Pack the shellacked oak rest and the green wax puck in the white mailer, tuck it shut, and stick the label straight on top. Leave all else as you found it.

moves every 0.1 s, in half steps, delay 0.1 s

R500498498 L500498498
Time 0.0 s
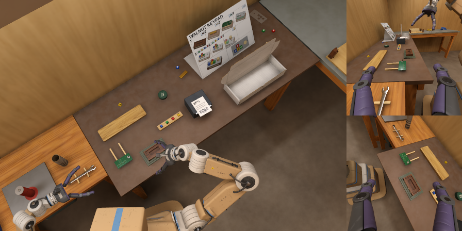C567 R463835339437577511495482598126t500426646i500574647e557795307 L372851315580521556557501418126t500575646i500426647e310868232

E510507
E534524
E561544
E576556
E571552
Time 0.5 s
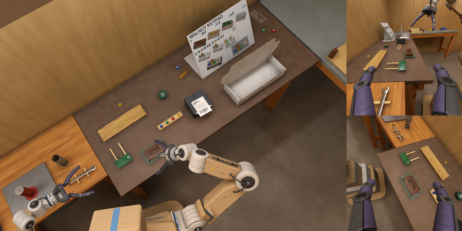C567 R463835339437577511495482598126t500426646i500574647e557795307 L372851315580521556557501418126t500575646i500426647e310868232

E547534
hold
hold
hold
hold
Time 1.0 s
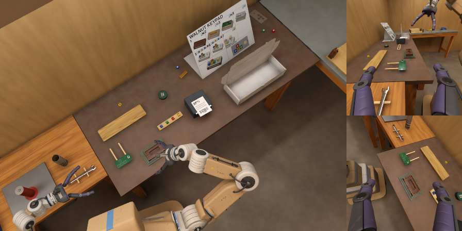C567 R463835339437577511495482598126t500426646i500574647e557795307 L372851315580521556557501418126t500575646i500426647e310868232

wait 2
R493498506486520503500t500506500i500493500e493508519
R486498514470542510500t500512500i500488500e484512528
R478500523454562514500i500489500e482508529
R473500530444576516500t500510499i500490499e477498525
R468502532439582519500t500507500i500489500e478496523
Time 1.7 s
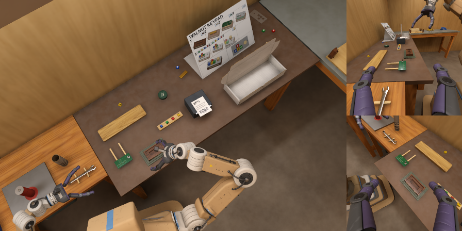C567 R459836344437576513531509595109t500437646i500562647e553796313 L372851315580521556557501418126t500575646i500426647e310868232

R468500530438582520500t500506500i500489500e476496523
R470500531437582522500t500505500i500495500e476498523
R470500531439582523500t500506500i500496500e476498523
R470502533437582524500t500507500i500496500e473500524
R470500533436582526500t500499500i500494500e471500523
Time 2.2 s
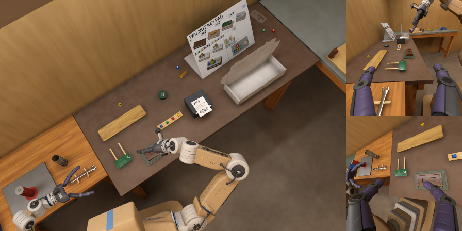C567 R450837353435573519575560528088t500447646i500552647e546795319 L372851315580521556557501418126t500575646i500426647e310868232

R470500533436582526500t500507501i500482499
R468500530438580527500t500502500i500499500
R468502530437580529500t500504500
R470500531436580530500
R470500531434580532500
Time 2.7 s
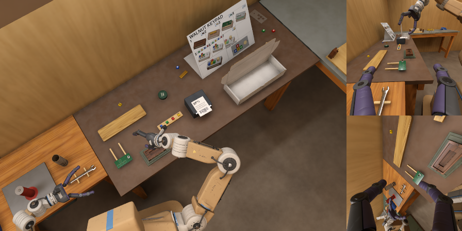C567 R441838363434571525545564437077t500452646i500546647e538796325 L372851315580521556557501418126t500575646i500426647e310868232

R470500533433578533500e468506522
R470500533435578534500
R471500529439574534500
R475500525448562529500
R482500519461544521500
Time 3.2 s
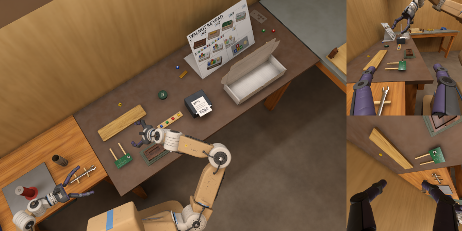C567 R433838372433568531471514406079t500452646i500548647e530798331 L372851315580521556557501418126t500575646i500426647e310868232

R492498510480526513500
hold
R503498497 L503496497
hold
hold
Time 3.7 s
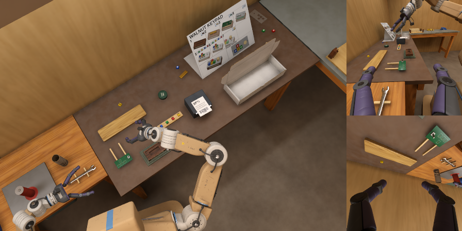C567 R431838374433567533455499411079t500452646i500548647e529799332 L372851315580521556557501418126t500575646i500426647e310868232

hold
R503496497
hold
hold
R501496496
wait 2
B501497499
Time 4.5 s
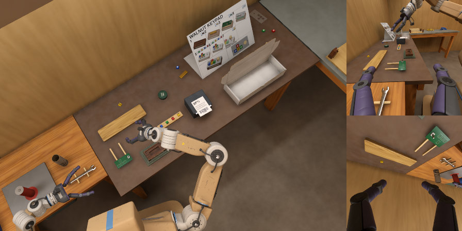C567 R431838374433567533455499410079t500452646i500548647e529799332 L372851315580521556557501418126t500575646i500426647e310868232

B504489498
B507477496
B511465493
B514455491
B517447489
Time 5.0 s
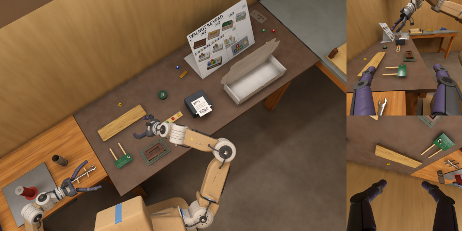C567 R446838383434567534454499411079t500452646i500548647e544799339 L386851326581521554555501417126t500575646i500426647e323868244

B518443488
B519440487
B518441488
B518443489
B515451490
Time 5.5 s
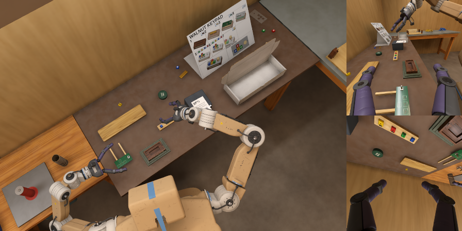C567 R479838402435567537450499414079t500452646i500548647e574799353 L417851347584521551552501414126t500575646i500426647e349868268

B513458491
B509471494
B506482496
hold
hold
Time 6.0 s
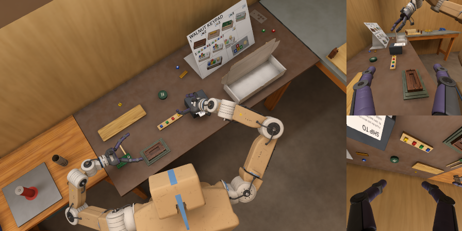C567 R495838410436567538448499415079t500452646i500548647e588799359 L431851357585521549550501413126t500575646i500426647e362868278

hold
hold
hold
hold
hold
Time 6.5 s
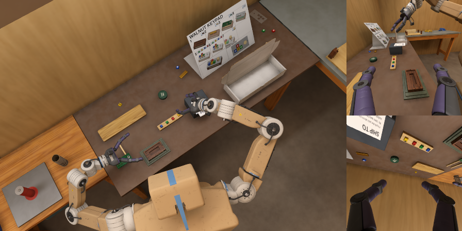C567 R494838410436567538448499415079t500452646i500548647e588799359 L430851357585521549550501413126t500575646i500426647e362868278

R494504505487516509500 L494500505499500502500t500497500i500504500
R490514514473534519500 L490504514496500505500t500488500i500512500
R483522522460550530500 L482508524496498507500t500488500i500512500
R480526525449560539500 L473512534495498511500t500489500i500510500
R477528527445564542500 L466514542492498514500t500500501i500503501
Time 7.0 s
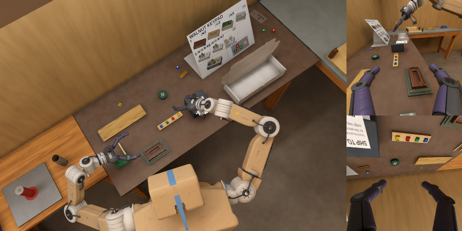C567 R490843414437565541426465442079t500452646i500548647e584804363 L426854362583526549550501414107t500562646i500438647e361864283

R477530527445566542500 L465516548492496514500t500492502i500515502e490456541
R479530527445566544500 L462518551491496516500t500501500i500502500e489448536
R477530527446568546500 L459520552488496517500t500499499i500500499e490438539
R479528529446566546500 L458518554488496517500t500501499i500500499e495436543
R479528527448564547500 L458520554491496516500t500491500i500514500e501440544
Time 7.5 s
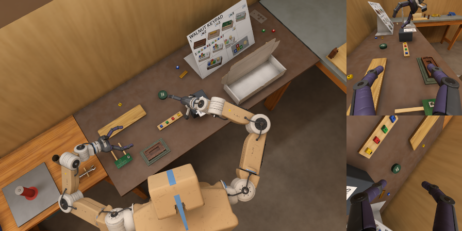C567 R484852423438563547438424519079t500452646i500548647e577813368 L415860376578542547552499415101t500560647i500443647e358850293

R477530527446564546500 L458520554490494518500t500497500i500504500e507440546
R477528527448562549500 L461518553490494518500t500501499i500494499e514440550
R477530527447564551500 L463518554490496518500i500489499e524438558
R479530527449564551500 L465518552491496516500e530438559
R479530527449562551500 L467516546492496514500e535438557
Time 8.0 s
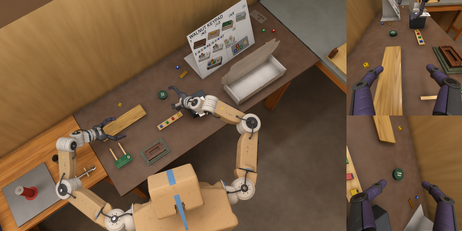C567 R477861431440560553503436576079t500452646i500548647e569824372 L403867392569557544555499416100t500559646i500442647e362833306

R477528527451560552500 L472512537494496513500e539450551
R477526527450560554500e455566503 L481508528495496511500e539462545
R478526525453558553500e449588497 L491506516495498509500
R485526521459550544500e452580492 L498500508
R491518516471538533500e461556490
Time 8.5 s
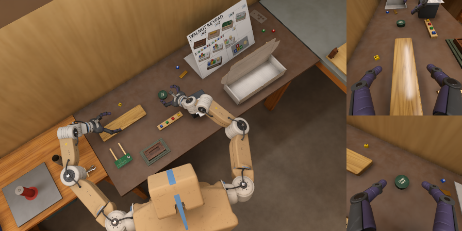C567 R471869439442558557565490576079t500452646i500548647e558842372 L397870399564564543556500417101t500559646i500441647e370824316

R494508506486522519500e475532492
L504498495
hold
hold
hold
hold
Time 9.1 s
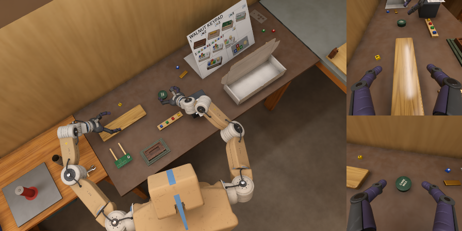C567 R470870440443557559572500569079t500452646i500548647e555846371 L397869399563564543556500417101t500559646i500441647e370824316

L506496494
R505494497 L509496492
L509496492
L508496494502500501500
hold
hold
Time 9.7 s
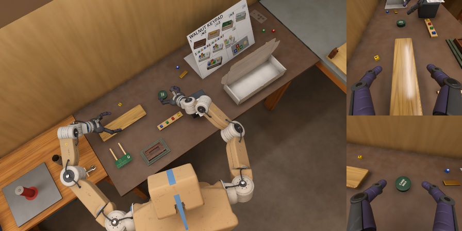C567 R470870440443557559572500569079t500452646i500548647e556846371 L398869398563564543556500417101t500559646i500441647e369825314

R498506501 L507506498
R494520506e482514497 L512518502
R488538511e473530492 L519538508
R483552516e464536487 L524552511
R482552518499500502500e462530486 L524554511
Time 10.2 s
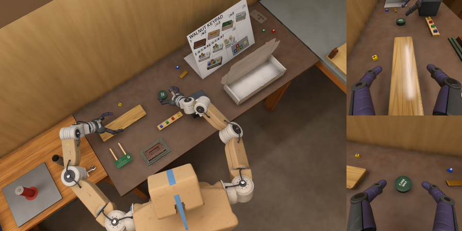C567 R467876442443557559572500569079t500452646i500548647e551851369 L400876400563564543556500417101t500559646i500441647e370830316

R483548514e464522489 L522548509
R489536509500500500500e472514489 L517536505500498500500
R494520505e481504494 L512518502
L507508498500500500500
L505500497
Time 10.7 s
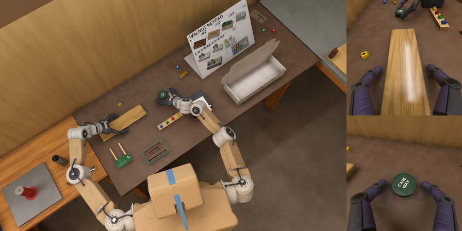C567 R464887446443558558572500570079t500452646i500548647e546855367 L404886403563564543557500418101t500559646i500441647e372835318

hold
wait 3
L503496497
hold
hold
Rt500505500i500495500 L504496495t500493500i500506500
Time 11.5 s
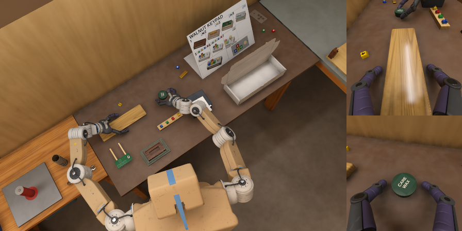C567 R464887446443558559572500570079t500452646i500548647e546855367 L404886403563564543556500417101t500559646i500441647e372834318

Rt500511500i500488500 Lt500486500i500512500
Li500512500
Rt500508500i500488500 Li500512500
Rt500502499i500497499 Lt500500501i500505500
Rt500510498i500486497 L503496497t500508500i500501500
Rt500505500i500495500 Lt500499500i500513499
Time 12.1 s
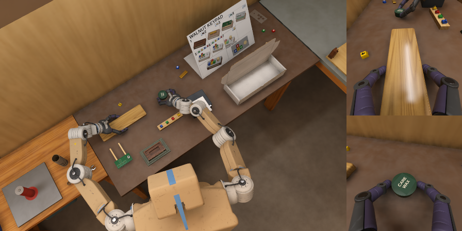C567 R464887446443558559572500570055t500463646i500535646e546855367 L404886403563564543556500417078t500548646i500453647e372834318

Rt500501500i500498500 Lt500487499i500527496
Rt500509498i500485497 Lt500477498i500537492
Rt500518495i500472491 Li500532493
Rt500523493i500466488 Lt500473497i500536491
Rt500522494i500468489 Lt500474497i500534492
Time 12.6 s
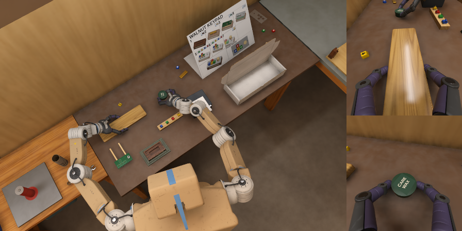C567 R464887446443558559572500570050t500466645i500532646e546855367 L404886403563564543556500417074t500550646i500459646e372834318

Rt500522494i500468490 Lt500477498i500532493
R503488497t500521495i500469491 L503486497t500478498i500530494
R502474499t500520495i500470491 L503472497t500479498i500529494
R502446499i500471491 L506444495t500480498i500528494
R501422496t500519495 L506422494i500528495
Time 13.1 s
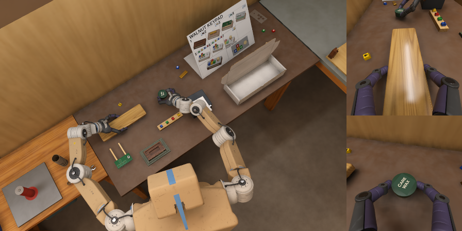C567 R463881446443558559572500570049t500466645i500532646e545852368 L404881403563564543557500417074t500549646i500459646e372831318

R504408493 L514422490500502500500
R509412490500498500500t500519496i500472492 L524438484
R523430478499492502500t500518496 L540458477501506498500t500481499i500528495
R539448462501488504500i500473492 L554472468501510498500
R558472447503482505500 L565482463501510498500
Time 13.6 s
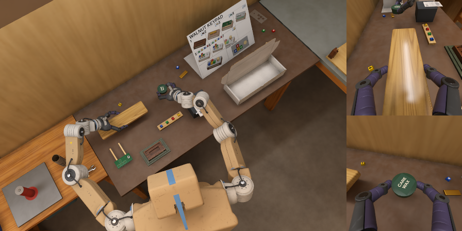C567 R467861441439556556568501573049t500466646i500532646e549846370 L411867399565564541553500415074t500549646i500458647e370827316

R573490432503476505500 L571488459501510498500e490520486
R579498426503474505500 L575494458501512498500e494518492
R577500425500474506500 L575496458501514496500e499516498
R575502426500474506500e592520480 L575496458501514496500
R575500426501474504500e610504475 L574494458501512498500
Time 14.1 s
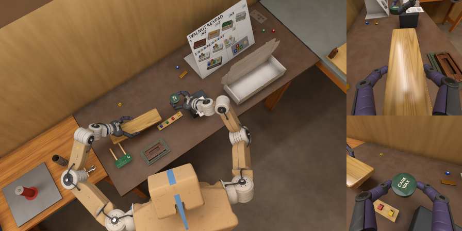C567 R487860423426551544552501586049t500466646i500532646e571856366 L431866389570562534544500410074t500549646i500458647e367833313

R576502423501472504500e619494467 L575496458501512498500
R573500424500472506500e607494457 L573496459501512496500
R576502423500472506500e595500449 L575496458501514496500
R573500426502472507500 L573496459501512498500
R573500424502472507500 L573496459499512498500
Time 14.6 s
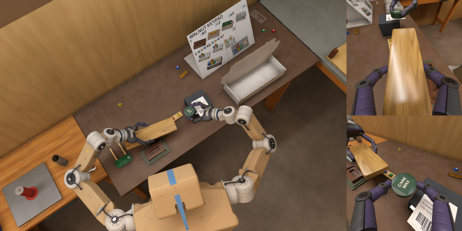C567 R507860403415546526530501595049t500466646i500532646e599856354 L451866378574561527534500406074t500549646i500458647e370837315

R573500424502472507500 L569496460499512498500
R568500429502472507500 L562496462501512498500
R561498435501474504500 L554496468501510498500
R544498451501482504500 L539496476501506498500
R527498466501488504500 L524496484501504498500
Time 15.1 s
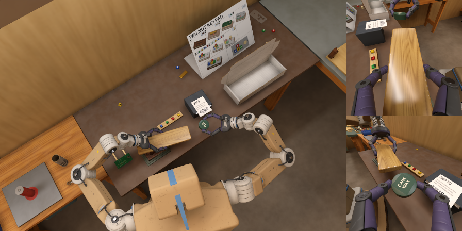C567 R524860386409541509510500600049t500466646i500532646e615854338 L467866369577560520526500403074t500549646i500458647e375839320

R512498481 L511496491
L502496494
hold
hold
L499496498
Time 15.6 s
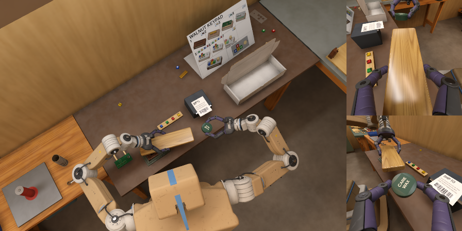C567 R526860384409540506507500600049t500466646i500532646e617853336 L469866368578560519525500403074t500549646i500458647e376840320

hold
L496496499
R497498497 L494498498
hold
R497498495 L499496498
hold
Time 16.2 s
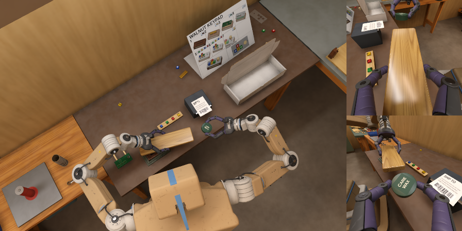C567 R525861384409540506507500600049t500466646i500532646e617854337 L468866369578560519525500403074t500549646i500458647e376840320

hold
R499494498 L497494497
R499486498e496488505 L497486497e504494501
R499474496e496474505 L499472498e510486503
R499460496e497462503 L499460498e511476503
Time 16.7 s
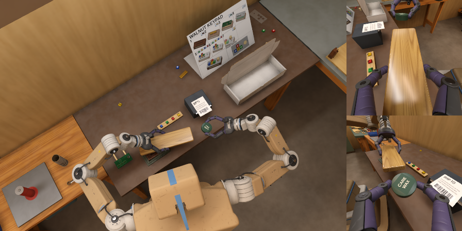C567 R525858384409540506507500600049t500466646i500532646e617851337 L468863369578560519524500403074t500549646i500458647e377838320

R499452496e496456505 L499452496e510468503
R499444498e496454507 L499444498e511462503
R499446498e496452507 L499444498e510460503
R499452496e496456505 L499452498e508462502
R499456498e496460505 L499456498e506464500
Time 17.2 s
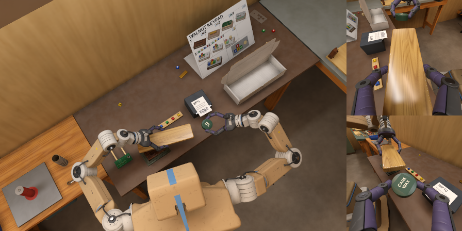C567 R525845383409540506507500600049t500466646i500532646e617839337 L469850369578560519525500403074t500549646i500458647e379828321

R499456498e494460505 L499456498e506464500
R499456498e495458503 L497456495e506462500
R499454496e497456503 L497452495e506458500
R499456496e497456503 L499454498e506460502
R499456496e496458505 L499456498e508462502
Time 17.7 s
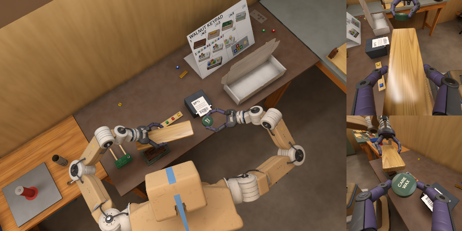C567 R525833383409540506507500600049t500466646i500532646e616827337 L469838369578560519525500403074t500549646i500458647e380818321

R499456498e496460505 L499456498e506464502
R499460498e496462505 L499458498e506464502
R499460496e496462505 L497458497e506464502
R499458496e494462505 L497458497e506466502
R499462496e495462503 L499464496e508468500
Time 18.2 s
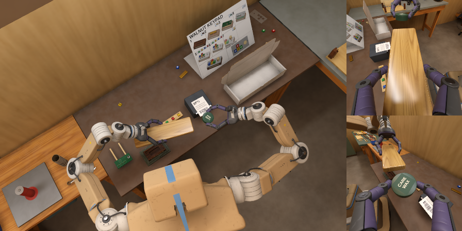C567 R525823384409540506507500600049t500466646i500532646e616816337 L468828369578560519524500403074t500549646i500458647e381809321

R499472498e498464501 L499470496e506472500
R499484498 L499482498e504486499
Le506498502
hold
hold
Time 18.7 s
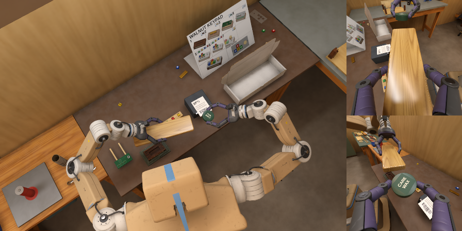C567 R525819384409540506507500600049t500466646i500532646e616812336 L469825369578560519524500403074t500549646i500458647e382806320

L497494495
hold
B500498500
B501494501
B502489503
B503484505
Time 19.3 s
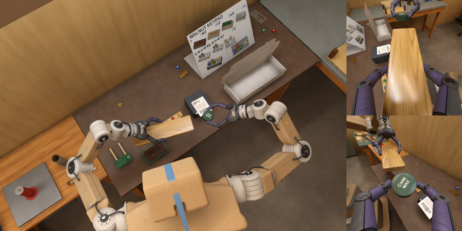C567 R526819384409540506507500600049t500466646i500532646e618812338 L469824369578560520525500403074t500549646i500458647e385806321

B504478506
B505472507
B506467509
B507462511
R501498496 B508457512
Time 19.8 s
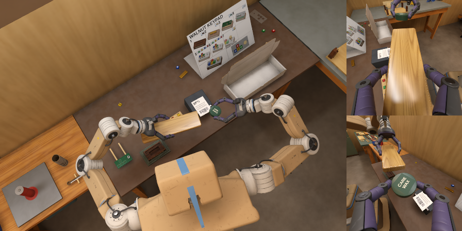C567 R537819392409540503504500600049t500466646i500532646e631812348 L481824375577560522527500404074t500549646i500458647e398806324

B509452513
B510447514
B511444514
B512439516
B512438517
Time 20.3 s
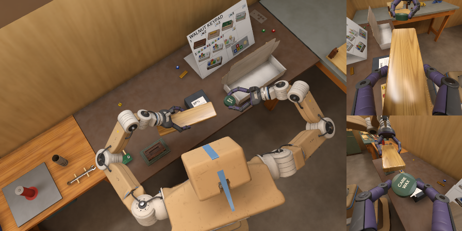C567 R557819406408540499499500600049t500466646i500532646e654812369 L501824386576560526533500405074t500549646i500458647e422806332

B512436518
B513432518
B513429519
B514428520
B514428520
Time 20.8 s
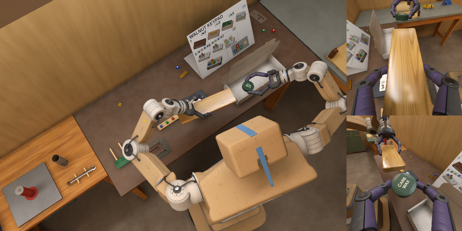C567 R581819426409540492492500600049t500466646i500532646e681812396 L527824403574560531539500408074t500549646i500458647e452806343

B514427519
B514428519
B514428519
B514429519
B513432519
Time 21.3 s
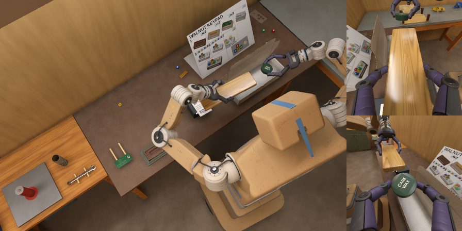C567 R606819451410540486484500599049t500466646i500532646e707812428 L554824423571560536546500411074t500549646i500458647e483806358

B512434518
B512435517
B512437517
B512440516
B511444515
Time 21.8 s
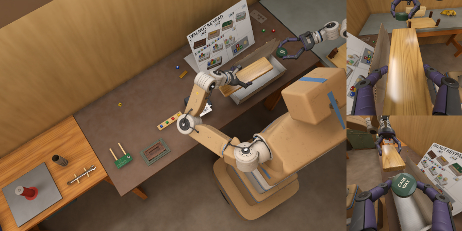C567 R626819473411540479478500597049t500466646i500532646e729812457 L576824443569560541552500414074t500549646i500458647e510806373

B510449514
B509453513
B508457512
B507462510
B506468508
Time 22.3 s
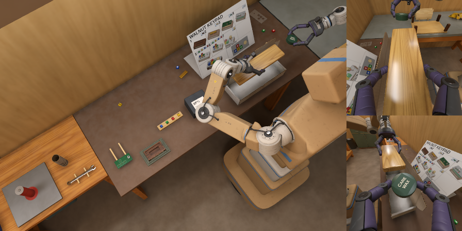C567 R640819491412540475473500596049t500466646i500532646e743812479 L592824458567560544556500417074t500549646i500458647e528806384

B505473507
B504478506
B503484505
B501490503
hold
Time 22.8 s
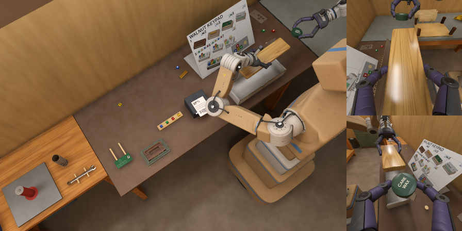C567 R646819500412540473471500596049t500466646i500532646e748812488 L599824466565560546558500418074t500549646i500458647e535806389

hold
hold
hold
hold
hold
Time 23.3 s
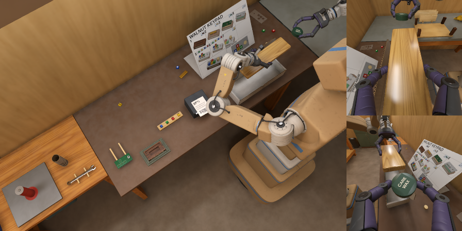C567 R646819500413540473471500596049t500466646i500532646e749812488 L599824466566560546558500418074t500549646i500458647e536806390

hold
hold
R499508492501500498500 L504512485499502502500e496500495
R499522489501502496500 L508534476496502505500e489500484
R498538483502504494500 L508558473496502505500e487506477
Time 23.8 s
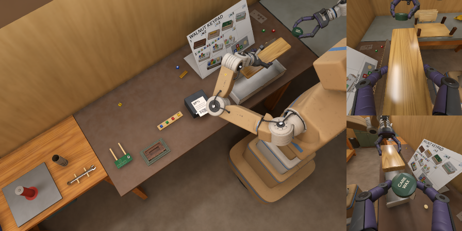C567 R646821499413541473471500596049t500466646i500532646e749812488 L600827464565561545557499418074t500549646i500458647e535806388

R498554480503504492500 L506578477496502505500e494524475
R497566478503504490500 L501590486e503542480
R496574476503504487500 L498598496e511552483
R495576474504504488500 L497602500e515552484
R497572475504506488500 L496598502502500501500
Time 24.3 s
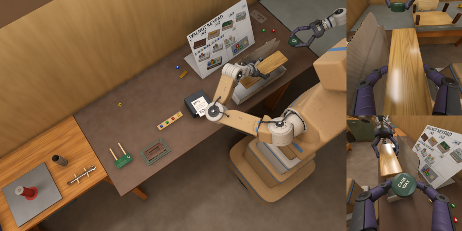C567 R645838495416549477474500597049t500466646i500532646e750818484 L601851461564564543556499417074t500549646i500458647e536817382

R497568475504506488500 L496590502
R497560478503504490500 L495578504
R498546483503504492500 L494570505
R499528489 L492562507
R499512492500500497500 L494548505
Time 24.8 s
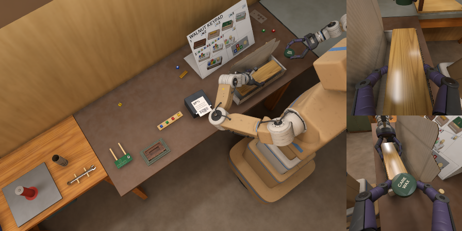C567 R645855490420557482478500598049t500466646i500532646e750824480 L599874463564564543556500417074t500549646i500458647e541826381

L494536505
L495528504
L496524502
L497518500
L498514499
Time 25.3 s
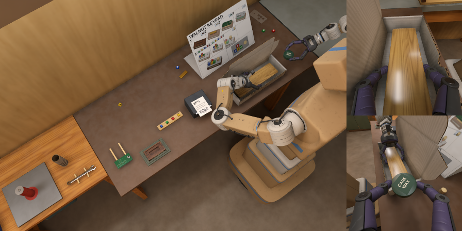C567 R645856489420557482478500598049t500466646i500532646e750824480 L598884465564564543556500417074t500549646i500458647e543828382

hold
R500498497
hold
hold
L500496497
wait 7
Li500527494
R495498494 L500498497t500491500i500513498
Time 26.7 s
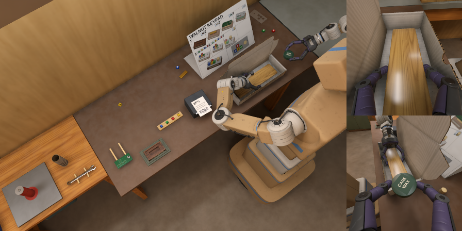C567 R645857489420557482478500598049t500466646i500532646e750824480 L598885465564564543556500417074t500549646i500458647e544829382

R489498491 L500500497t500501500i500500501
R485500491 Lt500502500i500498500
R481502488 Lt500504500i500496500
R474502485 Lt500506500i500491500
R465504480 L500498497i500489500
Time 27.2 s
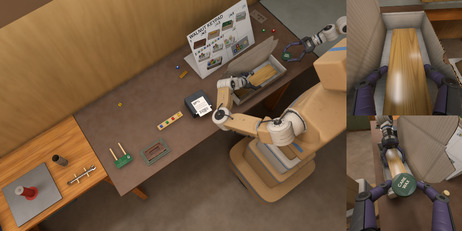C567 R640858487420557482478500598049t500466646i500532646e745827481 L598886465564564543556500417081t500553646i500455647e544829382

R460504476 L496490495i500489499
R460504476 L495476494i500490498
R458506472502498501500 L493458489t500502499
R455506473 L491444483i500492498
R454506474 L491430470t500498500
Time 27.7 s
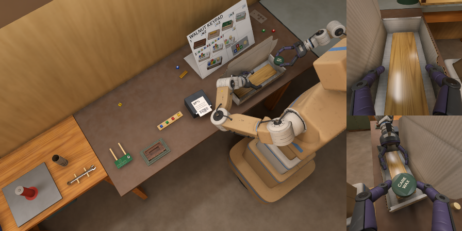C567 R628860481420557481477500597049t500466646i500532646e735834482 L596878463563564543556500417096t500557646i500445646e541826380

R457506474 L488420460t500495500i500501500
R457506474 L471420452502502494500i500504501
R457506474 L452426447505502491500i500505501
R458506475500498500500 L436434442506502489500i500504501
R460506476 L426438442507502488500
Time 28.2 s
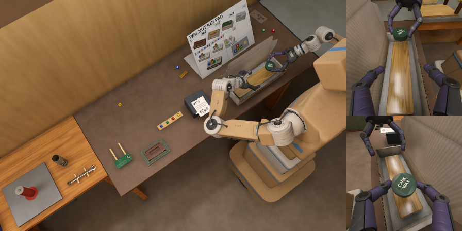C567 R616863475420557481476500597049t500466646i500532646e723839481 L586858451566560545556500417088t500552646i500447646e531819366

R462506478 L421438441507502488500
R463504479 L423436443507502488500e474454432
R474504485 L423434455507502491500
R481502488 L419432470506500492500
R489500491 L419430490
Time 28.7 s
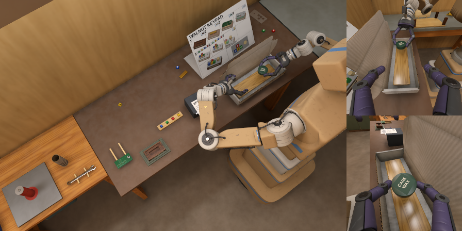C567 R607865470420557480476500597049t500466646i500532646e714842480 L565841438571551549556501417087t500552646i500448647e525808349

R491500493500500500500 L421428507e487438530
L439434526501502498500e490430545
L462448542e497440556
L497472559e504464564
L525490572500498503500
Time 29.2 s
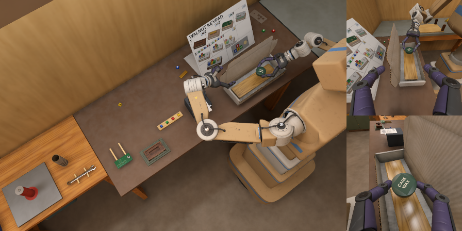C567 R606865469420557480476500597049t500466646i500532646e713842479 L551827446572549548556500417087t500552646i500448647e523793360

L532498560
L523498536
L512498517
hold
hold
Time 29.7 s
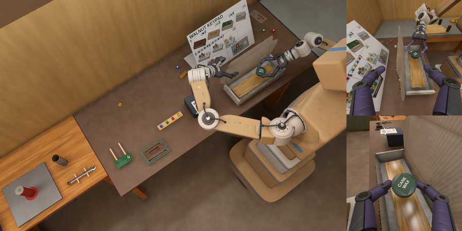C567 R606865469420557480476500597049t500466646i500532646e713842479 L556827456571550549556501417087t500552646i500448647e524794368

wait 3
R502496501 L504496498
hold
L504498498
hold
hold
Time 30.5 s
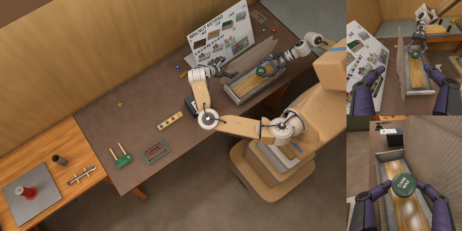C567 R606865469420557480476500597049t500466646i500532646e712842479 L556828456571550549556501417087t500552646i500448647e524794368

R502506501 L495496514494496495500t500496501i500506500
R500520503 L485496526489492491500t500490501i500512500
R495536506500498500500 L490498520491494495500t500490500
R493550509 Lt500492500i500512500
R492552507 Lt500495500i500512500
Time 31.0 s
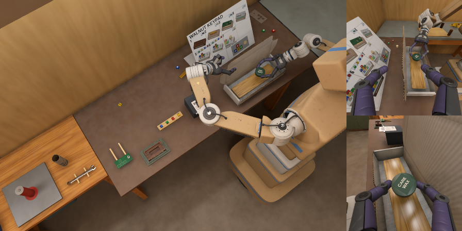C567 R605871471421557479475500597049t500466646i500532646e712844477 L553828460571550549559494420068t500543646i500459647e526792373

R495544506 Lt500496500i500512500
R500530503 Lt500489500i500512500
R502520501 Lt500488500i500512500
Lt500488500i500505500
Lt500488500i500505500
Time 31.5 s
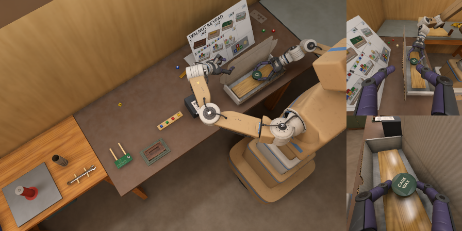C567 R603881472421557479475500597049t500466646i500532646e712846474 L553827460571550549559494420039t500530646i500475647e526792373

R502498497 Lt500494500i500504500
Li500501500
Lt500496499i500508498
Lt500498500i500502500
Rt500509498i500486497 Lt500495498i500506498
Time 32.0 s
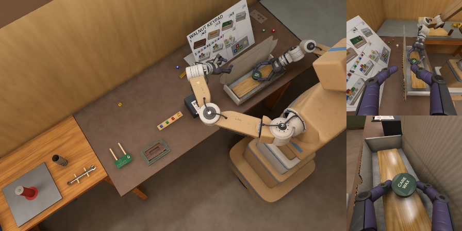C567 R603881472421557480475500597049t500466646i500532646e712846474 L553827460571550549559494420024t500521646i500481646e526792373

Rt500499500i500499500 Lt500501500i500498501
Rt500498500i500502500 Lt500501500
Rt500496500i500504500
Rt500492500i500509500
Rt500492500i500509500
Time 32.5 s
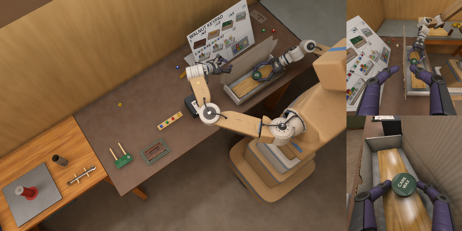C567 R603881472421557480475500597056t500463646i500535646e712846474 L553827460571550549559494420024t500521646i500480647e526792373

Rt500496500i500506500
Ri500502500
R503492500
R507484501
R513470500
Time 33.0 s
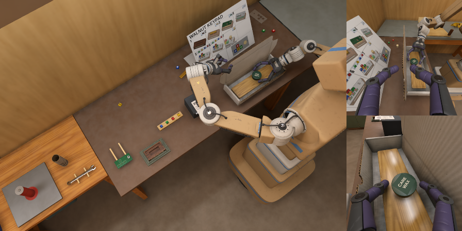C567 R603880472421557480475500597068t500457646i500542646e713846474 L553827460571550549559494420024t500521646i500480647e526792373

R518458499
R526444495
R534426489
R546420493
R559424508498498503500
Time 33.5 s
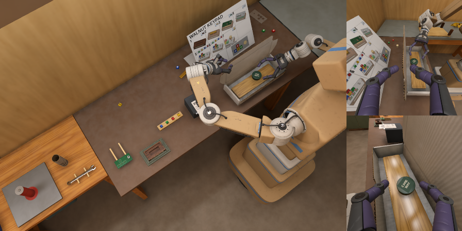C567 R610866471420557480475500597068t500457646i500542646e718841480 L553827460571550549559494420024t500521646i500480647e526792373

R569432526498498506500
R576436539498498506500
R580438547497498508500
R579438551497496508500
R567438557496490505500
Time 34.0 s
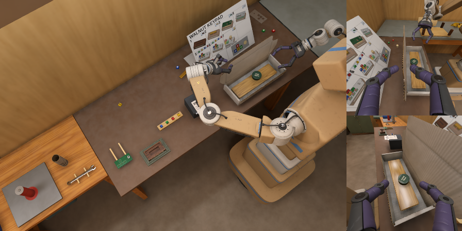C567 R629848480418553479475500597068t500457646i500542646e738829485 L553827460571550549559494420024t500521646i500480647e526792373

R550436567495480504500
R534430577493470502500e485418555
R520430579493464499500e451402569
R499438573494468498500e421406565
R468450554496476499500e404416555
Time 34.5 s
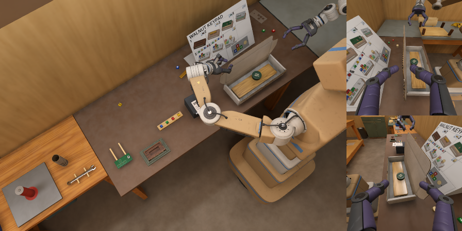C567 R639832499424550458453504588068t500457646i500542646e731807498 L553827460571550549560494420024t500521646i500480647e526792373

R441470533498486499500e405430540
R422490515e418452524
R423498508e432462516
R445500503e451474508
R469500501e471484505
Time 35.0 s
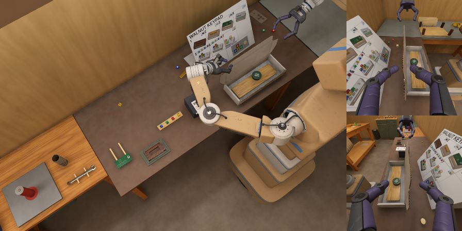C567 R623827506429550450445506583068t500457646i500542646e713794504 L553827460571550549559494420024t500521646i500480647e526791373

R488500499
hold
hold
hold
hold
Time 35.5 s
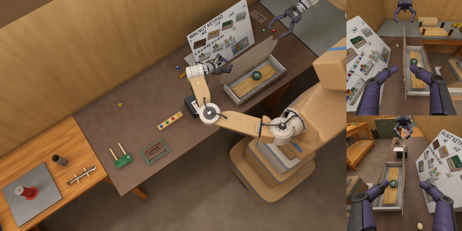C567 R620828506429550451446506584068t500457646i500542646e712794504 L553827460571550549559494420024t500521646i500480647e525792373

R501498496
R499498494
hold
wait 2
R497500490t500511500i500489500 L509500502t500499500i500503499
R490506487t500512500i500488500 L515506507t500495499i500508498
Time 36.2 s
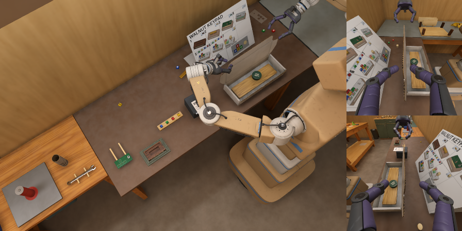C567 R619828506429550451446506584065t500459646i500541646e712795504 L554828460571550549560494420023t500520646i500480647e526792373

R481512482t500512500i500488500 L524512511t500499500i500503499
R474516478t500512500i500488500 L531518516t500495499i500507498
R471520472t500511500i500488500 L535520520501498498500t500501501i500497501
R472518473t500510500i500488500 L534520519
R479514481t500505499i500491498 L526514512
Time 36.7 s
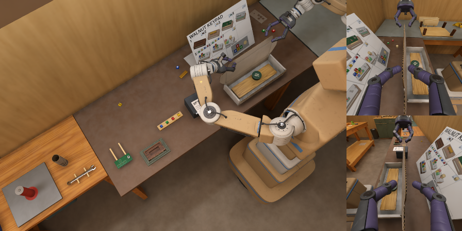C567 R612833500429550450446506584027t500478646i500522647e708799503 L561833465571550550560494420017t500518646i500484646e527797376

R487508487500500500500t500503500i500496500 L517506508
R495502491t500506498i500491497 L510502503
Rt500512496i500483494
Rt500502499i500497499
Rt500496502i500506503
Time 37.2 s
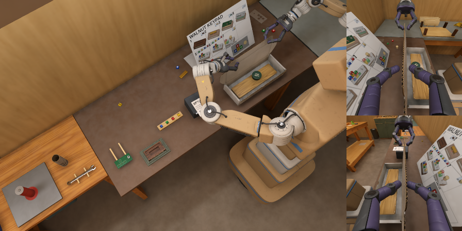C567 R610834499429550450446506584003t500489643i500508643e707800503 L563834467571550550560494420019t500518646i500482646e528799377

Ri500512504
Ri500507503
hold
L501498496
hold
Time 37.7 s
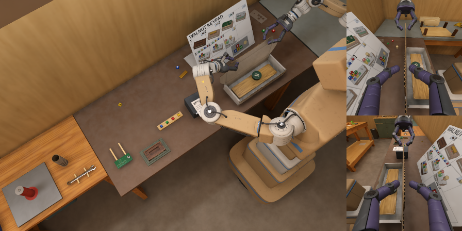C567 R610834499429550450446506584020t500482646i500519647e707800503 L563834467571549550560494420019t500518646i500482646e528799377

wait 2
Rt500505500i500494499 Lt500494500i500505500
hold
Ri500494500
Rt500505500i500495500 Lt500494500i500505500
Rt500505500i500495500 Lt500495500i500505500
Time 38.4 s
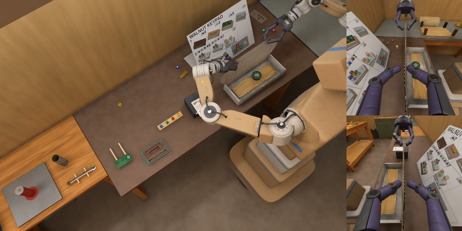C567 R610834499429550450446506584010t500487646i500513647e707800503 L563834466571550550560494420009t500513646i500487646e528799377

Ri500495500 Lt500495500i500505500
Rt500505500i500495500 Lt500495500i500505500
Rt500505500i500500499 Lt500499500i500505500
Rt500502499i500495498 Lt500495498i500505498
Rt500509495i500483491 Lt500487493i500517491
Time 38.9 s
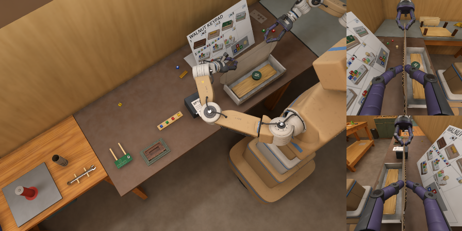C567 R610834499429550450446506584000t500493646i500510647e707800503 L563834466571550550560494420000t500508647i500492647e528799377

Rt500516490i500471484 Lt500479488i500528483
R502500497t500519488i500468480 L502500497t500477486i500530480
R502502497t500519489i500469481 L502502497t500478487i500530481
R502504497 L501504496
R505506494509496505500 L502504494508504506500
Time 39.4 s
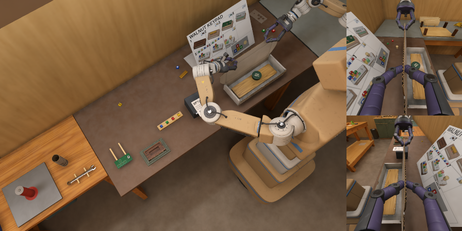C567 R610835499429550450446506584000t500494645i500508646e707801503 L563835467571549550560494420000t500506645i500493646e528799377

R507506491522490514500 L506504489521510516500t500479488
R511506486531486522500 L509506485531514522500
R512506484539482525500 L511506483538518527500
R514508483543480529500 L512506481542520530500
R515510481542480530500 L512508481543518529500e491510460
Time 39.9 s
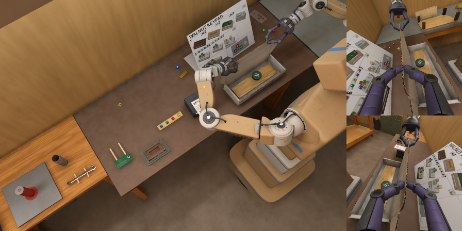C567 R612835496425548455438470572000t500494645i500508646e715804502 L565835464568548555546530417000t500506645i500493646e526802369

R516510479542482530500 L514510478543518529500
R518512476544484532500 L515512474545518530500
R520516475543484533500 L517516472546516528500
R520518475543484533500 L518518474546514528500
R517522478544486532500e544516483 L514520478546512528500
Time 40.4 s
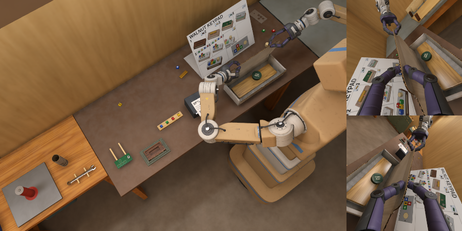C567 R616836491417540461445428543000t500495645i500509646e727809499 L569836458565540565522572434000t500505645i500491646e524806356

R514524483545488533500e539516482 L512524481546512528500
R512526484544490534500e536520480 L511526483548510530500
R512526484543490533500 L511524483548510530500
R511524486543492533500 L509524485546508528500
R507526491544496534500 L507526488546504528500
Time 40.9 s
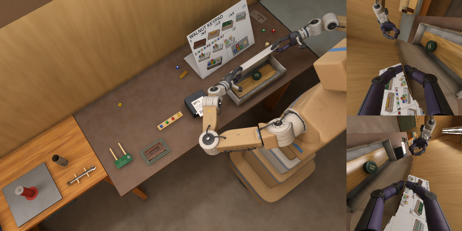C567 R619841487409527467470405505000t500495645i500508646e736814494 L571841455562526574495595471000t500505645i500492646e526811346

R506528492545498537500 L506528492549502528500
R506528495543500536500 L505528494549500528500t500481489i500532480
R504528498544500532500 L504528495547500531500
R500528503548498527500 L500528500541502535500
R499524504539498518500 L498526503529502531500
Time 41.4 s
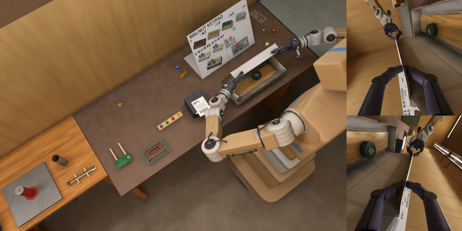C567 R619847487404510473500406465000t500495645i500508646e739821489 L571847454558509581467594513000t500505645i500492646e530819343

R498516506523500506500 L498518503514500518500
R499502504501502493500 L499506502493498502500
R500488503476502479500 L499490502471498485500
R499480502459504471500 L500482500457498474500
R499476502455504467500 L500478500452496470500e485468513
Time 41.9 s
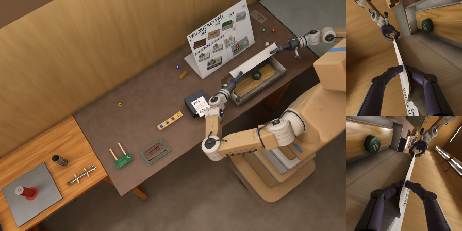C567 R618847488405517473491405472000t500494645i500508646e738820490 L571847455558516580470595503000t500506645i500492646e529817344

R500474503455504467500 L500476500452496467500e485466516
R499474502455504467500 L499474502452498467500
R499474502458502470500 L500476500455498470500
R500476503462502473500 L500478500461498475500
R500482500474502482500 L500482500474498482500
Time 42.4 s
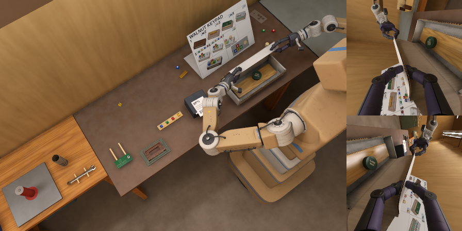C567 R618841489411531467464408512000t500494645i500507646e734814495 L570841456562530572499592462000t500506646i500492646e526810348

R501490498489500491500 L501490498489500491500
hold
hold
R502496497500500500500
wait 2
R501498498
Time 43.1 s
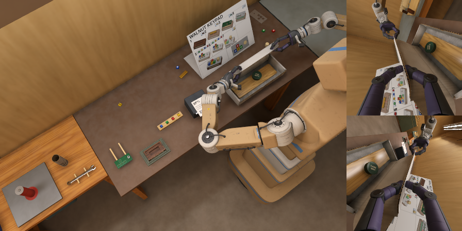C567 R618840489412532465460410517000t500494645i500507646e734813495 L570840456563531571503590457000t500506646i500492646e525810349

Rt500510495i500484493 Lt500490495i500517492
Rt500499500i500499500 Lt500499500i500501500
Rt500498500i500502500 Lt500502500i500498500
Rt500496500i500504500 Lt500504500i500496500
Rt500490500i500511500 Lt500512500i500490500
Rt500482500i500519500 Lt500519500i500481500
Rt500486500i500519499 Lt500515500i500480500
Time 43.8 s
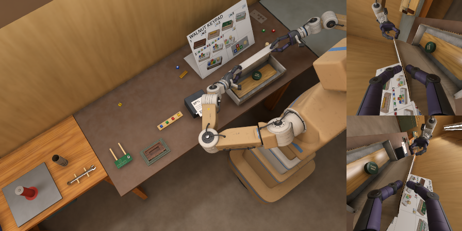C567 R618840489412533465460410517018t500483646i500517646e734813495 L570840456564531571503590457019t500518646i500482646e525810349

Rt500492500i500511500 Lt500508500
Ri500502500 Li500497500
Ri500497501 Li500504500
hold
hold
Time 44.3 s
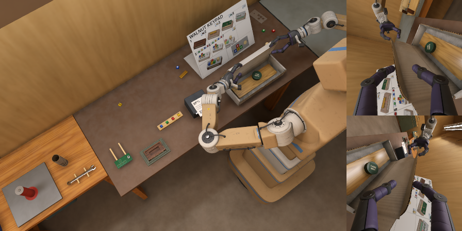C567 R618840489412532465460410517036t500474646i500527647e733813495 L570840456564531571503590457037t500526646i500473646e525810349

R506496499i500497500 L498496496i500503500
R512496504 L490494490
R523492513 L478492483i500503500
R537488524 L467488474i500502500
R545486527506498499500 L461486469501502506500i500501500
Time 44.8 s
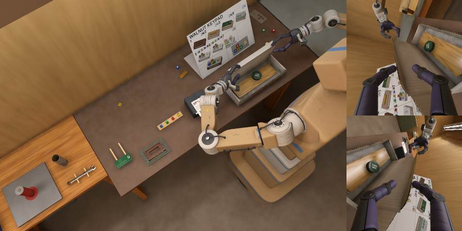C567 R622839492412533465460410517034t500474646i500525647e737811495 L565839453563532571503590457034t500526646i500476646e525808346

R543486526516496499500i500501500 L461486469503504515500i500499500
R534490521531492499500i500501500 L468492475509506530500i500499500
R526496515549488495500e512464504 L476496482513510548500
R520500510559488496500 L484500485516512558500
R518500509565486495500 L485500486518514562500
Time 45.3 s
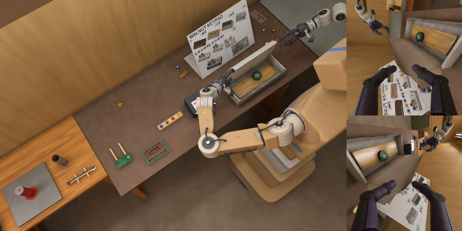C567 R631838498415546472458411482034t500474646i500525647e743802495 L557838447555545570469589467034t500526646i500475647e524801341

R518500506563486494500 L487500485516514561500
R518502506563488494500 L487502485516514561500
R518502506565488495500 L487502485518514562500
R519500508562486495500 L488502486518512562500
R518508509556488496500 L487508487515512555500
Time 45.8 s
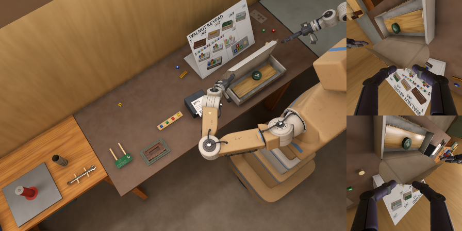C567 R636839501420560494461441430034t500474646i500525647e746798494 L552840443533560573421559487034t500526646i500475647e524796337

R516522512549490495500 L485520491513510545500
R513538513535494497500 L483538492510506533500
R509556515516498499500 L484556495505502516500
R506556512 L486556499
R505542509501500498500 L490544500
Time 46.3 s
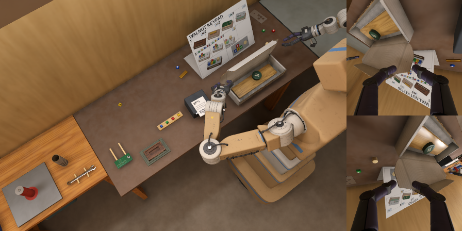C567 R638851505421562506464462415034t500474646i500525647e748801492 L547851442522562576408538495034t500526646i500475647e525800334

R504522505 L494522498500500500500
hold
L502498497
hold
L501498498
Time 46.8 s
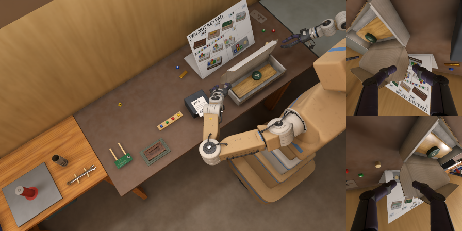C567 R639854506422562506463463415034t500474646i500525647e748802492 L547855442522562576408538495034t500526646i500475647e525801334

hold
hold
R500496500 L502496501
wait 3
R492502501t500498500i500502500 L499502507502500501500t500502500i500498500e497498513
R482510506502498501500 L500510520500502503500
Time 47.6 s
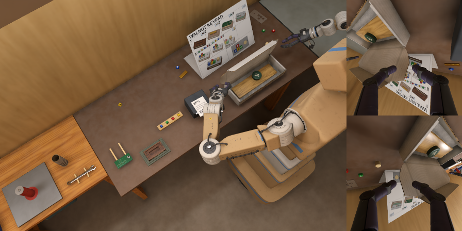C567 R638854506422562506463463415034t500474646i500525647e747803492 L546854443522561576408538495034t500526646i500475647e525800335

R469518514 L499518534500502503500
R461520515500502503500 L501520544
R460512499495506504500 L513512538499496494500
R467500484486512502500 L525500527497488488500
R478492480479520501500e474504510 L528494517494480482500
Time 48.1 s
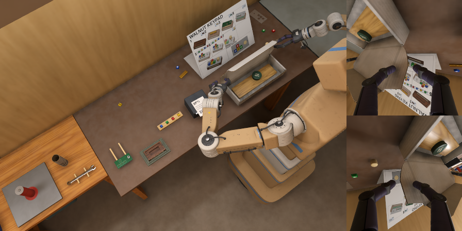C567 R629859508421561506462459417038t500473646i500527647e738808495 L548859453522561576409540494038t500528646i500473647e524805346

R484492482474524500500 L524492508493476477500
R493492487472530501500 L516490502491470473500
R498490486470536499500 L511490499489464471500
R503490487471540498500 L512490494488460473500t500498499
R502492484473542499500t500502500 L513490493488458476500
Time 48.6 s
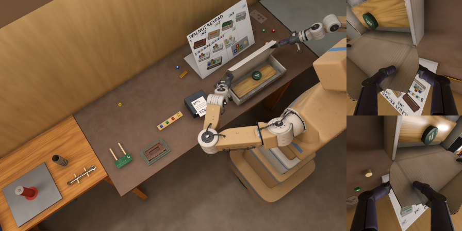C567 R626857505423563512442441443040t500470646i500527647e735809496 L552857454515563576426558466040t500530647i500473646e524806348

R502492484474542500500 L515492494490456477500t500497499
R501492483476544499500t500503500 L516492495490454477500t500497499
R496494482477544497500 L520494498490456480500t500497500
R492494478480544497500t500503500 L522494497491456483500t500496500
R487496475488534496500 L527496501492466491500
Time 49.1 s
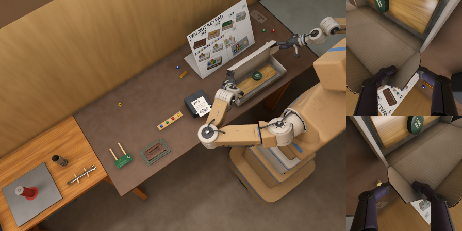C567 R626856501432569527427434485038t500472646i500526647e725809499 L556856453498569573459566437038t500529646i500474646e525806358

R484496475496524495500 L531496506493476499500e510486584
R481496475499512494500t500503499 L530496511t500496499e515486572
R477496477e440480509 L527496514e513492551
R476496482e452478506 L526496515
R478496486t500503499e465482503 L523496513
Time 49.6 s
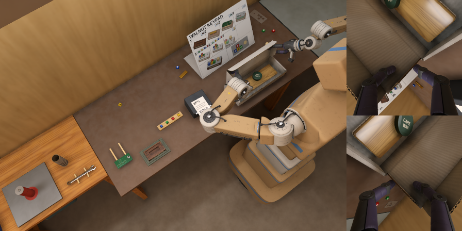C567 R621856496439572534424436498039t500472646i500527647e708805502 L562856456489572569470564429038t500528646i500473646e528804374

R495496486e483484502 L517496498t500496499
R516494482e499480504 L510496480
R539494472t500503499e508470506 L512494456
R555492469497502500500e517460508 L511492437500498497500e488472480
R563488488480506500500e566466503 L488488437492494481500t500500499e475464438
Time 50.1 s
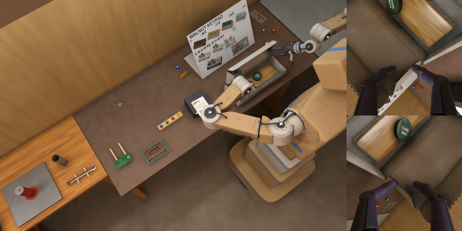C567 R625855491439571534424435498036t500474645i500527647e708798504 L565856451490571569471564429035t500525646i500473646e527801373

R566482516460510499500t500499501 L462482445485490463500t500502500e470470393
R561476545443512501500t500498501 L438476459481488447500t500503501e479472377
R556472564432514503500 L422474470478486434500
R541474565425516505500t500498500 L424474484477484429500
R523480558422516505500t500499500 L437480499475482425500
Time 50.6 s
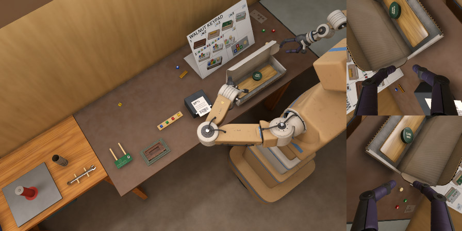C567 R641851500441580505426443536037t500473646i500527647e737793499 L552851439516580557507557418037t500527646i500473646e522794347

R500490546422516505500 L458490518476482423500
R481498534419518506500 L474498530476480423500
R473502528421518504500 L484504533477482426500
R473504525424518504500 L487504533475482428500
R478502518436516504500 L490504525480484441500
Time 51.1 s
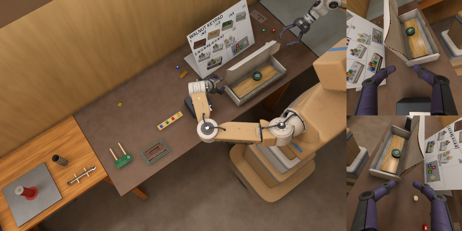C567 R637850509435564459437485576038t500473646i500527647e724797502 L544850445561564546549515414037t500527646i500473646e524797364

R486502512453512502500 L494502518486488456500e520496579
R494500505476506502500 L498498509493494477500
hold
hold
hold
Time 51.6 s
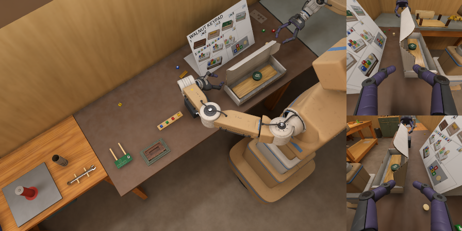C567 R634850512431549447443508582038t500473646i500527647e715798503 L543850449574550546556492418037t500527646i500473646e526797374

hold
hold
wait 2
L505496494
R502498494
hold
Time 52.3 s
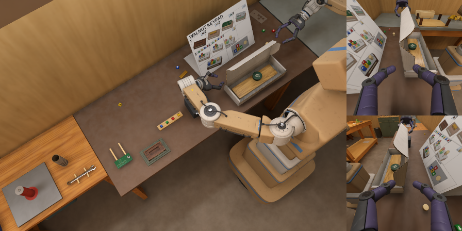C567 R634850512431549447443507582038t500473646i500527647e715799503 L543850449574550546556493418037t500527646i500473646e526797373

L504498498
R495498496498500499500t500502500i500497499 L506498505t500497499i500503499
R482500496497502498500t500509498i500486496 L512500514497500498500t500490497i500513496
R472502493495502496500t500502499i500496499 L518502522495498496500t500497499i500503499
R468504485495502496500t500510497i500485496 L526504525494500498500t500491497i500514496
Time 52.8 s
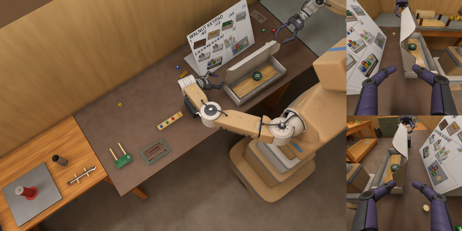C567 R632851512431549447444510582027t500477645i500521645e711799503 L544851451574550545556491418026t500522645i500479645e528797378

R473500476498500496500t500498501i500503502 L532504517494500498500t500503501i500496502
R481498470500500497500t500505500i500494499 L535500510t500496499i500507499
R484498465t500497502i500507503 L536496505t500505502i500495503
R483496469t500497502 L535494507t500503502i500496502
R480496474t500495502 L533496510t500505503
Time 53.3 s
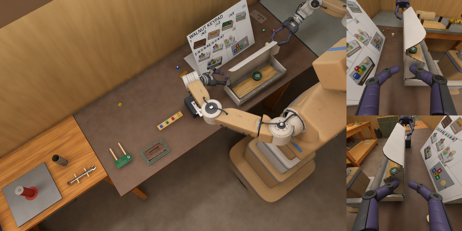C567 R625852506432550446444512582020t500481645i500518646e711802503 L552852456575550544556487418021t500520644i500482645e528801378

R477496474t500495502 L531498512
R476498476i500501500e488504499 L529498512
R479496481 L523496510t500501501
R487496487 L518496506
Lt500499500
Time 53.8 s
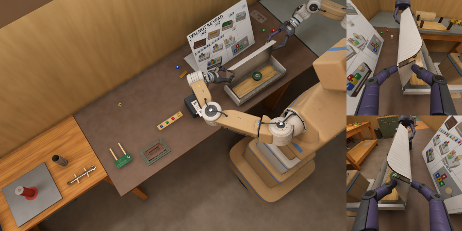C567 R619851501432550446444513582030t500476647i500522647e710804502 L558852459575550544556487418030t500524647i500478647e529803378

hold
R501498496t500501499
hold
R498498499t500502499i500495500 L503498500t500498499i500505500
R494498501t500501500 L502498504
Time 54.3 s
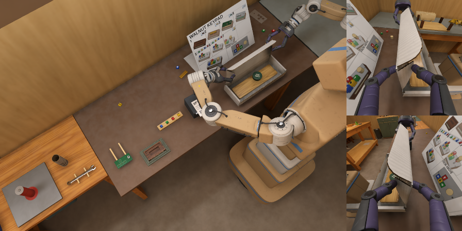C567 R619852500432550446444512582029t500476646i500522647e710804502 L559852459575550544556487418029t500524647i500478647e529803378

R492498504i500495500 L501498508i500505500
R492500504i500498500 L501498511t500498499i500501499
R493500502t500506498i500492497 L502498507t500493498i500507497
L503498502i500507497
Rt500507498i500492497 Li500507498
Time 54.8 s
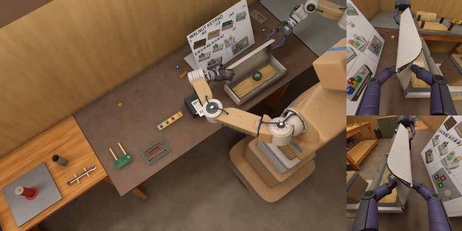C567 R617852502432550446444513582022t500477646i500516646e706803503 L559852462575550544556487418021t500521646i500483646e531802382

Rt500507498 Lt500494499i500507498
R506496492505500504500i500493498 L505498491505500504500t500494498i500508497
R509498485513500510500t500507498i500491497 L511498483514500508500t500493498i500509497
R516498477520500513500t500507498i500490496 L516498477520500513500t500492498i500510497
R519498472526500518500t500508498i500490496 L519500472526500518500t500493498i500511497
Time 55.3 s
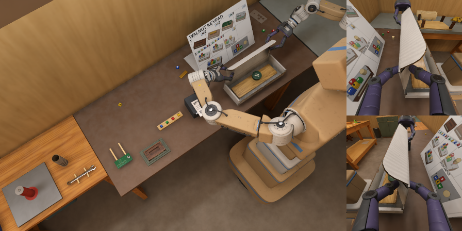C567 R618852500430550449443504582014t500482645i500512645e714806502 L560852461573550547557495418013t500517645i500487645e528807373

R519500472528500519500t500508498i500489496 L519500469528500519500t500492497i500512496
R521502473530500521500t500508498i500488496 L519502469531500519500t500492497i500513495
R521506473530500521500t500508498i500487495 L518506471531500519500t500491497i500513495
R521508473530500521500t500508497i500486494 L518508471531500519500t500491497i500513494
R520510475530500521500t500508497i500485493 L517512472530500521500t500491497i500514494
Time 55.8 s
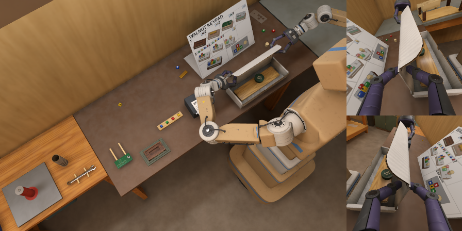C567 R622853493421549463446472579003t500489644i500508644e731812497 L564853454563548560554528421002t500511643i500492644e527814354

R518514474530500521500t500508497i500483493 L517516472530500521500t500491497i500516493
R518520474528500519500t500509497i500482492 L517520472528500519500t500491497i500518492
R518524476528500519500t500509496i500480491 L517524475528500519500t500490496i500520490
R517526478528500519500t500510496i500478489 L514526478528500519500t500490496i500522489
R515530481529500518500i500476488 L514530478528500519500t500489495i500524488e511510460
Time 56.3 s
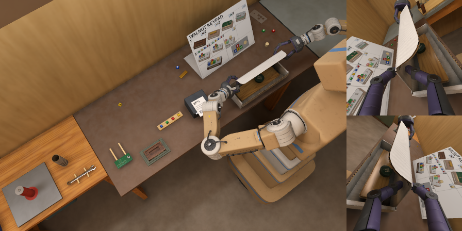C567 R626855487412540475454442567001t500491643i500508645e742815490 L569855448555541573546558433001t500509643i500491645e529817340

R512530484528500517500t500511495i500475487 L511530483526498518500i500525487
R510530487525502517500 L508530486524498518500t500488495i500526486
R506524492519502512500t500513494i500474485 L505524491517500514500t500487494i500527485
L504512495508500506500
Rt500515493i500473484 Lt500485492i500528484
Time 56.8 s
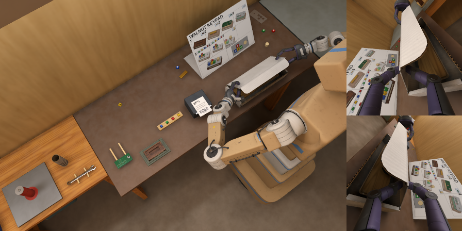C567 R629860483407532483464423553000t500490644i500507644e747818486 L571860444550532581536577447001t500509644i500492645e531819334

hold
hold
R501498498500500500500
hold
hold
hold
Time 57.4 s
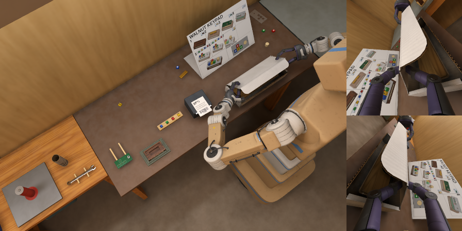C567 R629860483407532483464423553001t500490644i500507645e747818486 L571860444549532581536577447000t500509644i500492645e531819334

R501500498t500510496i500483492
R501502498t500502499i500497499
R500504500t500498500i500501500
R500504500t500496500i500503500
Rt500491501i500509500
Rt500478501i500524500
Rt500461500i500540499
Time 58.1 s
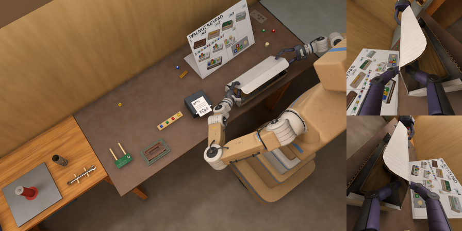C567 R629861484407532483464423553021t500479645i500517645e747819486 L571860444549532581536577448000t500509644i500492645e531819334

Rt500453498i500542500
Rt500456493i500530500
Rt500483498
Rt500502502
Rt500511504
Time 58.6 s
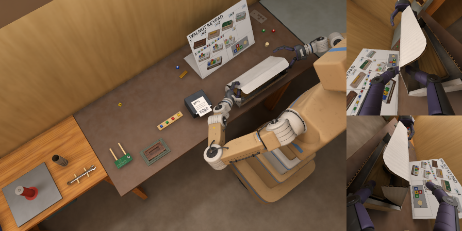C567 R629861484407532483464423553109t500432643i500558646e747819486 L571860444549532581536577448000t500509644i500492645e531819334

Rt500509503
hold
R504498501
R512496504498500499500
R523494510497500498500
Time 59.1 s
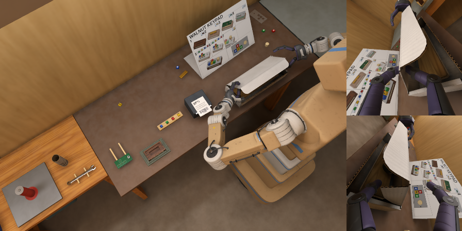C567 R630861484407532483464424554101t500441646i500558646e748818486 L571860444549532581536577448000t500509644i500492645e531819334

R538492520495500496500 Lt500486493i500528483
R549490525492500494500
R553490529488500493500
R548488527480500490500
R531488519463502479500
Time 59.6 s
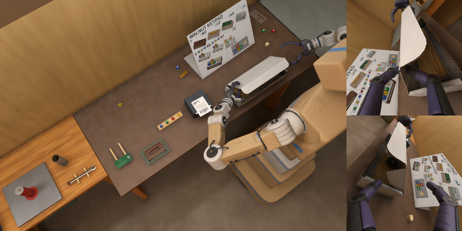C567 R642859491409536480459432561101t500441646i500559646e754809485 L571860444549532581536577448000t500509644i500492645e531819334

R516486512446506468500
R507486508436506462500
R504486505432506460500
R501486506429508457500
R501486506429508457500
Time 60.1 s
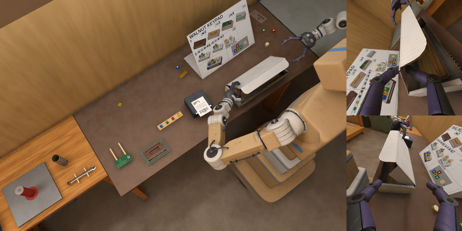C567 R645856493422548460451493587101t500441646i500559646e746808491 L571860444549532581536577448000t500509644i500492645e531819334

R501488506430506460500
R496490499437506464500
R481492488449504471500
R463494476465502480500e442504519
R444498461483500489500
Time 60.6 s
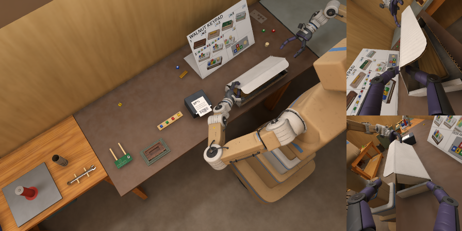C567 R641854492433542439463552577101t500441646i500559646e730810498 L571860444549532581536577447000t500509644i500492645e531819333

R433500453495500496500
R433502450
R440500456
R458500470
R475498483 Li500529482
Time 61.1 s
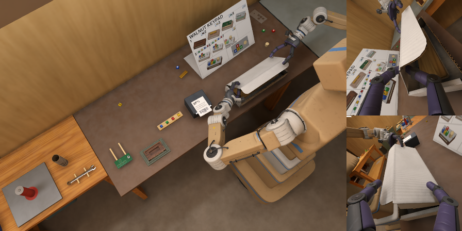C567 R625855481434542438463554576101t500441646i500559646e720816498 L571860444549532581536577448000t500509644i500492645e531819334

R492498491
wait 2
R501498498
hold
R501500498
R502504497
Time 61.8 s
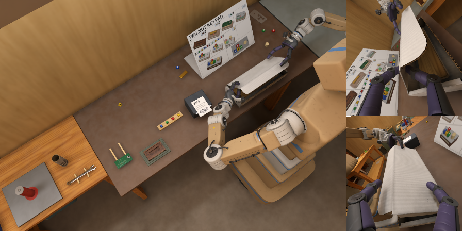C567 R623855480434542438464554576101t500441646i500559646e720816497 L571860444549532581536577448000t500509644i500492645e531819333

R504510495
R504514495
R504514495
R504512495
R504508495
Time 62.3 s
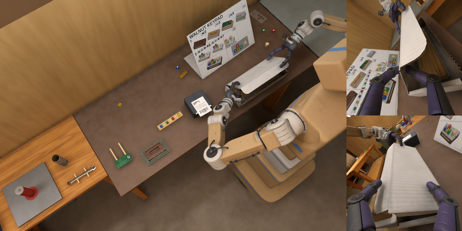C567 R624859479434542438463554576101t500441646i500559646e720818497 L571860444549532581536577448000t500509644i500492645e531819333

hold
Ri500500501
hold
hold
R501504498504500501500t500508500i500490500
R500508500510500500500t500512500i500489500
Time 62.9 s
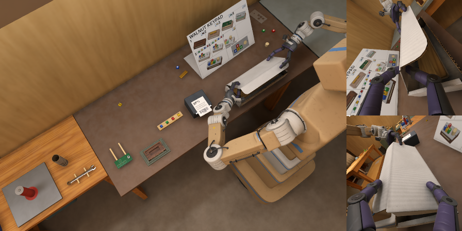C567 R624860479433543439463552577099t500442646i500557647e720818496 L571860444549532581536577447000t500509644i500492645e531819333

R500510500513500500500t500499500i500489500
R499512502514502501500t500498500i500488500 L500502500
R500512503514502501500t500500501i500498500
R500512500512500501500t500510501i500491500 Lt500488495i500525485
R501508498507500501500t500519502i500483500 Lt500490496i500521488
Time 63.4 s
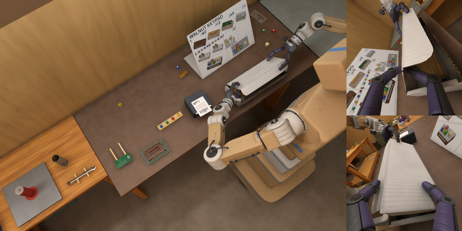C567 R623862480432548445462542583093t500438646i500548646e721818496 L571861444549532581536577447000t500511644i500494644e532819334

Rt500524501i500477499 Lt500495498i500512493
Lt500495498i500511494
Rt500524499i500475497
Rt500523499i500475496
Li500514493
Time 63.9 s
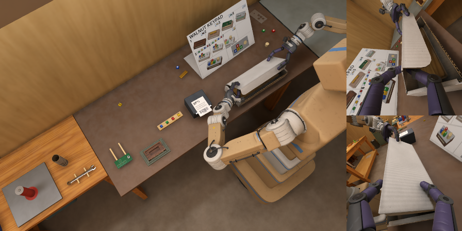C567 R623862480431549446462539584079t500448646i500543647e722818496 L571861444549532581536577447002t500511644i500492645e531819334

Lt500492497i500517491
Lt500490496i500520489
Lt500488495i500523487
Lt500487494i500524486
Lt500490495i500520489
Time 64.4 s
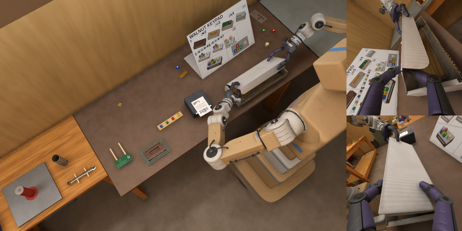C567 R623862480431549446462539584076t500449646i500542646e722818496 L571861444549532581536577447001t500510644i500493645e531819334

Lt500497499i500507497
Lt500501500i500499500
Lt500504500i500497500
Lt500506500i500496500
Lt500511501i500489501
Lt500512501i500487501
Lt500511501i500490501
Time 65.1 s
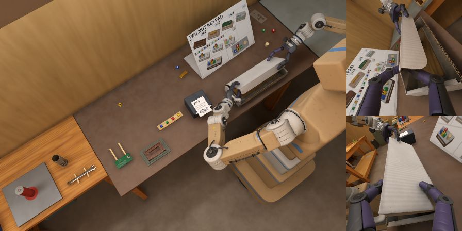C567 R623862480431549446462539584075t500450646i500541646e722818496 L571861444549532581536577447018t500519645i500484646e531819334

Lt500508501i500496501
Rt500517499i500479497
Lt500501501
hold
Rt500516499i500480497 Lt500498500
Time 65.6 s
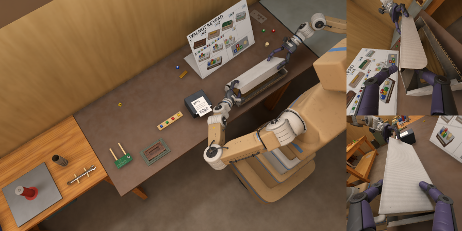C567 R623862480431549446462539584075t500450646i500541646e722818496 L571861444549532581536577447035t500529646i500478647e532819334

Lt500497500
Ri500481497 Lt500496500
Lt500496500
L501498498t500495500
Rt500515499 L495496494t500496499
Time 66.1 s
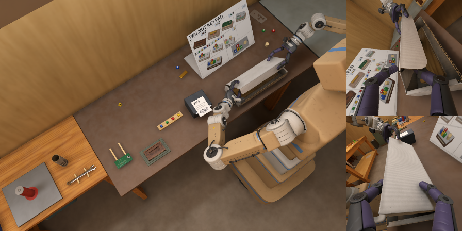C567 R623862480431549446462539584075t500450646i500542646e722818496 L571861444549532581536577447032t500526647i500478647e532819334

R505508496500500497500 L487494487498500499500t500496499
R508514493506500502500 L473494476t500497499
R511520489517500508500i500482498 L461494465497502498500
R513526487523500513500t500514500i500484499 L455492460
R513530487525502514500i500485499 L450492456499500502500
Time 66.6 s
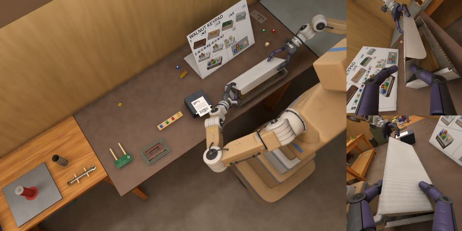C567 R624864479428550451460528587074t500450646i500541646e727820494 L563860438550533580537575445027t500522646i500478647e530813328

R511530489526502515500t500513500e532510485 L443490443506498512500t500501500
R510532490526500515500i500486499 L437490431516496522500
R509530492523500513500 L434490426522494527500
R506528495520502510500t500513500i500487499 L432490424522494530500
R505520496 L432490422524494531500
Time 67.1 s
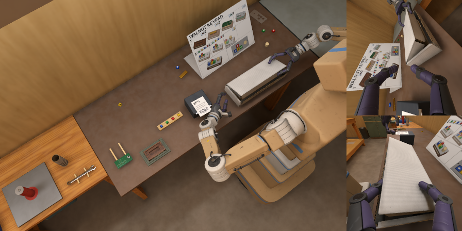C567 R625870476420547463458498591074t500450646i500540646e735823489 L546858420542532585525586455028t500523646i500478647e532798315

R503512500501500498500 L432490422524494531500
L432490424524492531500
L433494427524492531500
L443510443519494525500
L455528463515496517500
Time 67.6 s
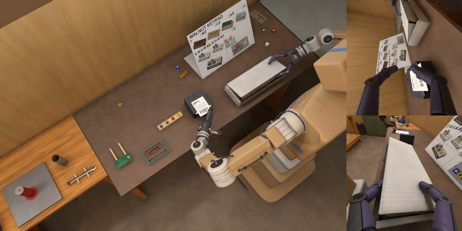C567 R626871476419547465458494590074t500450646i500541647e736823489 L527856400528524593500597475028t500523646i500478647e533792311

L473550489510498510500
L485564509
L493552515
L499534512
L501516506
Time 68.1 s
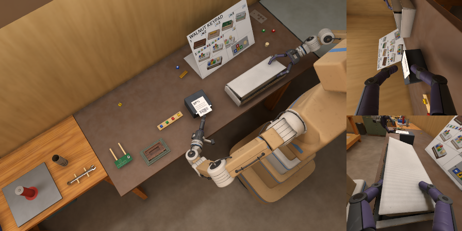C567 R626871476419547465458494590074t500450646i500541646e736823489 L521869399527520594494598480028t500523646i500478647e535807314

hold
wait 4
L500496500
hold
hold
hold
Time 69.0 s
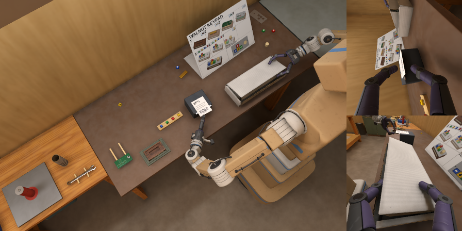C567 R626871476419547465458494590074t500450646i500541646e736823489 L521870399526521594494598480028t500523646i500478647e535807315

R505508496496500492500t500511500i500489499 L504498505t500495500i500506500
R508508493495500486500t500503501i500500501 L506498512
R509508489495498484500t500494500i500512500 L508498522
R511508486492498481500t500492500i500515500 L511500531i500504499
R511508486489498481500t500492499i500515499 L511500534t500494498i500509497
R510512490489500481500t500495500i500514500 L513498533500498500500t500499500i500501500
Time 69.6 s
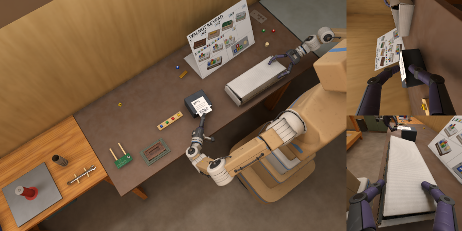C567 R627871474424554463456499590090t500444646i500551646e734822491 L522871405526521594494598480017t500518646i500484647e534809316

R508516496484500485500i500512499 L509498525
R504514501480500487500i500510499 L506498515i500496501
R504510501485500491500t500501500i500510499 L505498506
Ri500510499
Ri500510499
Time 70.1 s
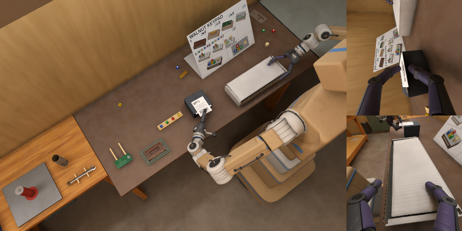C567 R627872473429555457456511589099t500441646i500557647e731822492 L523871410525521595495598480015t500517646i500485646e534810317

L502496501
R504512501t500506500i500499500 Lt500496500i500504500
R504502501t500512500i500489500
R504490501i500488500 Lt500495500i500504500
R500470503495500496500t500508500i500488500 Lt500495500i500505500
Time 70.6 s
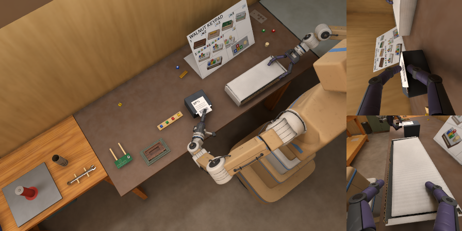C567 R627871473429556457456513589083t500451646i500551647e731821492 L523871410525521595495598480009t500513646i500488646e534810317

R491452505500500500500t500504500i500488500 Lt500496500
R475458516506498502500t500503500i500488500 Lt500496500i500504500
R459470526509498505500t500504500i500488500 Lt500496500i500505500
R450478532511496506500t500507500i500488500 Lt500496500i500505500
R449482533512496507500t500510500i500488500 Lt500499499i500503499
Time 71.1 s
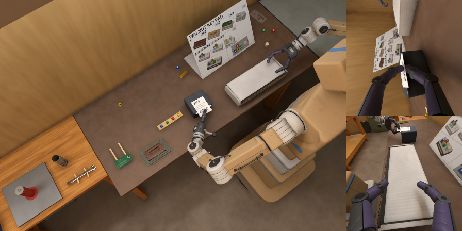C567 R619862478429557459454507588059t500458646i500534647e723818496 L523871410525521595495598480000t500507646i500492647e534810317

R451484533512498507500t500512500i500489500 Lt500495497i500508496
R457484530514498505500t500512500i500495500 L503496500t500491495i500514492
R468486521510498503500i500499500 L504488498t500490495i500515492
R480490512506500502500t500503499i500493499 L505476494
Rt500505500i500498500 L510450490
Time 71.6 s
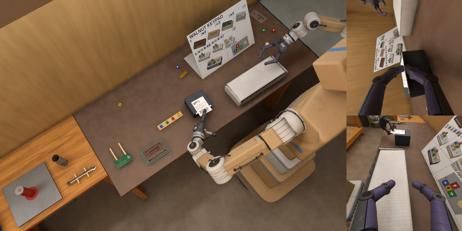C567 R608859485427557462452497588035t500473646i500525647e713817498 L523869410525521595495598480000t500506645i500494646e534808316

Rt500504499i500494499 L518430494
R504498501t500504500i500501500 L538438510498500496500
Rt500501500 L562456528498498493500
L581476546498496493500
L592490554495496494500
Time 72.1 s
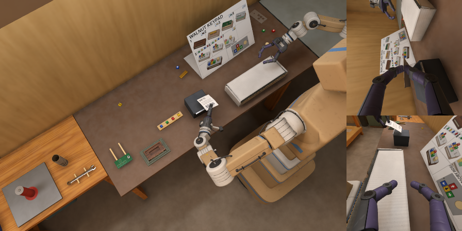C567 R608859486427557463452496588029t500476646i500522646e712817498 L536857415524522595499598478000t500506645i500494646e533797313

L598494556493496492500
L600494557495494491500
L597494558495494491500e498554529
L599496559495496491500e499562537
L598496556493496492500
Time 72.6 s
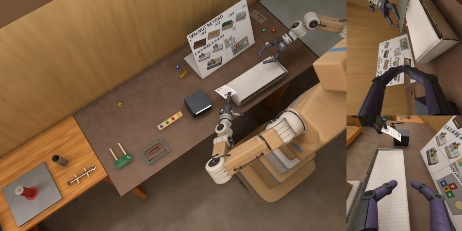C567 R608859486427557463452496588030t500476646i500522646e712817498 L562856431521524595508596473000t500506645i500494646e533809319

L597496555495496494500
L594496555495496494500
L593498557495496494500
L589502554
L583504550498498499500
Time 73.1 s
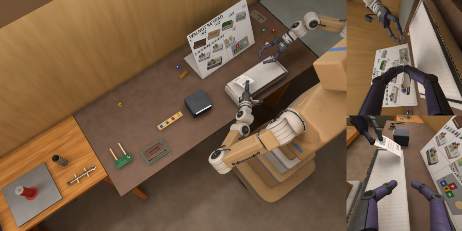C567 R608859486427557463452496588030t500476646i500522646e712816498 L586856447519527594515594470000t500506645i500494646e540833334

L579506549e550568569
L570504544
L551502529
L533502516
L515500507
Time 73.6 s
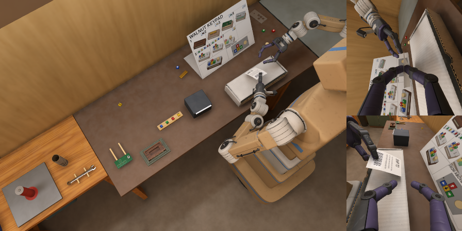C567 R608859486427557463452496588030t500476646i500522646e712816498 L602858458519527594515594470000t500506645i500494646e552846348

hold
hold
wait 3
L501498496
hold
hold
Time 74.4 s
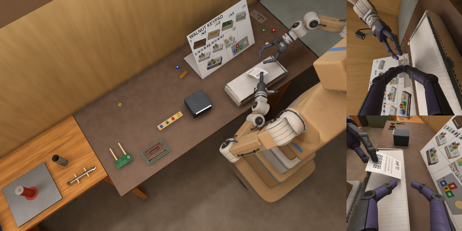C567 R608859486427557463452496588030t500476646i500522646e712816498 L603858458519527594515594470000t500506645i500494646e553847348

hold
R494500495502500501500 L501504498501500498500
R485502491 L500508497502500497500
R473506486503500502500 L500510497504500495500
R464508482503500502500 L500510497504500495500
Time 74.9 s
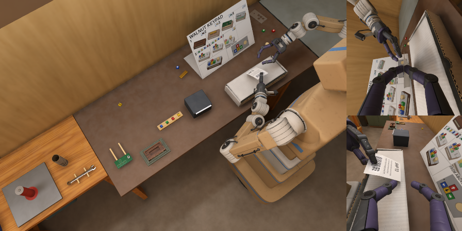C567 R604860484426557463452495588030t500476646i500523646e710818498 L603860458519526595517594471000t500506645i500494646e553847347

R458512480503500502500e462506496 L500510497504500495500
R458512480503500502500 L500510497504500495500
R464512482503500502500 L500508500
R469516484 L501504498
R481522488 L501504498
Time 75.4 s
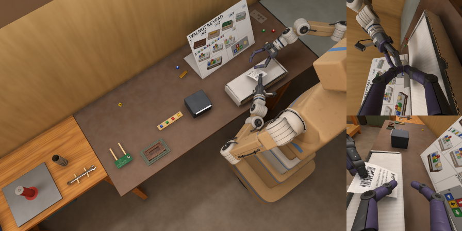C567 R594865480426556464452492587030t500476646i500523646e700820496 L603863458520523595520594473000t500506645i500494646e554847346

R492524491502502501500 L501504498
R496520492 L501504498
R498516493 L501504498
R500512497 L500504500
R501514498 L499504502
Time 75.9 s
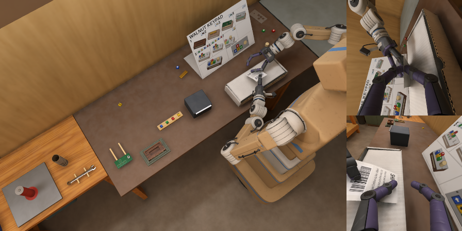C567 R592871478425556465452491588030t500476646i500523646e699823494 L602865458520523595520594473000t500506645i500494646e554848346

R502514497 L498502503
R502512497 L500502503
hold
R503508500 L501496498
Rt500499501
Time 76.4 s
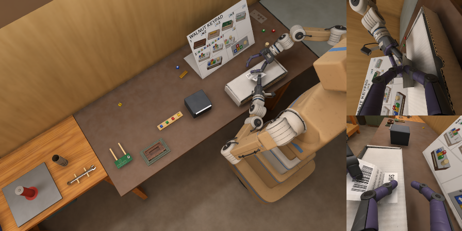C567 R592872478425555464452492587029t500477645i500523646e698824493 L602866459520523595520594473000t500506645i500494646e554848346

hold
Lt500493497i500510495
L502496497t500498499i500504499
Rt500499501 L502494497t500501500i500499500
L504492495t500503500i500497500
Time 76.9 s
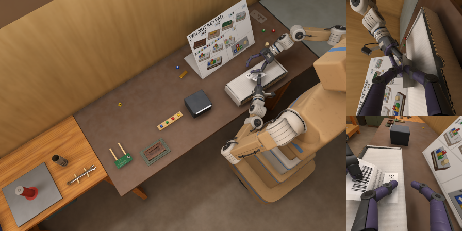C567 R592872478425555464452492588029t500477646i500523646e698824493 L602866459520523595520594473000t500508645i500494646e554848346

Lt500504500i500495500
Rt500499501 L504494495t500505499i500493500
L504494495t500505500
Lt500504500
Rt500498501 L504496495i500498501
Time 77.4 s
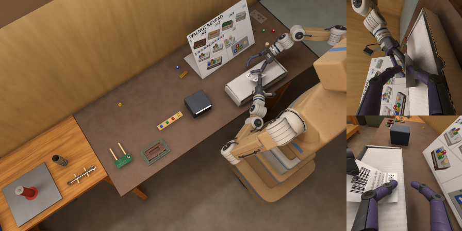C567 R592872478425555464452492587029t500477646i500523646e698824493 L602864458520523595520594473013t500517646i500487646e554848346

hold
L504498495
Lt500498499
L504496495t500497499
L504496495
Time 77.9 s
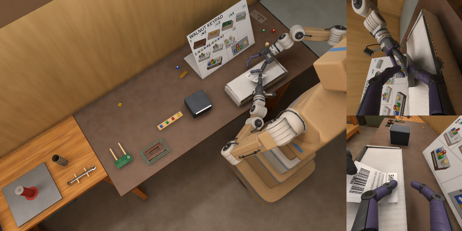C567 R592872478425555464452492588029t500477646i500523646e698824493 L603865457520523595520594473016t500518646i500486647e554848346

Lt500496499
L504496495t500495499
L505496494
L505496494t500495499
L505496494
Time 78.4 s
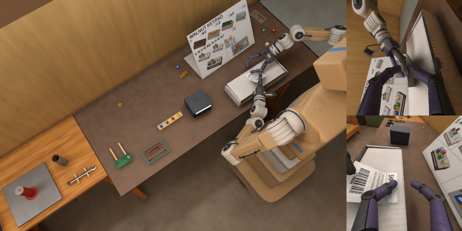C567 R592872478425555464452492587029t500477646i500523646e698824493 L603865457520523595520594473015t500517647i500486647e555848345

L505496494t500495498
L505496494t500495498
L505496494t500494498
L505494494
L505494494t500494498
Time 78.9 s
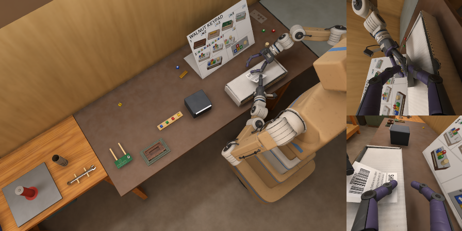C567 R592872478425555464452492587029t500476646i500523646e698824493 L603865456520523595520594473014t500516647i500486647e555848345

L506496492t500494497
hold
L505494494
L505494494
L506496492
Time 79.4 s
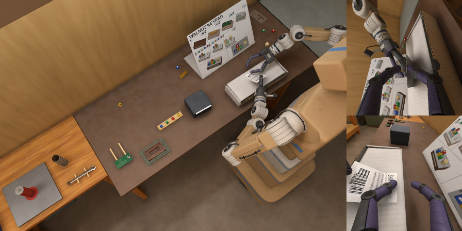C567 R592872478425555464452492587030t500476646i500523646e698824493 L604865456520523595520594473013t500515646i500486647e555848344

L505496491
hold
hold
R501508498 L504496495
Lt500496498
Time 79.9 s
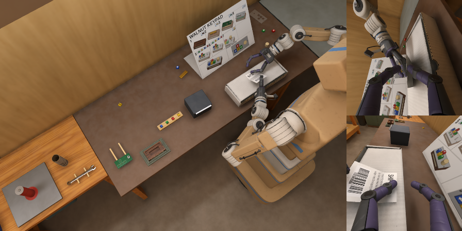C567 R592872478425555464452492587030t500476646i500523646e698824493 L604865455520523595520594473012t500514646i500486647e556848344

hold
hold
hold
Rt500499500 L502496494t500497499
Rt500499500 Lt500498499
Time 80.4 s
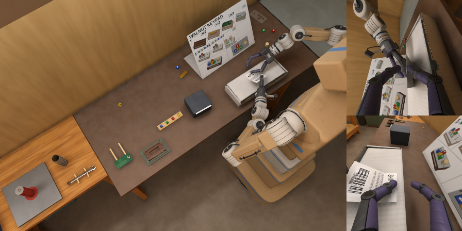C567 R592872478425555464452492587030t500476646i500523646e698824493 L604865455520523595520594473012t500514645i500486647e556848344

Rt500501500 L505498494
hold
L505496494t500498499
hold
L504496495
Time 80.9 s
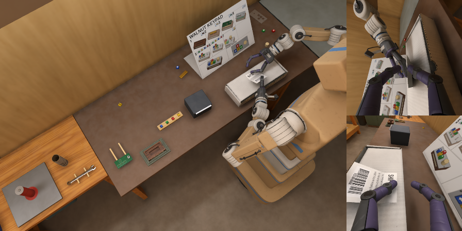C567 R592872478425555464452492587030t500476646i500523646e698824493 L605864454520523595520594473012t500514645i500486647e556849343

L501498496t500500501
Lt500502501
hold
hold
hold
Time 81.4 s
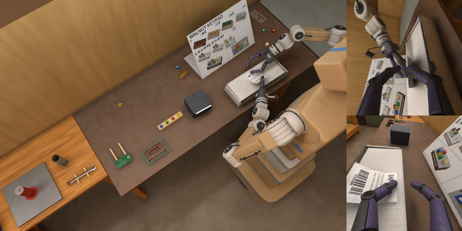C567 R592872478425555464452492587029t500477646i500523646e698824493 L605864454520523595520594473012t500515646i500486647e556849343

L500500490500504503500
L500500480499512507500
L501502466500522513500
L501506453498530519500
L501510447498536522500
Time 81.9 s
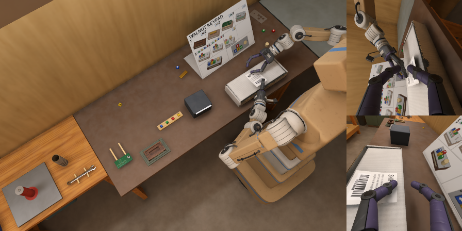C567 R592872478425555464452492587029t500477646i500523646e698824493 L606865447531526591507595471013t500515646i500486647e548842339

Rt500500501 L501518450499538524500
L501534470498534522500
L499546492499530517500
R506508492 L495534506500520510500
R511508486 L493514512499508504500
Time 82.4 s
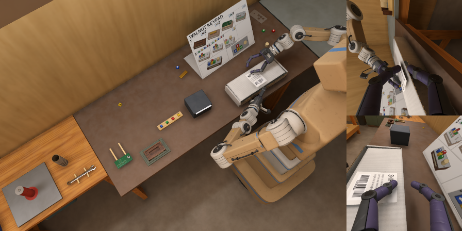C567 R592872478425555464452492588028t500478646i500523646e699824493 L605874441550533580483594472013t500515646i500486647e540834340

R516508479 L495500509499502502500
R520508475t500495501 L499498504
R521506473t500492501 L498496506
R520506475t500491502 Lt500501501
R517506475t500491502 L497496508
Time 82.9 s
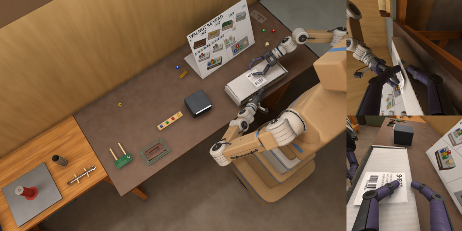C567 R596873472425556465453491588026t500480645i500523646e703827492 L605875442551534579482594471012t500515646i500486647e540834342

R520508475t500491502
R520508475 L495496509
R521510473t500489503
R521510473t500488503 L494496511
R521508473t500488503e514502498 L494496511
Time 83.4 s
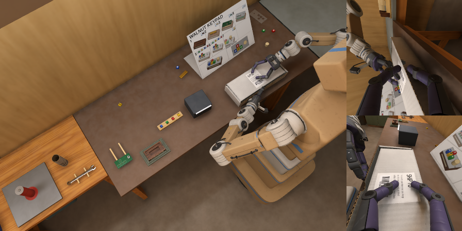C567 R599873467424555465453491588028t500478645i500523646e707829491 L605875442551534579482594471012t500515646i500486647e539834342

R520508475
R520508475 L495498509
R518508476 L495498509t500501501
R515508481t500492502 L494496511
R511508486 Lt500502501
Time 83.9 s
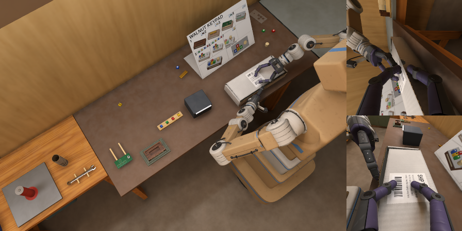C567 R603873461424555465453491588030t500476646i500523646e711830491 L604875443551534579482594471012t500514646i500486647e539834343

R508508493
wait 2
R506494495t500484502i500508501 L506492495t500514500i500489500e496498499
R511478499t500483501i500508500 L508486481500498500500t500522500i500484500
R530460513499500502500t500488500i500507500 L484474465491500493500t500519499
R558454527496502502500t500503499 L453462453479502484500t500507499
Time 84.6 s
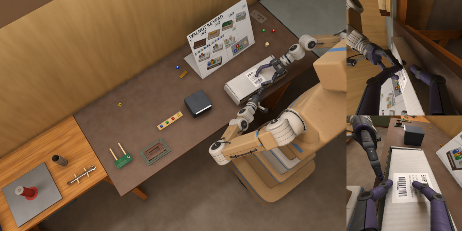C567 R605870461425556465453492588051t500461648i500528647e714828492 L604873441551535579483594469038t500530647i500476647e537831340

R579458541495502504500t500508499 L434454448472502481500t500498500
R590464550494502505500t500509499 L425452449470502479500t500496500
R598464553491502505500 L420452450469502478500
R599464555491502505500e597442489 L420454450470502477500
R595468551491502505500 L426456452472502478500
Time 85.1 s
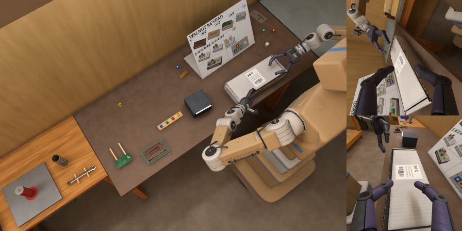C567 R628860474422551464455496589045t500468646i500530646e740816492 L585862427559544568499584446045t500531646i500470647e528808328

R587468548491502505500 L432460457475504480500
R564476535 L451470469481504485500
R541484522496500502500 L469480481487502490500
R521492512 L485490491
L495496496498500499500
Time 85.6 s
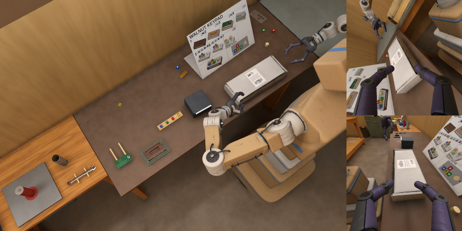C567 R645854484420547462457499590045t500469646i500530646e752806488 L571854418566547559509573432045t500531646i500470647e528799323

hold
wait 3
L503498500
hold
hold
hold
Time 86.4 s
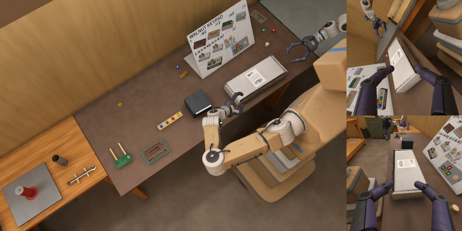C567 R645854484420547462457500590045t500469646i500530646e752806488 L571854419566547559509573432045t500531646i500470647e528800324

hold
hold
hold
hold
hold
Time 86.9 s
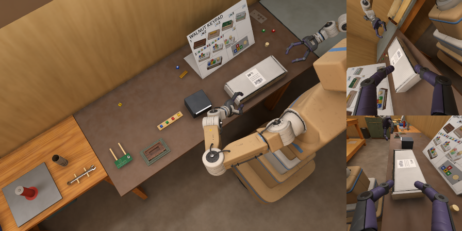C567 R645854484420547462457500590045t500469646i500530646e752806488 L571854419566547559509573432045t500531646i500470647e528800324

hold
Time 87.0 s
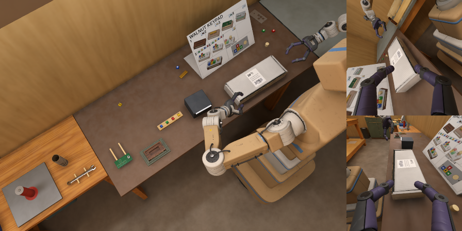C567 R645854484420547462457500590045t500469646i500530646e752806488 L571854419566547559509573432045t500531646i500470647e528800324

hold
hold
hold
hold
hold
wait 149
done
